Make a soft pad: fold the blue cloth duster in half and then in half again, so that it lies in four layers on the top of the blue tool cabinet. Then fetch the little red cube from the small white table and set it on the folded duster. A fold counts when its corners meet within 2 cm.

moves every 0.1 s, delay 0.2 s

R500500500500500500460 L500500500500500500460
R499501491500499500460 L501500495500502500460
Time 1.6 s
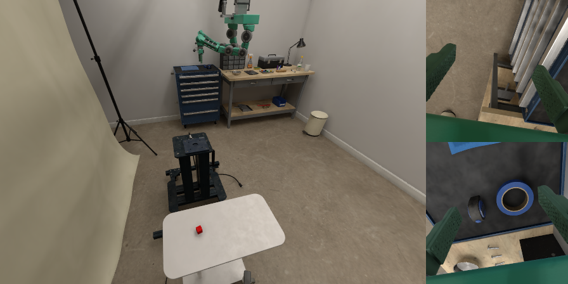C537 R458597945500600500474500597104e536570906 L461603817500600500474500597104e548566792

R498502478500496500460 L503501487500506500460
R497505463500493500500 L504502478500511500500
R495506452500492500460 L505502472500514500500
R494506446500491500460 L506502469499515500460
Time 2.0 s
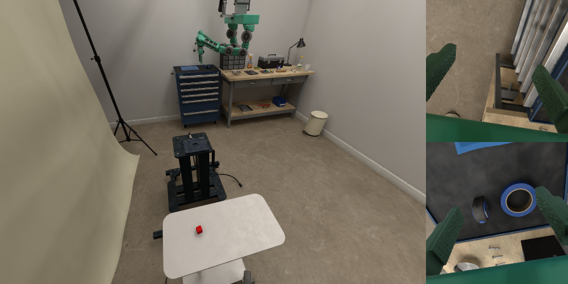C537 R457598934500600500468500595085e538571903 L462603811500600500485500599095e550566790

R495506444500490500460 L506502468499516500460
R496507444500490500460 L507503468500516500460
R496506444500490500462 L507502468500516500460
R498506444500491500500 L506502467499516500462
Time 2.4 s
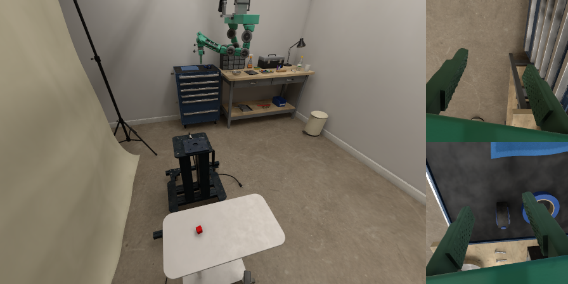C537 R455600914500600501456499590059e541574897 L464604800500600500505500600064e554567785

R499505445499491501500 L505502467499516501500
R500505444499491501500 L506503467500515500500e508505490
R502506443500491500500 L507502467500515500500
R503505444500491500500 L506502466500515500500
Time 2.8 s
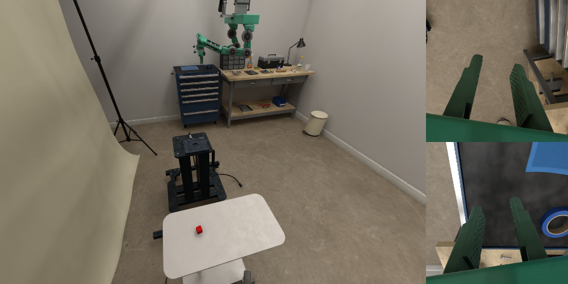C537 R454603891499600501445499584026e542577892 L467605786499600500527501596028e558567781

R504505444500491500500 L507502466499515500500
R506505444499490500500 L507503466499515500500
R507504445499490500500e500498488 L507502467499516500500
R509504445500490500500e500497488 L506502466500517500500
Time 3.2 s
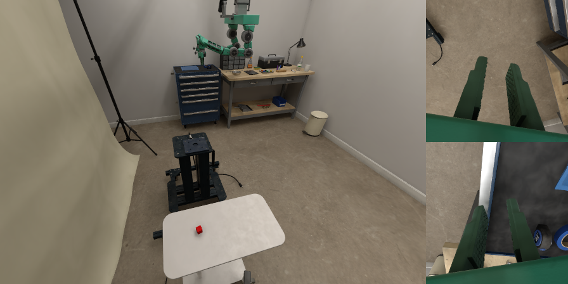C537 R456605865499600501433499574026e541579887 L470606771499600499549501587026e561568777

R510504446500490500500 L506502466500518501500
R511505446500489500500 L507504466499519501500
R512503446499488501500 L507502466499519500500
R513503446499488501500 L506502466499518500500
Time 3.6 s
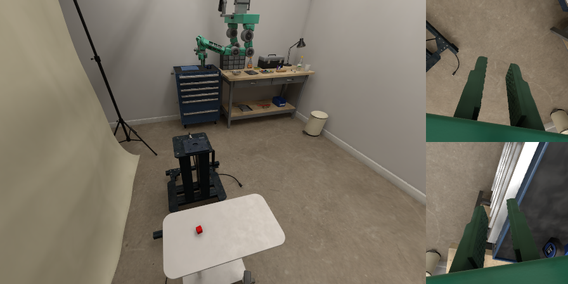C537 R460607846499600501424498565026e540578882 L472607758498600499568502573026e564566774

R515503446500489500500e499489484 L506502465500518500500e496522490
R517503446500489500500e499485483 L507503466500519500500e495524489
R518503447500489500500e500491491 L507503467500518500500e497515490
R519502447499489500500 L506501466499518500500
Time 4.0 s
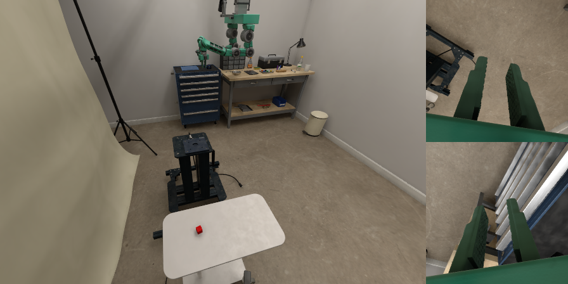C537 R466608823498600501414498552026e539576875 L475608744498600500585502553026e563572770

R520503447500490500500 L506503465499518500500
R520502447500490500500 L506502466499518501500
R521502448500490501500 L507502466500517501500
R521502448500489500500 L507502466500517500500
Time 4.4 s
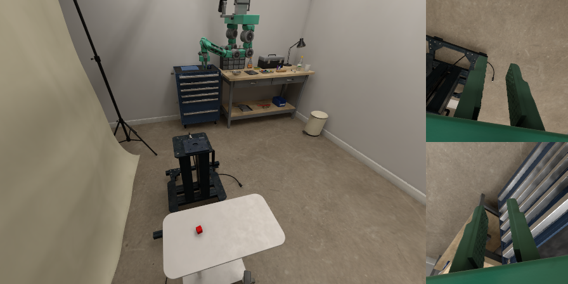C537 R474609801498600501408497538026e538574866 L477609730497600500595503530026e563571766

R521502448499490500500 L507502466499517500500
R520502448499490500500 L506502466499517500500
R521502449500490500500 L507503466500517500500
R519502454500491500500 L506502469500515501500
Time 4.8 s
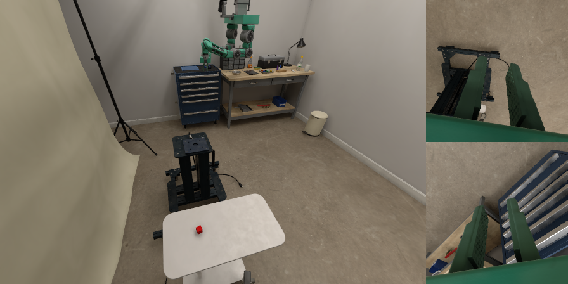C537 R482610780497600501403497524026e536572854 L480610716497600500600503506026e562569761

R516501461499492501500 L505501475499513501500
R511502475499495501500 L503501485499508500500
L501501494
L500500498500501500500
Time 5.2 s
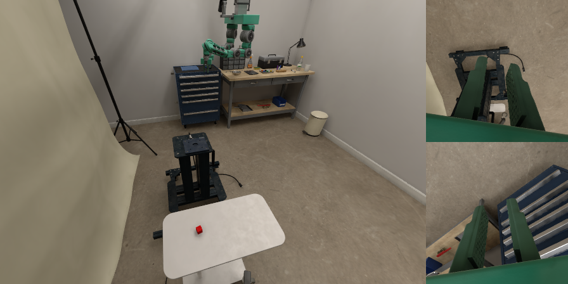C537 R489611764496600501401496513026e536569844 L482610706497600500599503488026e561568757

R499500501
hold
hold
B501500495
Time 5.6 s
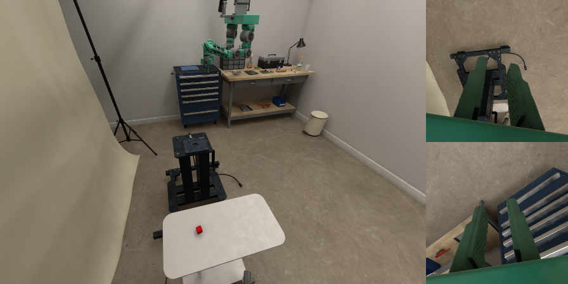C537 R489611763496600501401496513026e536569844 L482610705497600500599503487026e561568757

B503499487
B506498477
B508497469
B510497461
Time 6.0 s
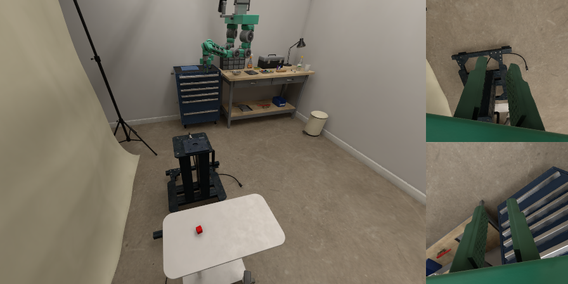C537 R486611766496600501401496517026e535569845 L477610709497600501599503484026e557568757

B511496453
B513495445
B515495438
B516494433
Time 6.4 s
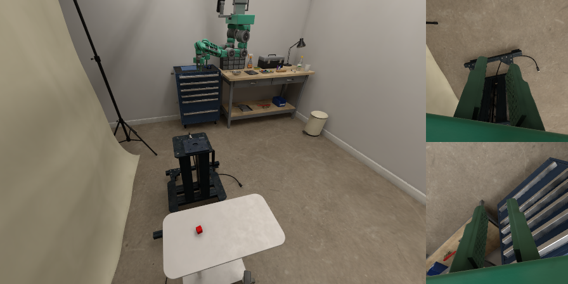C537 R472611780496600501405496529026e532569851 L456610724497600501596503471026e542568761

B517494427
B518493423
B519493420
B520492417
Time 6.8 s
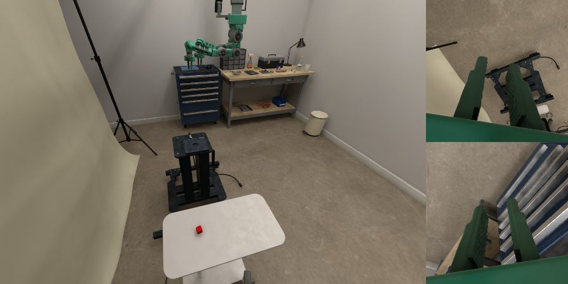C537 R453611808497600502414496551026e529569861 L425610757497600502586503449026e520568771

B521492415
B521492414
B520492414
B520492416
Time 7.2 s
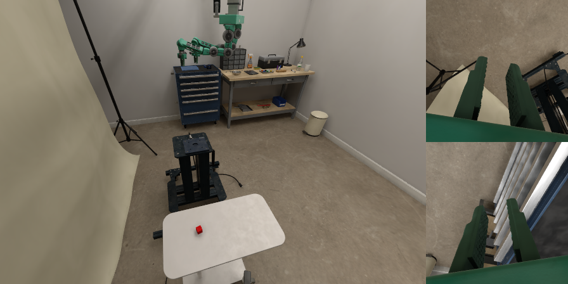C537 R441611841497600503429496571026e527569874 L401610799498600502571503429026e497568789

B519493419
B519493422
B517493426
B516494431
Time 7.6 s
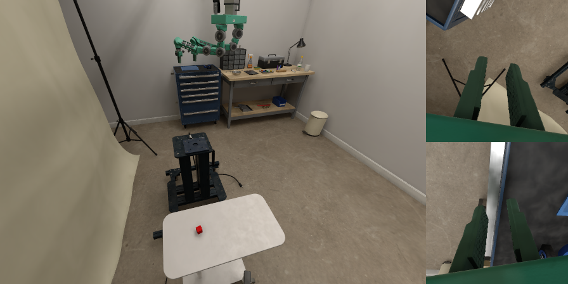C537 R438611874498600503448496585026e530569887 L388610843498600503552503415026e479568811

B515495436
B514495443
L500500500 B513496450
B511496458
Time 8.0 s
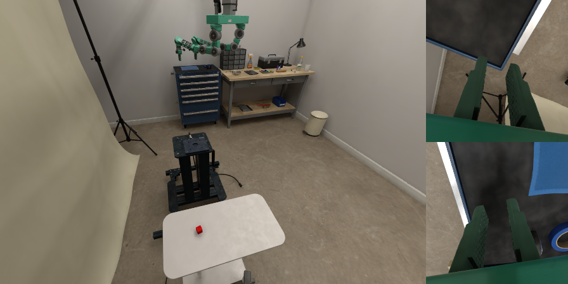C537 R440611900498600503464496593026e533569896 L386610878499600503536503407026e470568831

B508497466
B506498474
B504499483
B502500492
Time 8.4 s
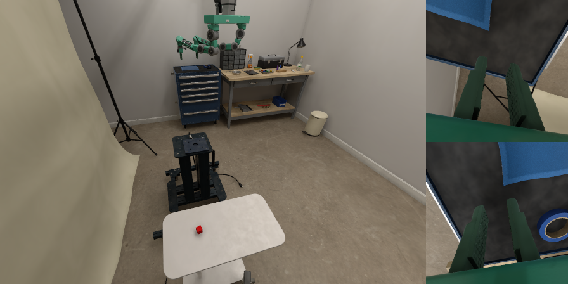C537 R444611912499600504472496596026e536569901 L388611895499600503528503404026e466568843

hold
hold
hold
hold
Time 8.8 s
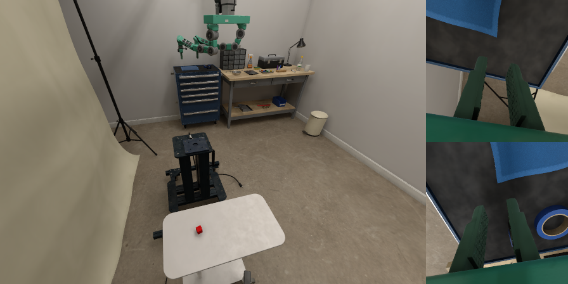C537 R444611913499600504474496596026e536569901 L388611897499600503527503404026e466568844

R500502500 L500502500
R500507500e500507500 L500507500e500507500
R500516500e500516500 L500516500e500516500
R500524500e500523500 L500524500e500523500
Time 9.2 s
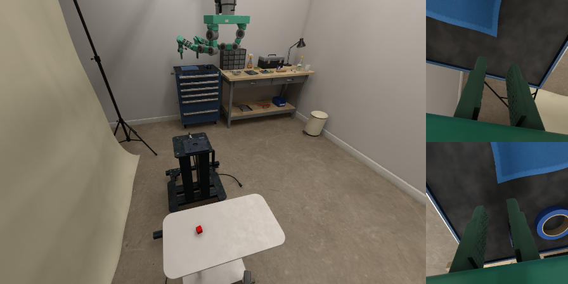C537 R444613914499600504474496596026e536570901 L388613897499600503527504404026e466569844

R500525500e500524500 L500525500e500524500
R500523500e500523500 L500523500e500523500
R500517500e500520500 L500517500e500520500
R500509500 L500509500
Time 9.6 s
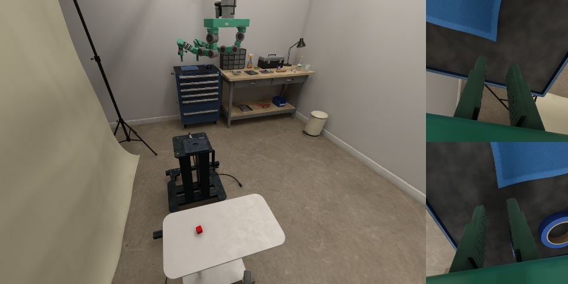C537 R444622914499600504474496596026e536579901 L388622897499600503527503404026e466578844

hold
hold
hold
hold
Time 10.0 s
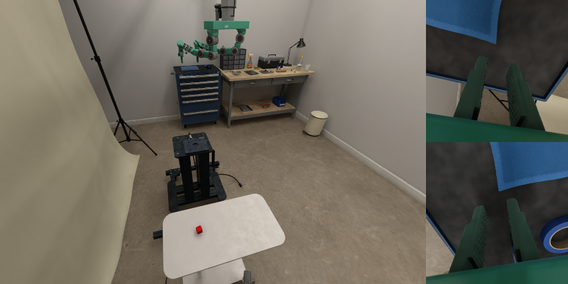C537 R444624914499600504474496596026e536582901 L388624897499600503527504404026e466581845

hold
R500506501 L500506501
R501519502 L501519502
R502534503 L502534504500501500500
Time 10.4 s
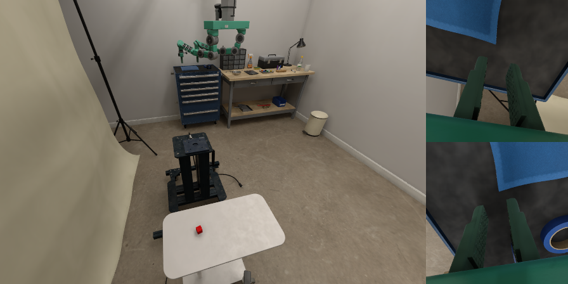C537 R444626914499600504474496596026e536582901 L388625897499600503527503404026e466581845

R503543504500501500500 L502544505
R502543504 L501544505
R501537503 L501538504
R500530501 L500531502
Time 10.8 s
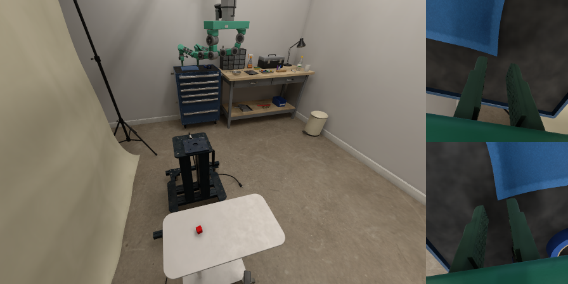C537 R445642915499600504475496597026e538589902 L388642899499600503526503403026e467588845

R500524501 L499524501
R500519501 L499518500
R500511500 L500510500
R500506500 L500506499
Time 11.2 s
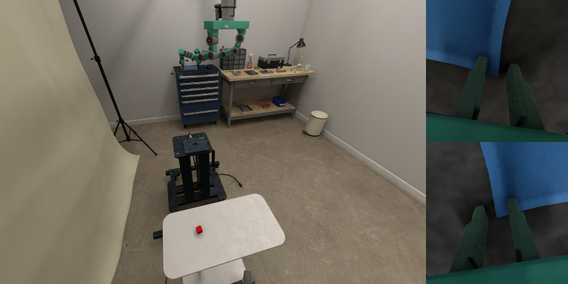C537 R444650916499600504475496597026e539593902 L388651900499600504526504403025e467592845

hold
R502505499499500499500 L502504498
R503504499
hold
hold
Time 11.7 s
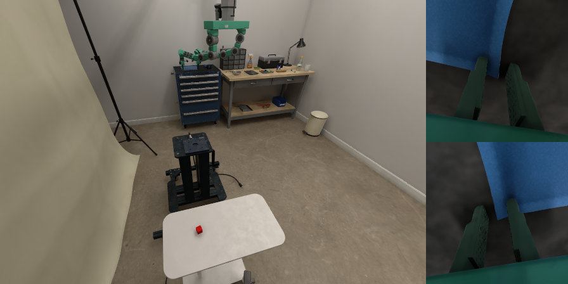C537 R444650916499600504475496597026e539593902 L388651900499600504526504403025e467592844

R502504499500500499474 L502504499499500499475
R502505499
L502505498
R503505499
R503504499499500500500 L502505498
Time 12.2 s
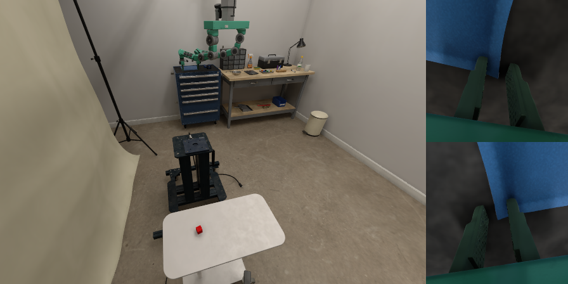C537 R444651916499600504475496597018e539593902 L388651900499600504526504403023e467592844

R502504499
hold
R502504499 L501504499
L502505499
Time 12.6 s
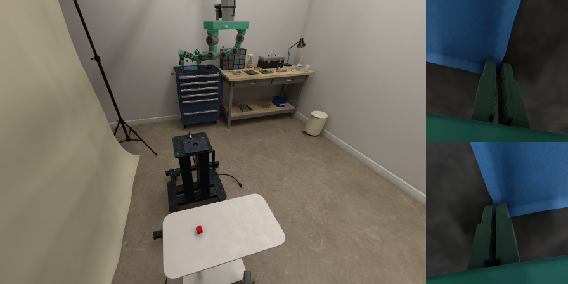C537 R444651916498600504475496597002e539593902 L388651900499600504526504403004e467592844

hold
hold
R505499488 L505500487
R508494477 L508495476
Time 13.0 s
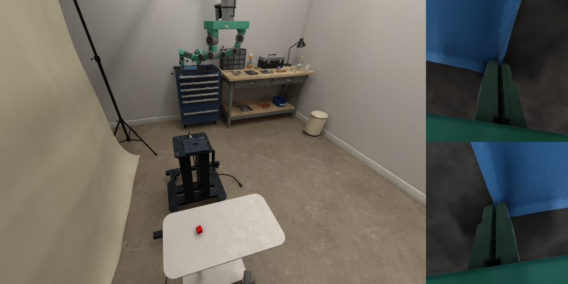C537 R444651916498600504475496597002e539593902 L388651900499600504526504403003e467592845

R511491467 L511494466
R510491466 L510492465
R508494468 L508493468
R507496472 L507496472
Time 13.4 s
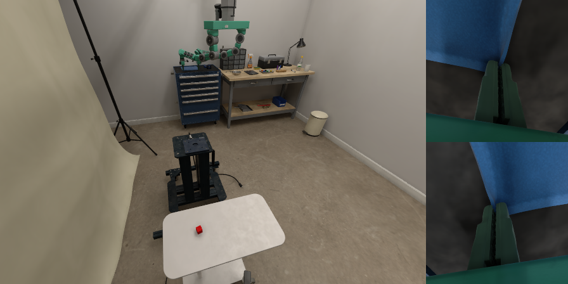C537 R447649906499600503475496597002e543595898 L391649890499600504526504403002e473594838

R504498483 L505499483
R502499494
hold
L499499501
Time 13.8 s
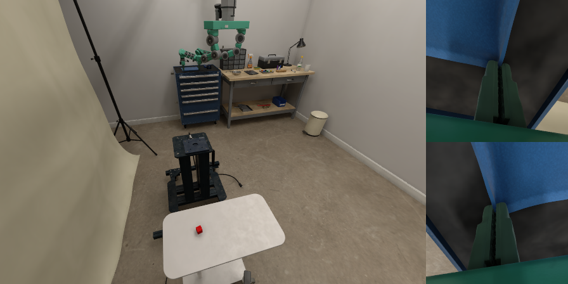C537 R450648897499600503475496597002e544596895 L394648881499600503526503403002e477594835

hold
hold
hold
R498490508 L498489509
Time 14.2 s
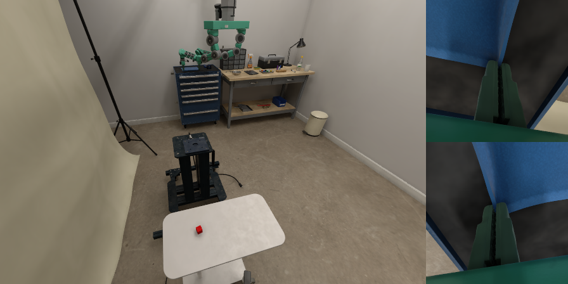C537 R450647897499600503475497597002e544596895 L393647881499600503526503403002e477594835

R496478517 L496478519
R492468527 L492467529
R492466532499500499500 L492465533
R492466534 L492465537499500500500
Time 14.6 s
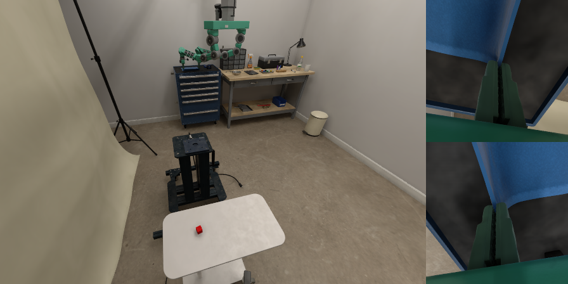C537 R448638905499600503475497597002e542593897 L391638889499600503526503403002e473591838

R491468536 L491468539
R491474538 L490474542
R490481541 L490481544
R490498542499500499500 L490497545500501500500
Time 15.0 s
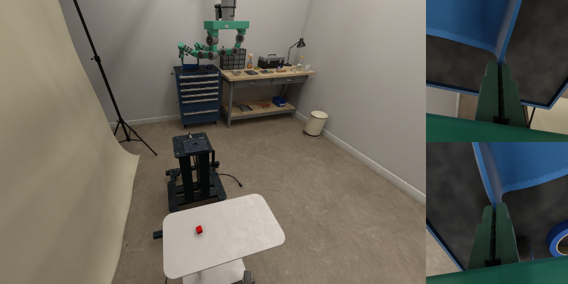C537 R444626920499600502475498597002e536585903 L388626906500600502526502403002e464583848

R491514540 L490513544
R492528537 L491528540500500500500
R493533533500500501500 L492534537
R494534528 L493535532500500501500
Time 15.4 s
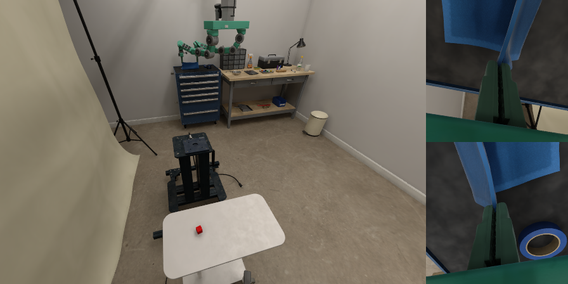C537 R441633936501600501475499597002e531581910 L384632923500600501525501403002e456578860

R495530522499500501500 L494531527500500501500
R497520513 L496520516
hold
hold
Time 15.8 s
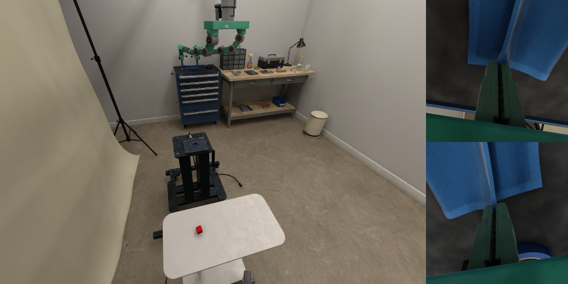C537 R439643944500600500475500597002e529582915 L382642933500600500525501403002e451577867

hold
hold
hold
hold
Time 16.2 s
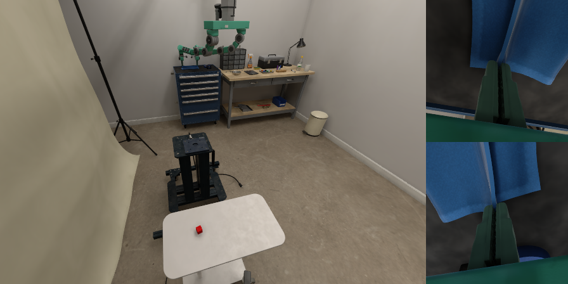C537 R439643943500600500475500597002e529582915 L382642932499600501525501403002e451577867

L499501500
hold
hold
hold
R496506509 L497506506
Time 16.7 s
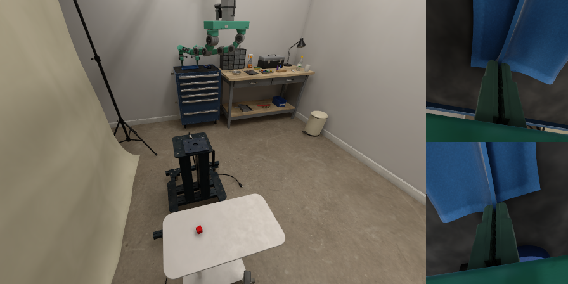C537 R439643943500600500475500597002e529582915 L382642932499600501525501403002e451577867

R492511518 L493511513
R490512523 L491512518
R490510520 L491510516500500500500
R495507511e493489506 L495507509e492494509
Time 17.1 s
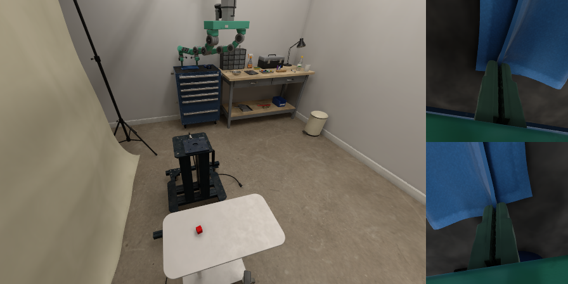C537 R436647950500600500475500597002e526578918 L379646937500600500525501403002e448574871

R498503504e496493503 L498503503e498501503
hold
hold
hold
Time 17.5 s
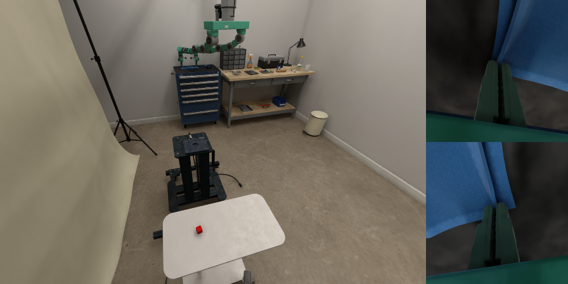C537 R435648952500600500475500597002e524574920 L378647939500600500525500403002e446572874

R500498499500500500540 L500498500500500500534
R500497499500500500540 L500497500
R500496500500500500540 L500496500
R500495500500500500540 L500495500
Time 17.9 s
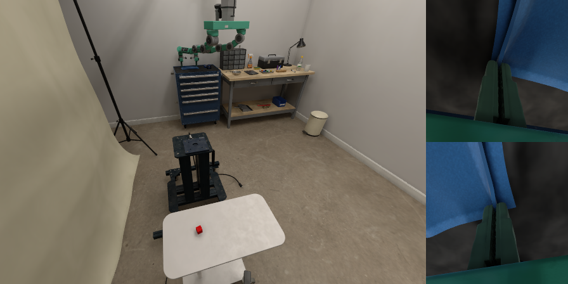C537 R435647952500600500475500597002e524574920 L378647939500600500525500403002e446572874

R500490500500500500540 L500492500
R501483500500500500540 L500487499
R505473499500500500540 L500480498
R510468498500500499540 L500477496500498500500
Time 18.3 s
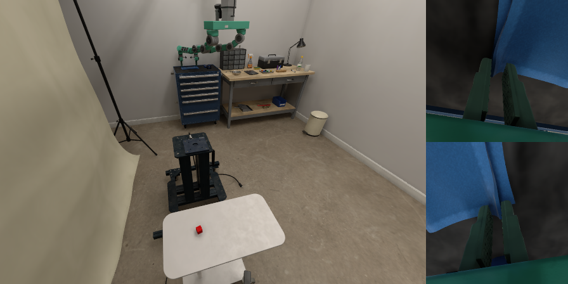C537 R435642952500600500475500597027e524574920 L378642939500600500525501403029e446571873

R510475498500500499540 L501484496499492499500
R508487498500500500540 L500493496499485499500
R508495498500500500540 L500498497499481499500
R509495498500500500540 L501499496500480499500
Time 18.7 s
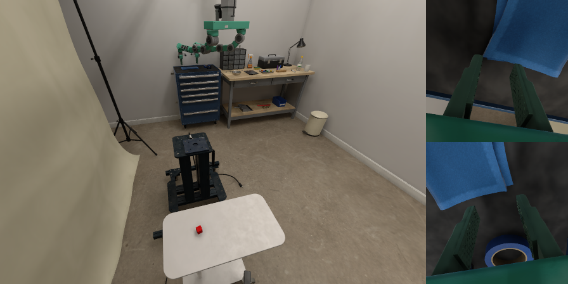C537 R439633951500600500475500597063e528575919 L378637937500600500538500408036e447570872

R509495498500500499537 L500499496500480499500
R510495498 L500500496499480499500
R511496498 L500501496499481499500
R513495498 L501501495500481499500
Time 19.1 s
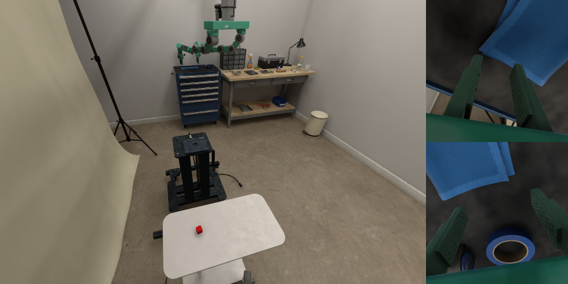C537 R442631950500600500475500597094e531578918 L378636936502600499560499420036e446572872

R513496498 L501502494500481499500
R513496497 L501501495499481499500
R512496498 L500500495499481499500
R513495498 L500500495500480499500
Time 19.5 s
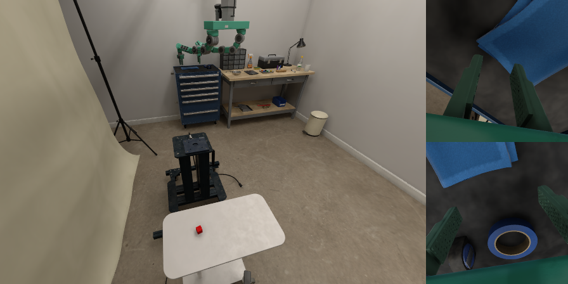C537 R448630949500600501475500597104e535581916 L379637934503600500579497439036e447574870

R513495498 L500501494500480499500
R513496497 L501501495499481498500
R512495498 L500501496499481498500
R512495498 L500501495499481499500
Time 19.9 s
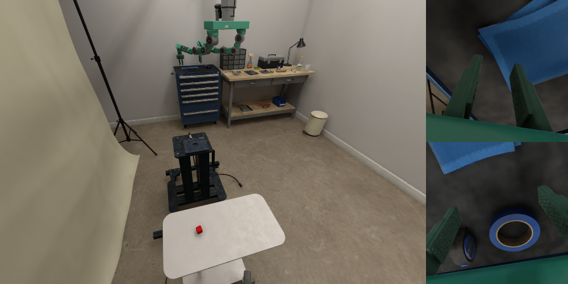C537 R453628948500600501475500597104e539583915 L379637932505600500593495464036e446576869

R513495498 L500501495500481499500
R513496497 L501501495500480499500
R513496497 L500501495500480499500
R513496498 L500500495499481499500
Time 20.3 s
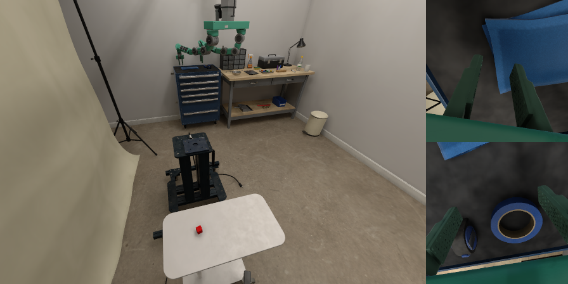C537 R458626947500600500475500597104e544585914 L379637930507600501599493491036e446578868

R513495498 L500501495499481499500
R512496498 L500501496499481499500
R510496497 L500501496500484499500
R508497498 L500500497500488499500
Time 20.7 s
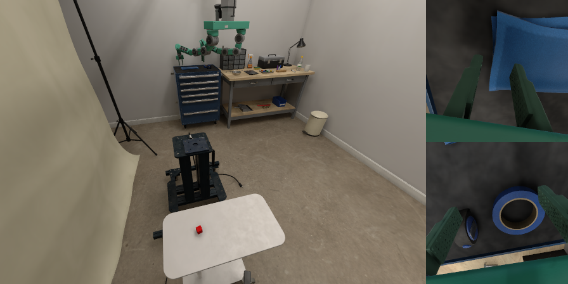C537 R464624946500600500475500597104e548586913 L379638927508600502597492522036e447580866

L500500498500493500500
hold
L500500500500500500500
hold
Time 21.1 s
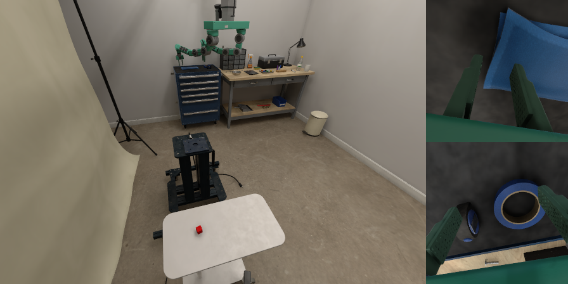C537 R465623946500600500475500597104e549586912 L379638927508600503595492530036e447582865

hold
L502506501
L504516501
L505524501
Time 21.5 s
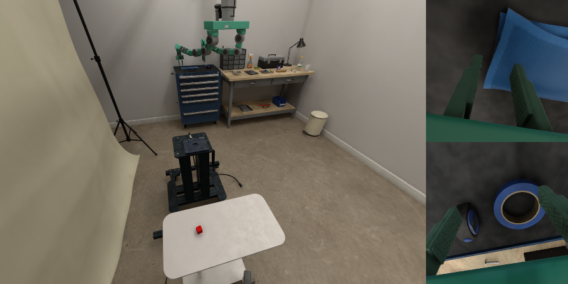C537 R465623946501600500475500597104e549586912 L379638927508600503595492530036e447582865

L504525501
L502522501
L500519501
L500514500
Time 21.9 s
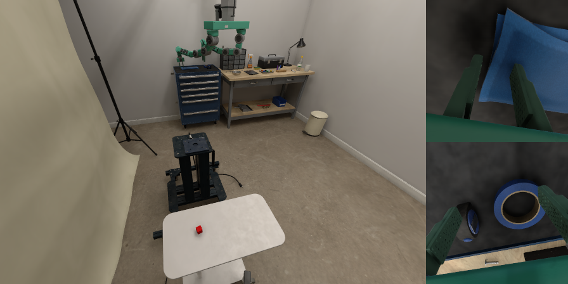C537 R465623946501600500475500597104e549586912 L381648927508600503595492530036e448585865

L500509500
hold
L502507498
L502506498
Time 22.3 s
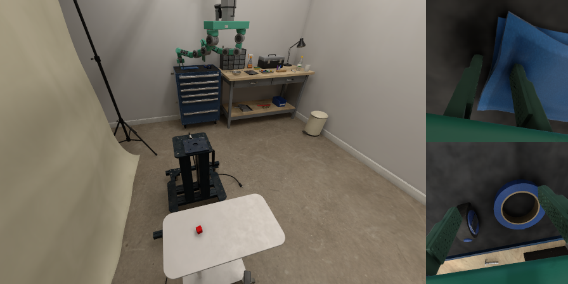C537 R465623946500600500475500597104e549586912 L380650928508600503595491530036e448585865

L502505498
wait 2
L502505498499500500464
hold
L502506498
hold
L501506498
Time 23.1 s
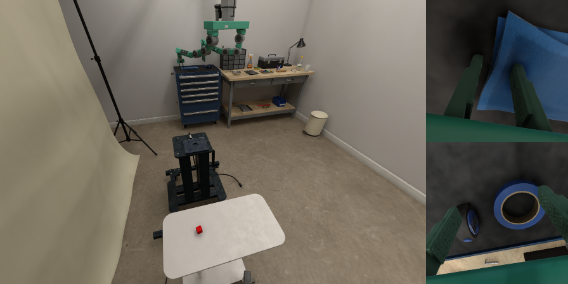C537 R465623946500600500475500597104e549586912 L380650928508600503595491530033e448585865

hold
L500505498
hold
L501505498
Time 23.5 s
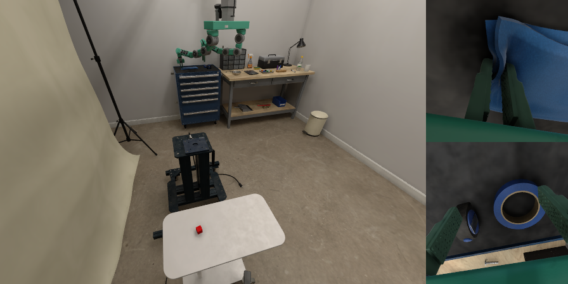C537 R465623946500600500475500597104e549586912 L380651928508600503595491530009e448585865

hold
hold
L508492499
L515478501499500501500
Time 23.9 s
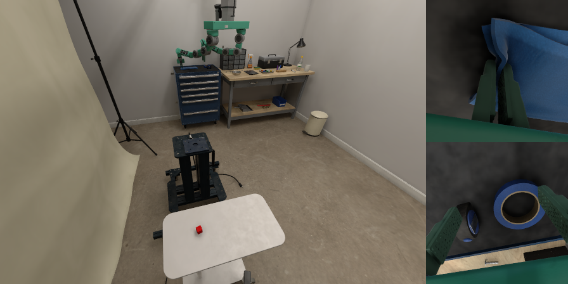C537 R465623946500600500475500597104e549586912 L380651928508600503595491530006e448585865

L522466505
L526459508499500501500
L529457509
L532459509499500501500
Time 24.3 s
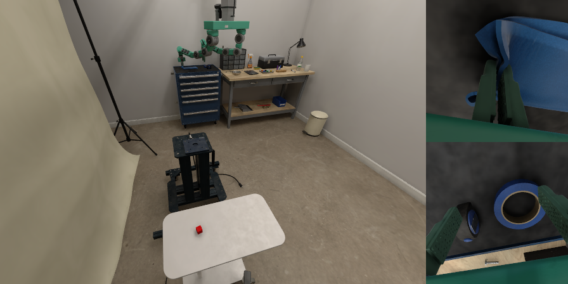C537 R465623946501600500475500597104e549586912 L387641929506600503595493530006e453588865

L536464510499500501500
L540471511499500501500
L544487512499500501500
L546505512498500502500
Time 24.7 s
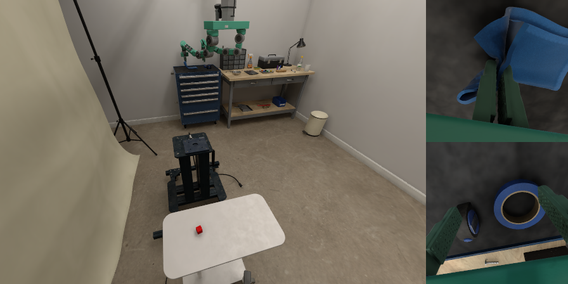C537 R465623946501600500475500597104e549586912 L400625933504600502595496530006e461587865

L542523511
L537532510499500501500
L531540508500500501500
L527541507500500501500
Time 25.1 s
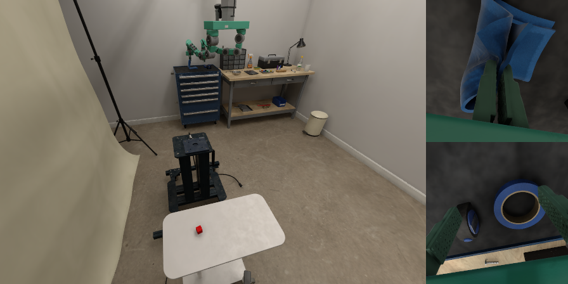C537 R465623946501600500475500597104e549586912 L419631938501600500595499530006e470595864

L520538505500500501500
R500500500 L513529504
L506517502
hold
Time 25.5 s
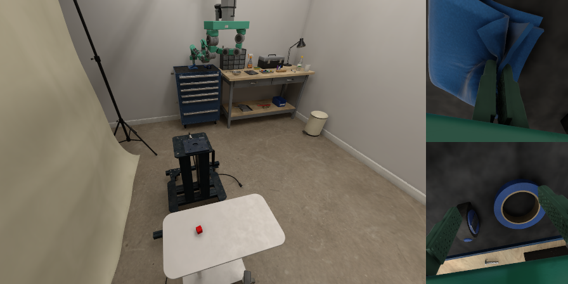C537 R465623946501600500475500597104e549586912 L428646940500600500595500530006e476603861

L500500500
hold
hold
hold
L500498500500500500540
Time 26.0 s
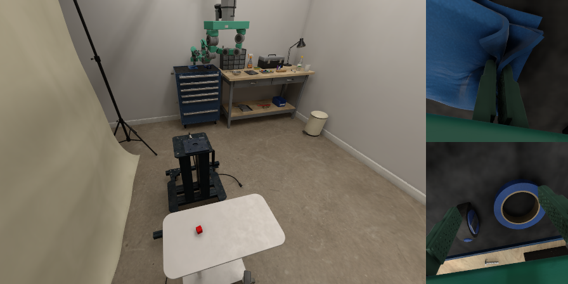C537 R465623946501600500475500597104e549586912 L429647940500600500595500530006e476603861

L500497500500500500540
L500496500500500500540
L500496500499500500540
L500492500499500500540
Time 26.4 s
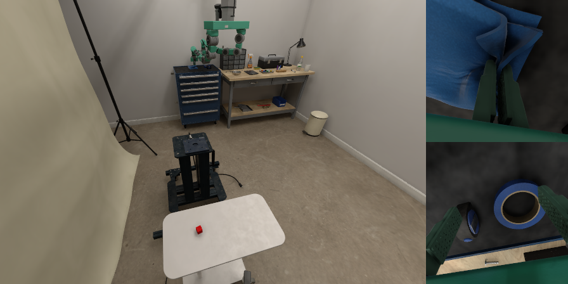C537 R465623946501600500475500597104e549586912 L429646940500600500595500530013e476603861

L500486500500500500539
L502474498
L504465493
L510461483
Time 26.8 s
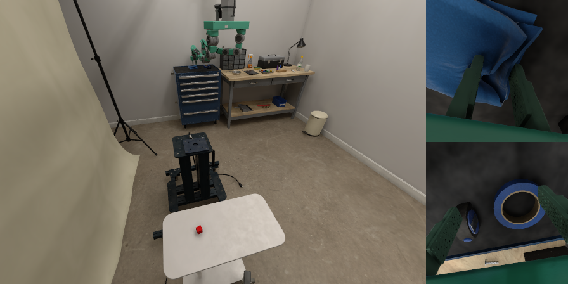C537 R465623946501600500475500597104e549586912 L429638940500600500595500530048e476601862

L516463474
L518469472
L515475476
L509486486
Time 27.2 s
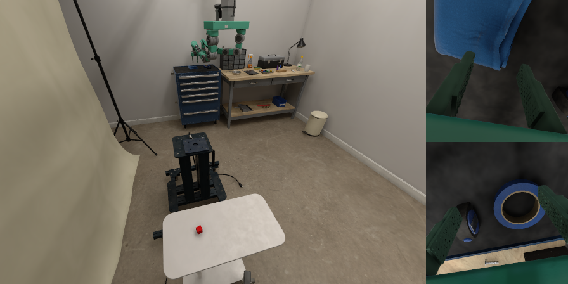C537 R465623946501600500475500597104e549586912 L434625931500600500595500530056e479597856

L503495494
hold
hold
hold
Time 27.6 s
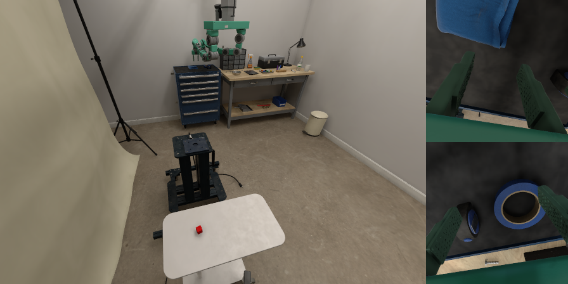C537 R465623946501600500475500597104e549586912 L436622927500600500595500530056e481594853

hold
hold
L501500500
hold
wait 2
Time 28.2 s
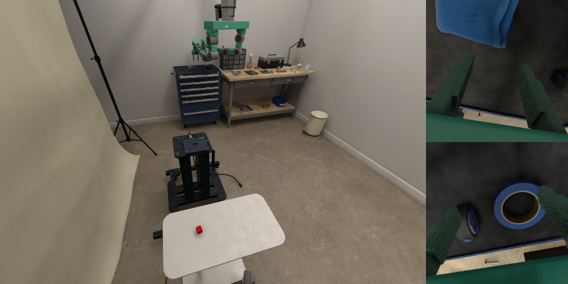C537 R465623946501600500475500597104e549586912 L437622927500600499595500530056e481594853

hold
B497501500
B493503500
B487506501
B482508501
B477511501
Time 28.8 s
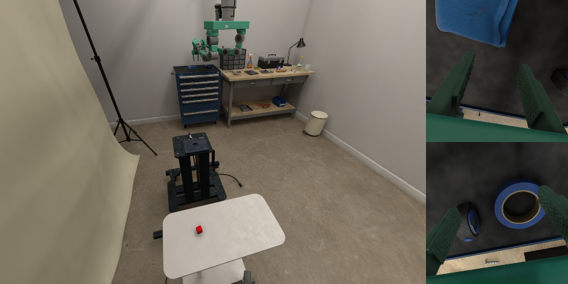C537 R466623944501600500475500597104e550586909 L437622926500600499595500530056e482594850

B472513501
B467515501
B463517502
B458519502
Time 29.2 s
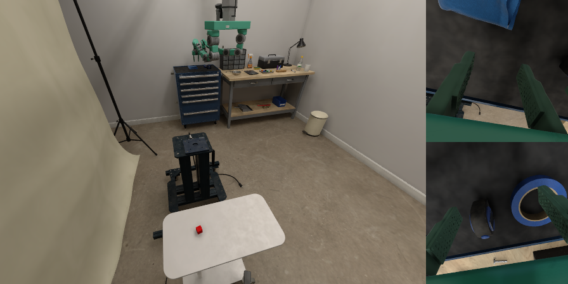C537 R468623931500600500474500597104e553586897 L440622912500600499595500530056e485594837

B454520502
B449521502
B446523502
B443525502
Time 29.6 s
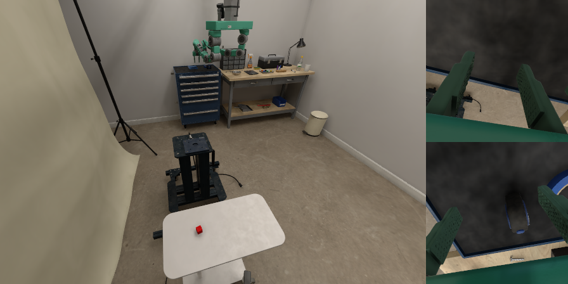C537 R473623910501600500474500596104e558586877 L445622892500600499595500531056e490594817

B440526502
B437527503
B435528503
B434529503
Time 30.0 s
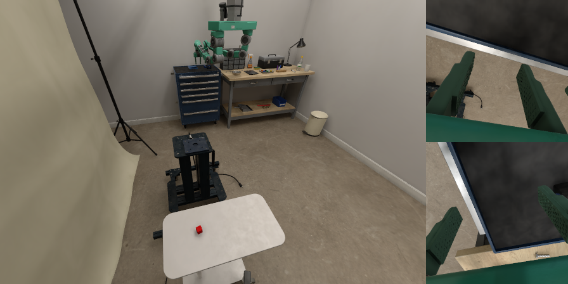C537 R480623884501600500473500596104e565586851 L451622865500600499595500531056e497594790

B431531502
B430531502
B429532503
B429532503
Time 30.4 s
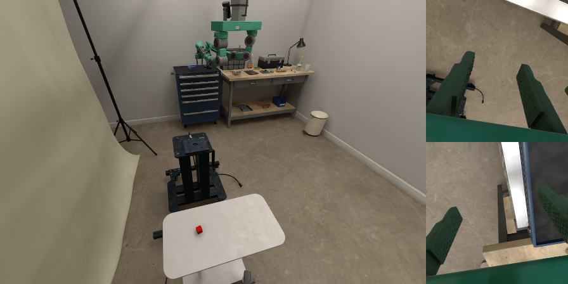C537 R486623857501600500473500596104e572586821 L458622838500600499595500532056e506594760

B430531503
B431531503
B431531503
B433531503
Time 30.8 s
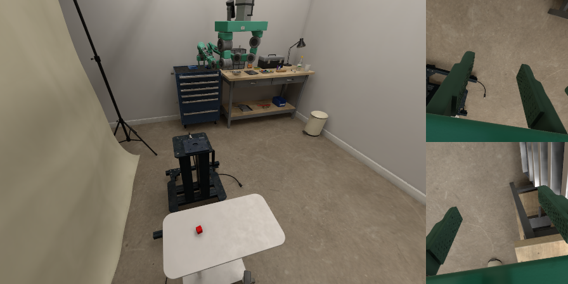C537 R495623821501600501472500596104e580586790 L467622801500600500594500533056e514594728

B434530503
B437529502
B439528502
B442526502
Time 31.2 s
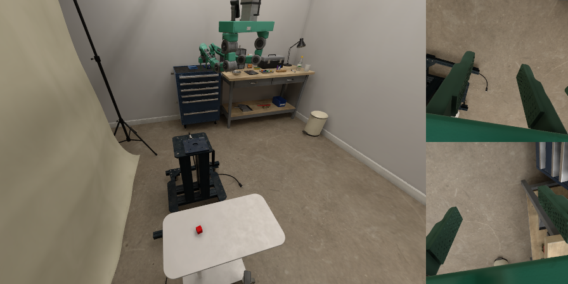C537 R503623791501600500471500596104e588586760 L475622771500600499594500534056e522594698

B444525503
B448524502
B452522502
B456520502
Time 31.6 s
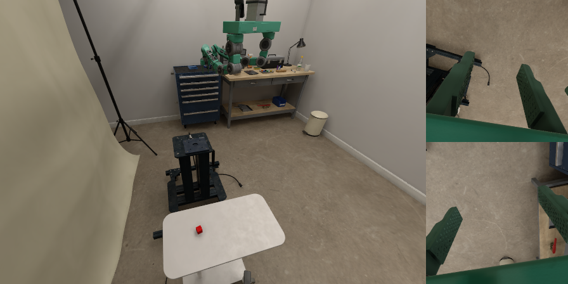C537 R509623765501600500470500595104e595586736 L482622745500600499594500534056e530594673

B460518502
B465516501
B470514501
B475512501
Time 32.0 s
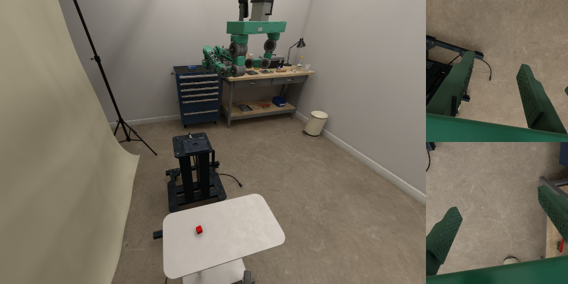C537 R514623749501600500470500595104e600586718 L486622729500600499594500535056e535594655

B480509501
B485507501
B490504500
B495502500
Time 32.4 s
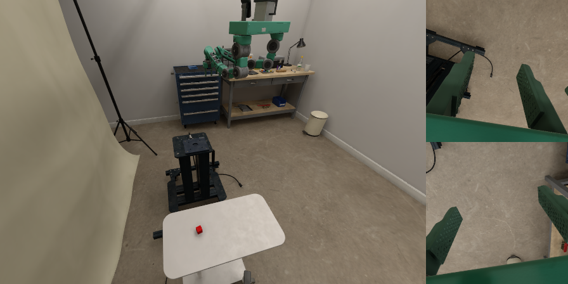C537 R516623738500600500469500595104e602586708 L489622718500600499594500535056e538594645

B497501500
B495503500
B489506500
B483509501
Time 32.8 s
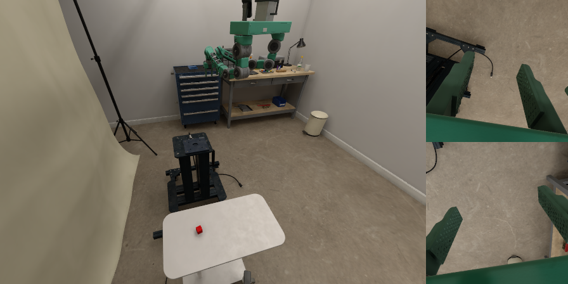C537 R517623736500600501469500595104e603586706 L489622716500600500594500535056e538594643

B478511501
B474514501
B469516501
B464518501
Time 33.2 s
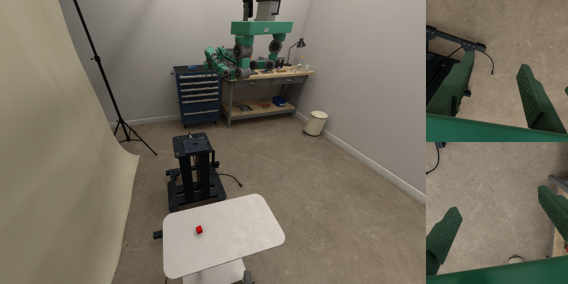C537 R519623728501600500469500595104e605586697 L491622708500600499594500535056e540594634

B460520502
B456523502
B452525502
B448527502
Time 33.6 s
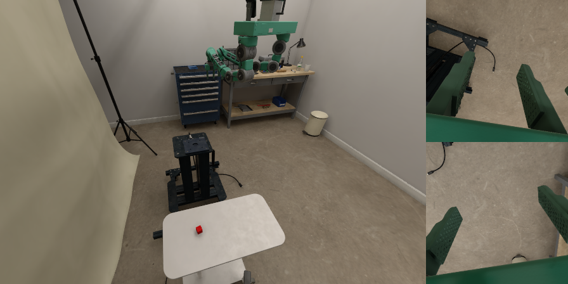C537 R523623708501600501469500595104e609586679 L496622688500600500593500536056e545594616

B445528502
B443529502
B439531502
B437532502
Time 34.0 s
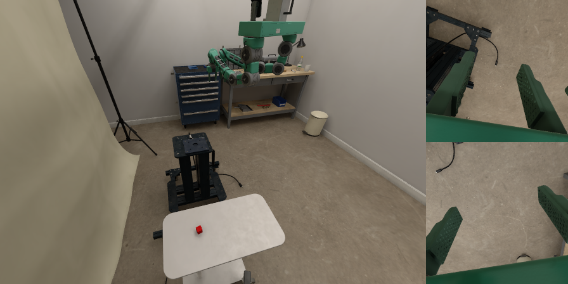C537 R528623686501600500468500595104e615586655 L501622666500600499593500536056e551594591

B435533502
B434533502
B433534503
B432534503
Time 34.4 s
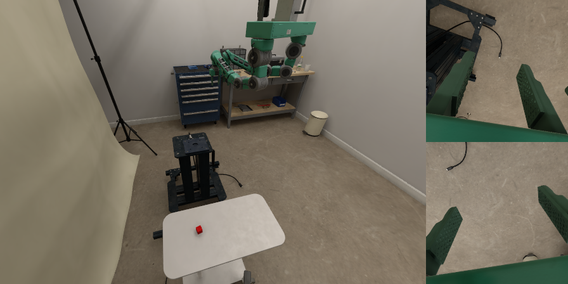C537 R535623657500600500468500595104e623586625 L508622636500600499593500537056e559594561

L500500500 B431535503
B431535502
B431536502
B432535502
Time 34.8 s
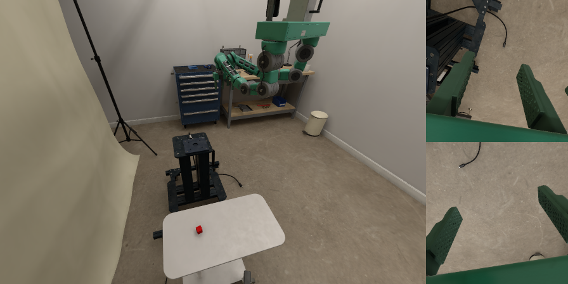C537 R543623625501600500467500594104e631586594 L516622605500600499593500538056e568594529

B434534503
B436533503
B437533502
B440531502
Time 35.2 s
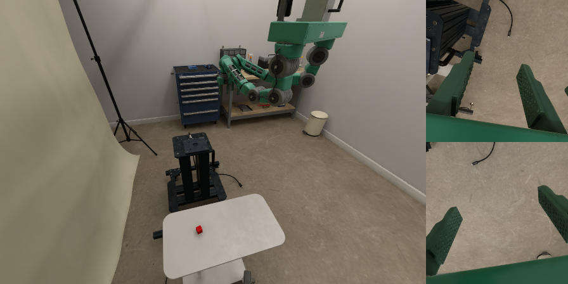C537 R551623594501600501466500594104e639586564 L524622573500600499592500538056e577594498

B442530502
B445528502
B448527502
B451525502
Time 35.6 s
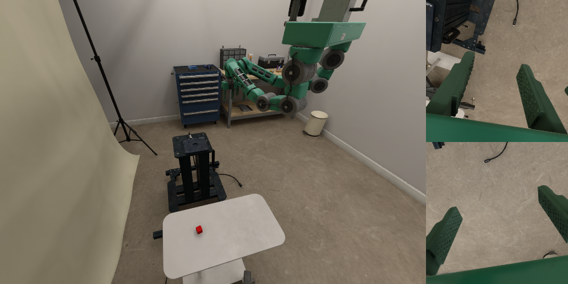C537 R558623566501600500466500594104e646586537 L532622545500600499592500539056e584594472

B455523502
B460521501
B464519501
B468516501
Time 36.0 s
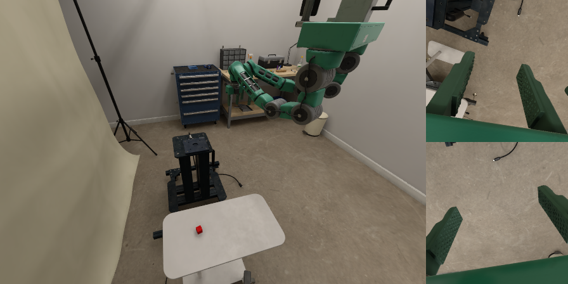C537 R565623542501600500465500594104e652586517 L538622520500600499592500539056e590594451

B473514501
B478512501
B483509501
B488506500
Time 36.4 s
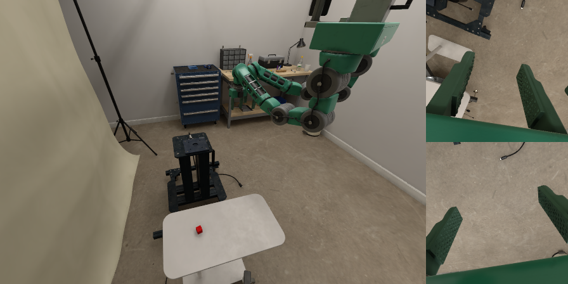C537 R568623529501600500465500594104e655586504 L542622507500600499592500539056e594594438

B493503500
hold
hold
hold
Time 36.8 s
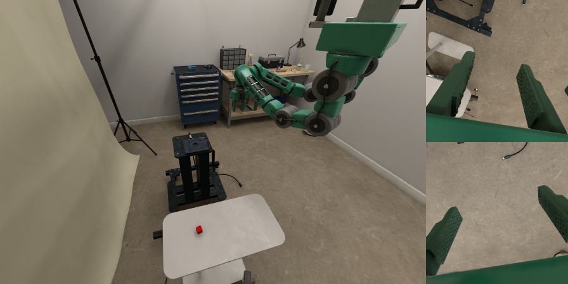C537 R570623525500600500465500594104e657586500 L543622504500600499592500540056e595594434

hold
hold
L496504488500497501500
L491509475501493502500e507507483
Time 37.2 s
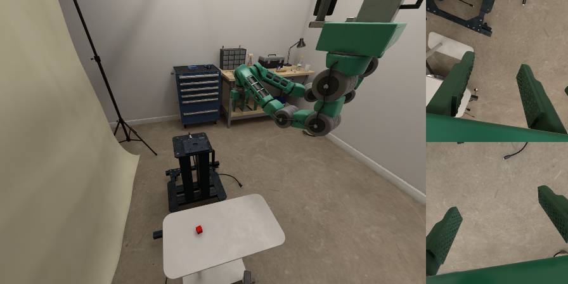C537 R569623525500600500465500594104e657586500 L543622504500600499592500540056e595594434

Re500500500 L486514460501489502500e512507472
Re500502500 L484516453501486503500e515506469
L482518449501485503500e516512470
L482518449501485504500e517514473
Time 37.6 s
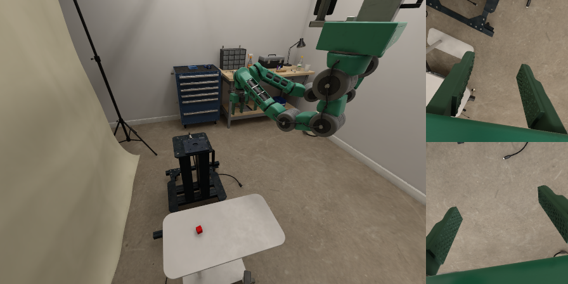C537 R569623525500600500465500594104e657586500 L539625493498600501587502550056e599597424

L481517449501485504500
L481516449501485504500
L481518448501485503500
L482518448500485503500
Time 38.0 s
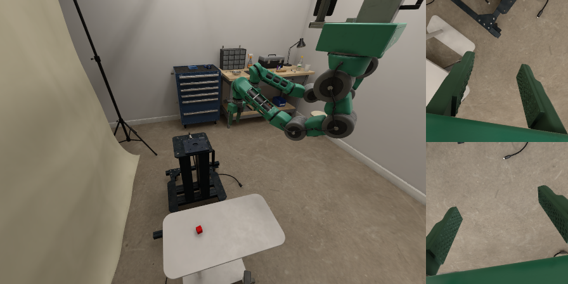C537 R569623525500600500465500594104e656587500 L531633472492600502574505567056e606603414

L482517448500485503500
L482517449501485504500
L482517448501485504500
L482518448501485504500
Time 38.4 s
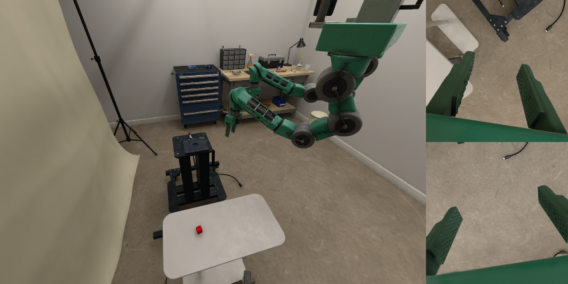C537 R569623525500600500465500594104e656587500 L522641448487599501555506583056e612608408

L482517449501485504500
L482517448500485504500
L482517448500485503500
L481518448501484503500
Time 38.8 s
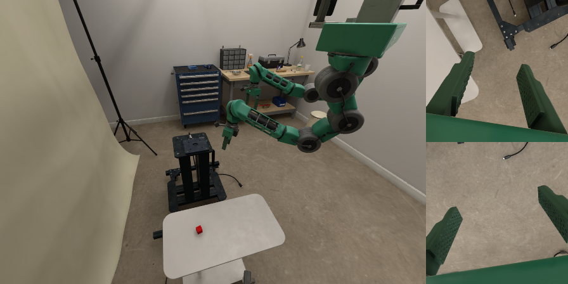C537 R569623525500600500465500594104e656587500 L516647429482598500539507592056e615612406

L481517448501484504500
L482518449501483505500
L484518452501482505500
L484518455501482504500
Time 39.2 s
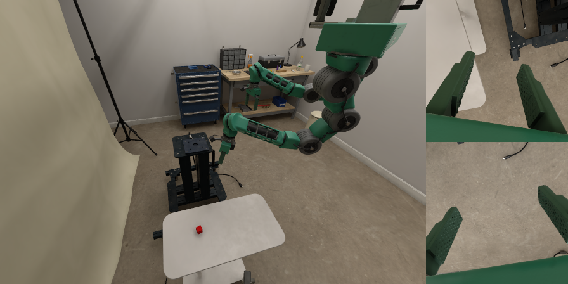C537 R569623525500600500465500594104e656587500 L507655405477597497513507599056e614614406

L484520455501484504500
L484522454500487504500
L485526453500488503500
L484527454500489503500
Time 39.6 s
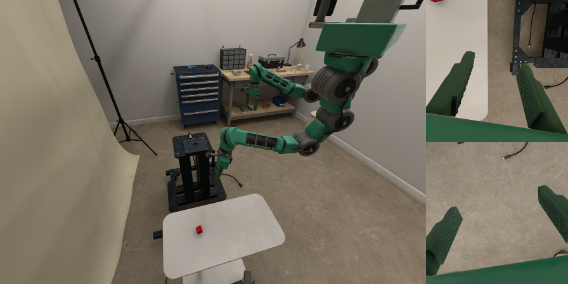C537 R569623525500600500465500594104e656587500 L501664386473596493490505599056e610616405

L483529454501488503500
L484530454501487503500
L485532454501486503500
L485532457500486504500
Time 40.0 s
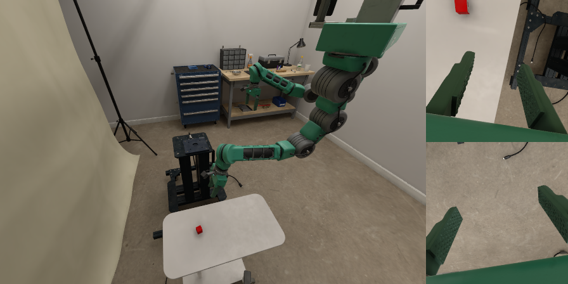C537 R569623525500600500465500594104e656587500 L494675367472595489473503596056e603617402

L487529463500488504500
L490523471500491503500
L494513483500495501500
hold
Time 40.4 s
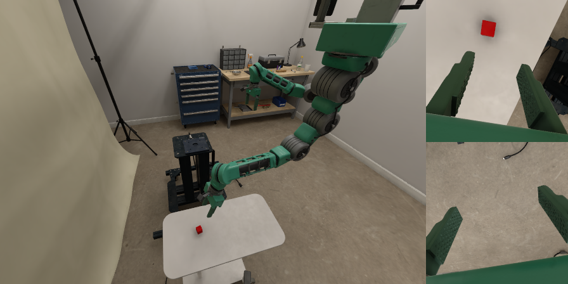C537 R569623525500600500465500594104e656587500 L490686353470594486458500591056e595617397

hold
L501501501
hold
L498506499
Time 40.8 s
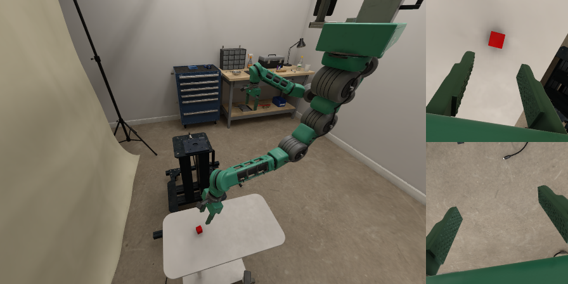C537 R569623525500600500465500594104e656587500 L489688350470594485456500590056e594617397

L495517498
L492528496
L490533494
L490533494
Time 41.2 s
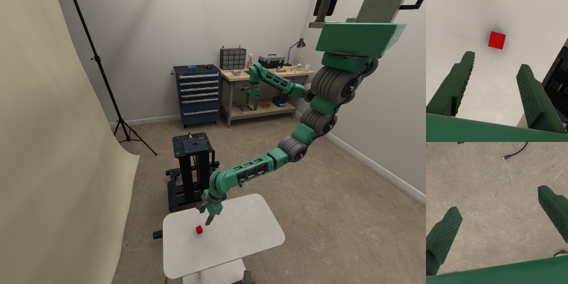C537 R569623525500600500465500594104e656587500 L487693349470594485456500590056e591616395

L491530494
L492526496
L493521496
L495514498
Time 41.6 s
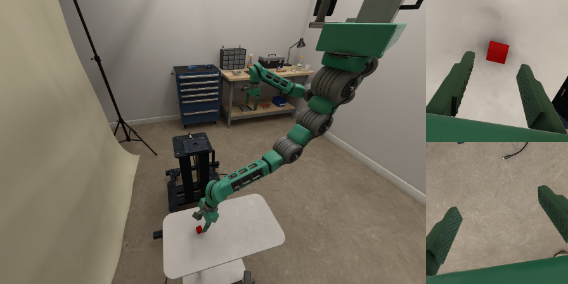C537 R569623525500600500465500594104e656587500 L483707347470594485456500590056e583614392

L498506499
hold
L501501500
hold
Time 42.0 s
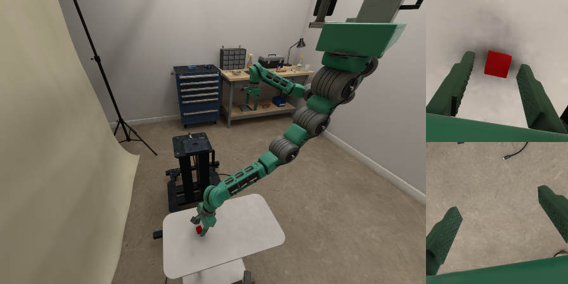C537 R569623525500600500465500594104e656587500 L482711346470594485456500590056e580613391

L500500500500499500463
hold
hold
hold
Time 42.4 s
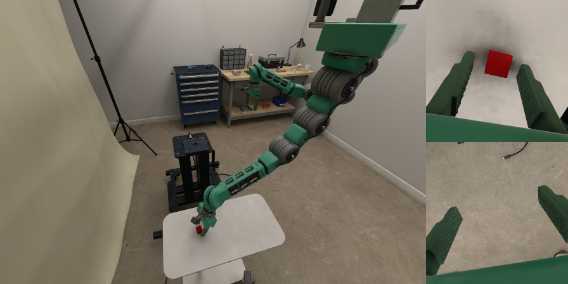C537 R569623525500600500465500594104e656587500 L482711346470594485455500589053e580613391

hold
hold
hold
hold
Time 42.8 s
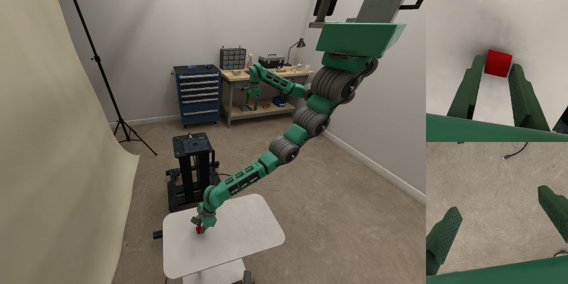C537 R569623525500600500465500594104e656587500 L482711346470594485455500589027e580613391

hold
L500500500500500500492
L500498500
L500487500
L499473500
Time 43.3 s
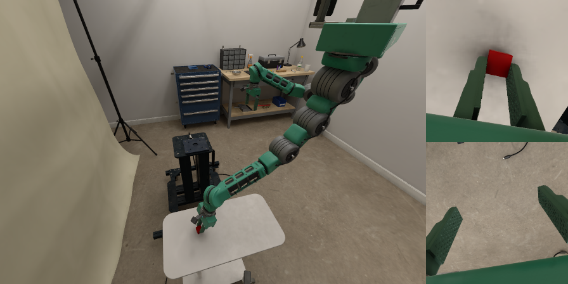C537 R569623525500600500465500594104e656587500 L482711346470594485455500589026e580613391

L498460499
L497453499
L494449499
L491448500
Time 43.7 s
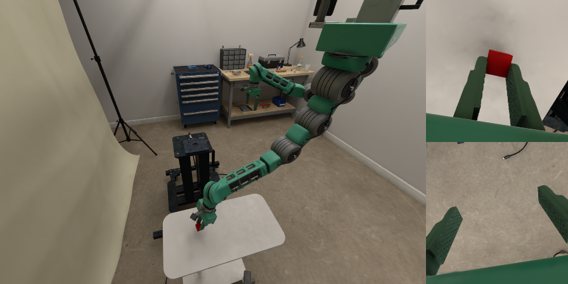C537 R569623525501600500465500594104e656587500 L481699346470594484455500589026e585614393

L487448500500501500500
L484449499
L481450499500502500500
L479451499
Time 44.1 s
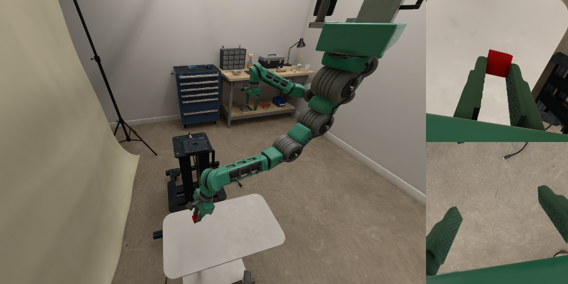C537 R569623525500600500465500594104e656587500 L478678346469594485455500590026e583612392

L478452500500502500500
L477453500
L476453499500502500500e475476492
L476453499e474474492
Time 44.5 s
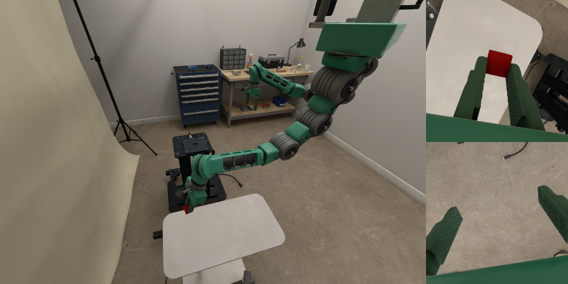C537 R569623525500600500465500594104e656587500 L468656346469594485458500591026e575606390

Re500500500 L476453499500501500500e475473493
L477454500500501500500
L477453499500502500500
L477455499
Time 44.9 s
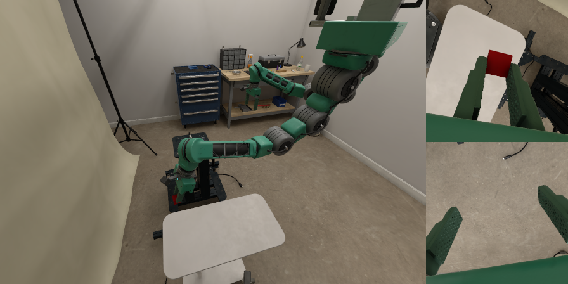C537 R569623525500600500465500594104e656587500 L458636345469594486459500591026e565595387

L481461499500501500500
L485469500500501500500
L492484500
L497494500
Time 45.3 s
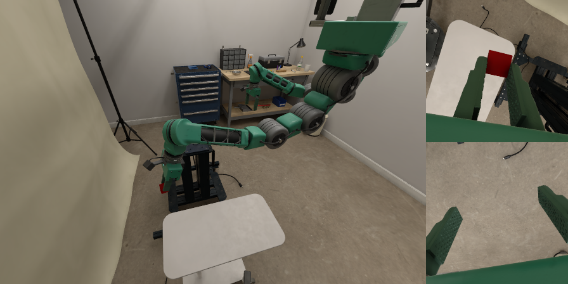C537 R569623525500600500465500594104e656587500 L450620345468594487461500592026e556584385

hold
hold
hold
B503499498
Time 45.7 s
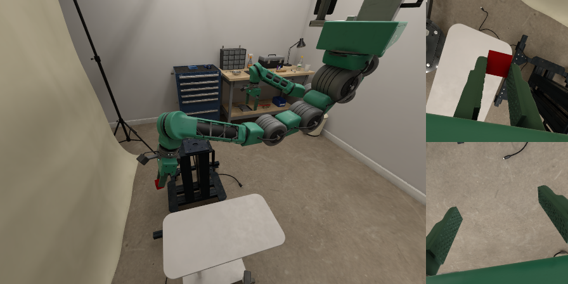C537 R569623525500600500465500594104e656587500 L449618345468594487462500592026e555583385

B511495493
B523490485
B536485477
B546480471
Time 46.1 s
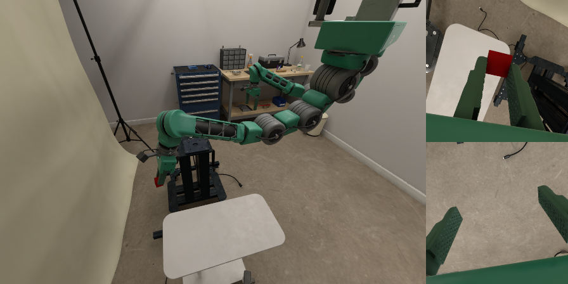C537 R570623531501600500467500594104e656587505 L446618353468594487463500593026e553583391

B553475466
B557473463
B559473461
B559474461
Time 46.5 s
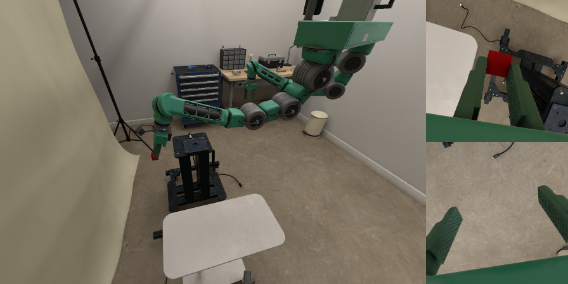C537 R570623562500600501476500597104e654587527 L430618396467594490472500596026e540583423

B556475463
B551478467
B542482473
B532486480
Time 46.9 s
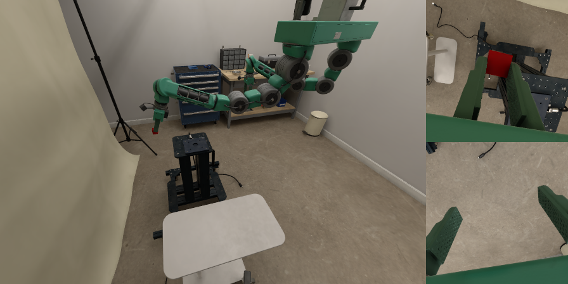C537 R575623595500600500486500599104e654587551 L418618446466594494483500599026e530583461

B519492487
B509497494
B508499495
B518498489
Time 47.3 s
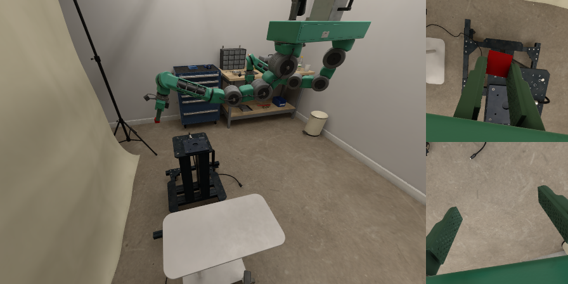C537 R578623609501600500491500600104e655587561 L414619466466594495487500599026e527583476

B532496480
B545494473
B555492468
B562491463
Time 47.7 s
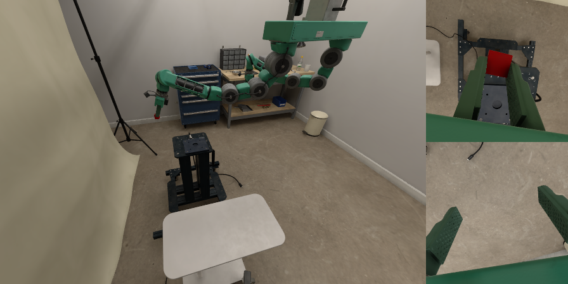C537 R579623625500600500497500600104e653587571 L407618493466594498493500600026e521583492

B565490461
B565490460
B564490461
B559491464
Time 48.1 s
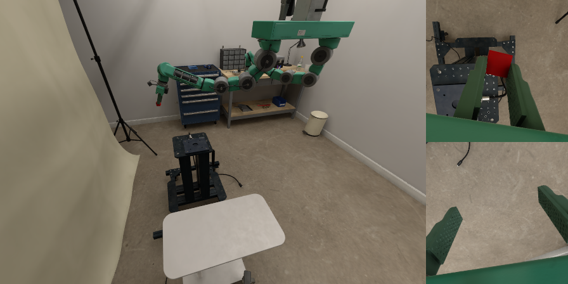C537 R583623658500600500508500600104e651587595 L398618546466594501505500600026e511583531

B550493470
B540495476
B528496482
B515498490
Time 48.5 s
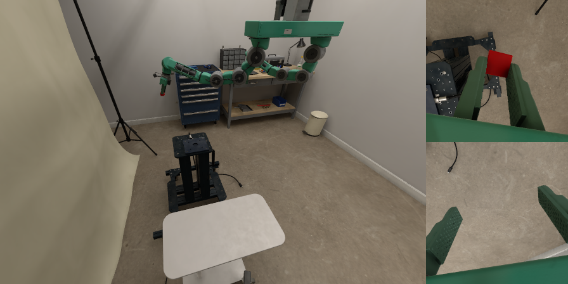C537 R589623682501600500516500599104e652587615 L395618586466594504513500599026e507583564

B508500495
B511502494
B523504487
B537505478
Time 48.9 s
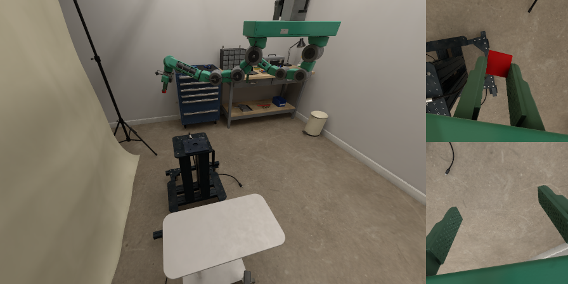C537 R590623686501600500519500598104e652587620 L394619594466594505515500599026e506583572

B549506472
B558507467
B563508464
B565508463
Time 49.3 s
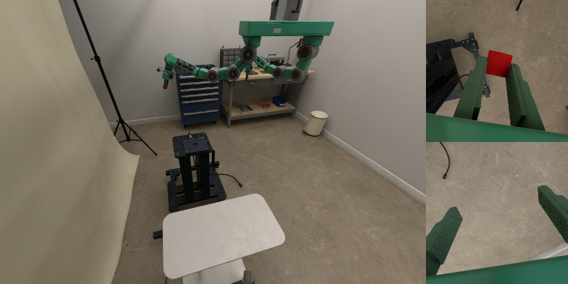C537 R593623709501600500527500596104e649587635 L390619635467594508523500597026e500583599

B566508463
B563508464
B556507467
B547506473
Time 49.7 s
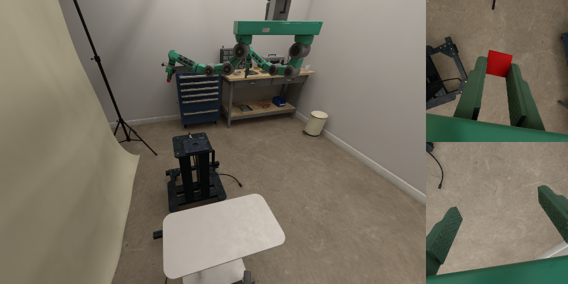C537 R598623735501600500536500593104e647587658 L389618680468594511532500595026e494583639

B536505479
B524503486
B512502493
B507502496
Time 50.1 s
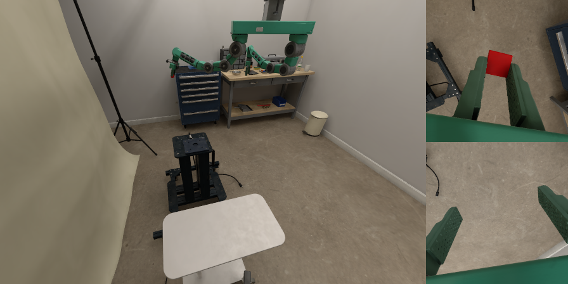C537 R603623752501600500542500591104e647587672 L391618711468594513539500592026e493583663

B513506491
B526511484
B539516477
B548520471
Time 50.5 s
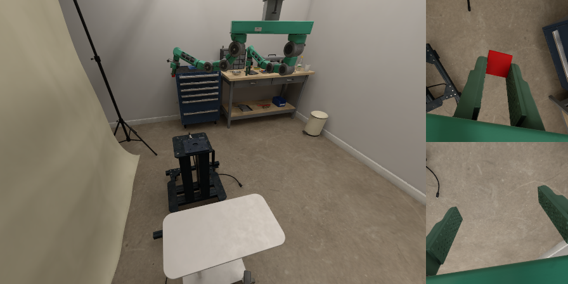C537 R605623759501600500545500589104e646587677 L391619726469594514542500591026e492583672

B555523466
B560525464
B563525463
B561525463
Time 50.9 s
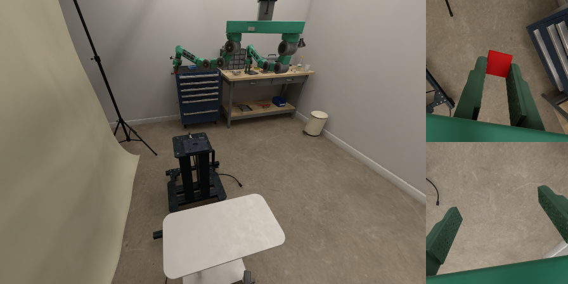C537 R608623780501600500552500585104e641587696 L392619764470594517549500587026e488583705

B557523465
B550520469
B542517475
B531513481
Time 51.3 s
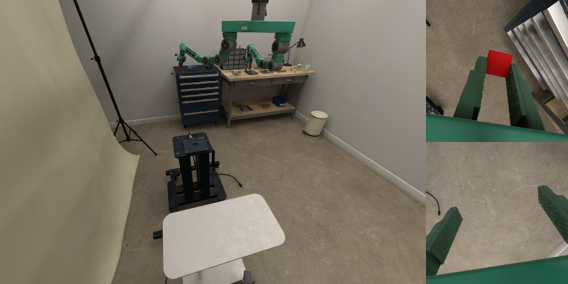C537 R614623804500600500561500579104e639587717 L397618811472594520558500582026e487583742

B519509488
B508504494
B507505495
B514511490
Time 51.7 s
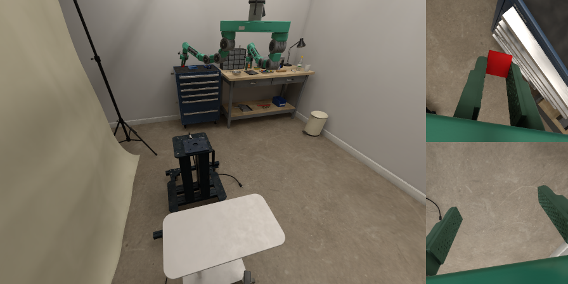C537 R617623814501600500564500577104e639587726 L401618829473594521561500579026e488583756

B526520482
B536527474
B544533469
B549537466
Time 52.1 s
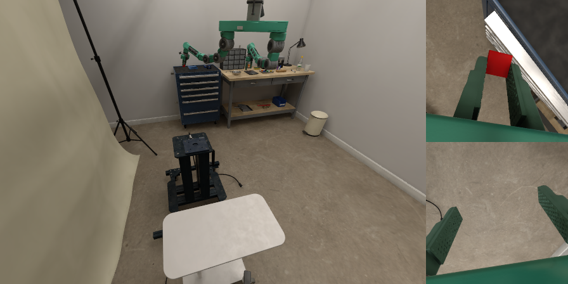C537 R619623825501600500568500573104e636587734 L404618853474594522566500575026e487583772

B553539463
B554539462
B553539463
B549536466
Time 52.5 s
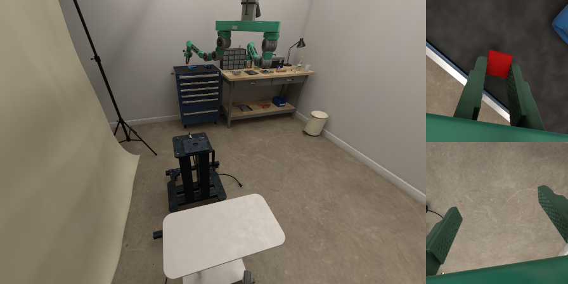C537 R623623845500600500575500566104e631587755 L411618893476594525572500569026e486583807

B542531470
B534526475
B525519482
B514511490
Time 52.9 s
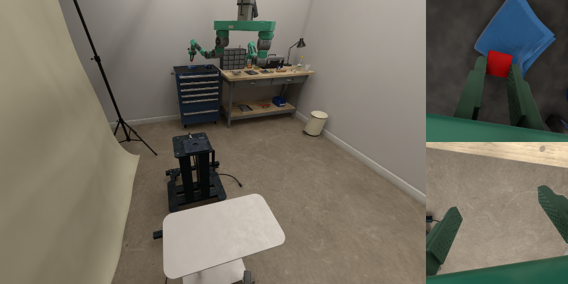C537 R628623864501600500580500559104e628587773 L422618930479594527578500562026e489583838

hold
hold
hold
hold
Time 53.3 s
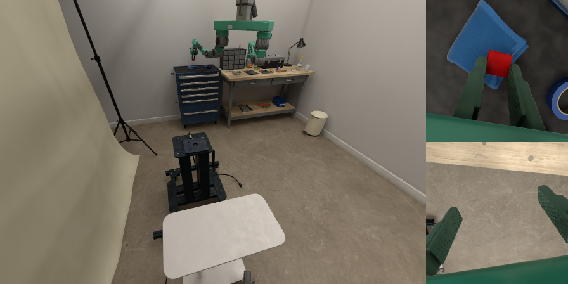C537 R630623866501600500582500558104e628587776 L425619937479594527579500561026e490583844

hold
hold
hold
L494511503
L489522506
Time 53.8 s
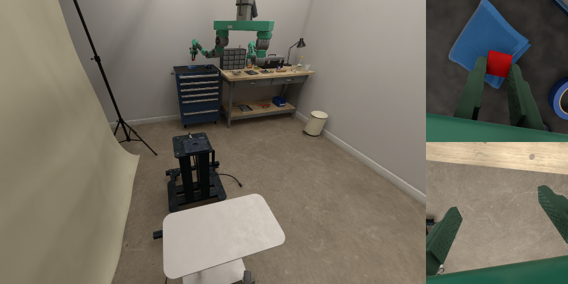C537 R630623866501600500581500558104e628587776 L425618936479594527579500561026e490583844

L486531508
L487532508
L490533505
L495530502
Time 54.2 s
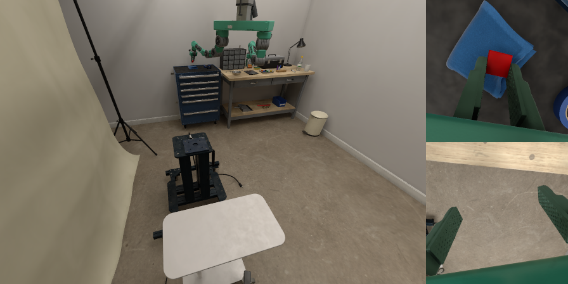C537 R630623867501600500582500558104e628587776 L420628939479594527579500561026e487581846

L499523501
L500516501
L500510501
L500509500
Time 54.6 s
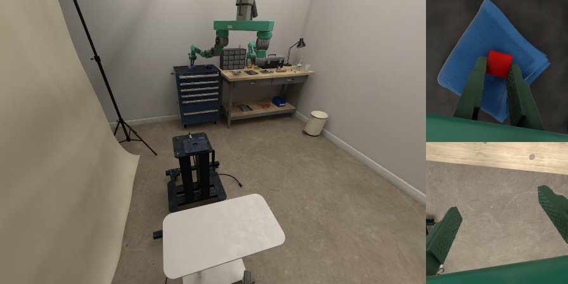C537 R630623866501600500582500558104e628587776 L418639940479594527579500561026e487583846

hold
hold
L500500500
hold
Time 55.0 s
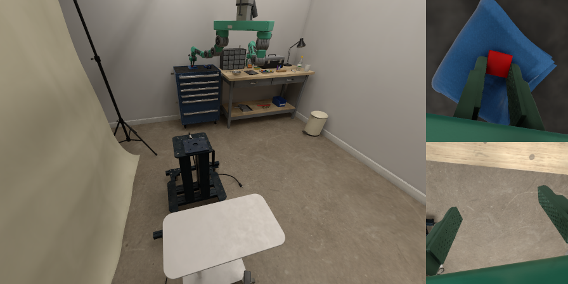C537 R630623867501600500582500558104e628587776 L418642940479594527579500561026e487583846

hold
L500499500500500500519
hold
L500498500
L500496500
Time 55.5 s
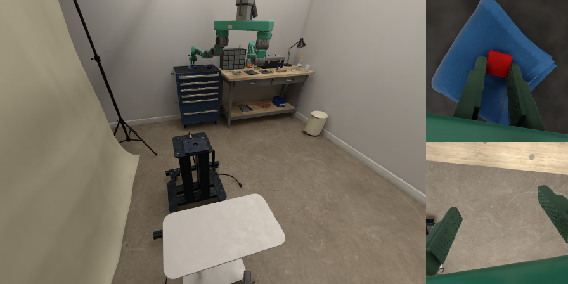C537 R630623867501600500582500558104e628587776 L418641940479594527579500561026e487583846

L500489500
L500481500
L502469497
L506460492
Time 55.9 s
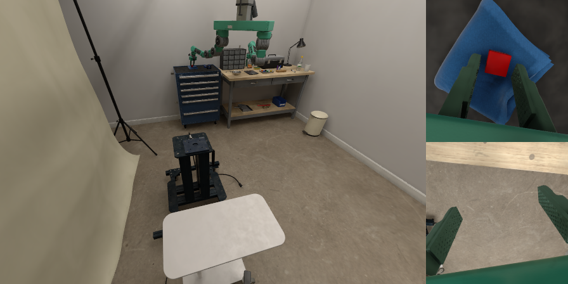C537 R630623867501600500582500558104e628587776 L418637940479594527579500561045e487583846

L513456483
L518457475
L519462474
L516469478
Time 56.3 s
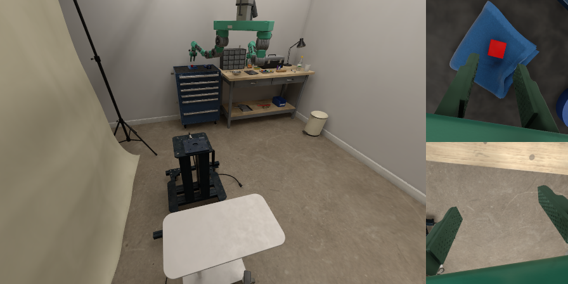C537 R630623867501600500582500558104e628587776 L423620934479594528579500561045e490585842

L510482488
hold
hold
hold
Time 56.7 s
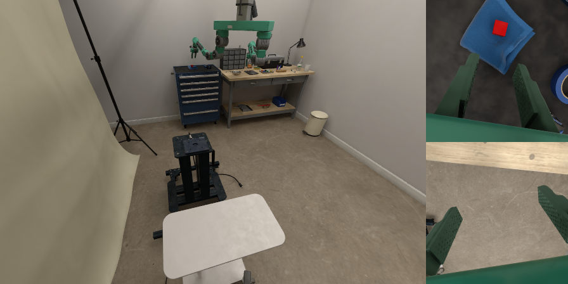C537 R630623867501600500582500558104e628587776 L427612928479594527579500561045e492587839

hold
hold
hold
hold
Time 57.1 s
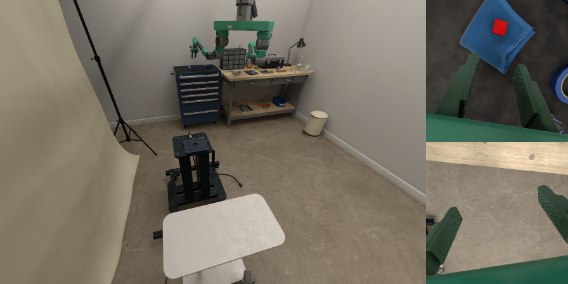C537 R630623867501600500582500558104e628587776 L427612928479594527579500561045e492587839

hold
hold
hold
hold
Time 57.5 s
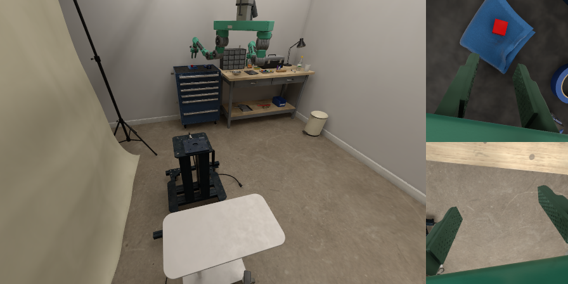C537 R630623867501600500582500558104e628587776 L427612928479594527579500561045e492587839

done
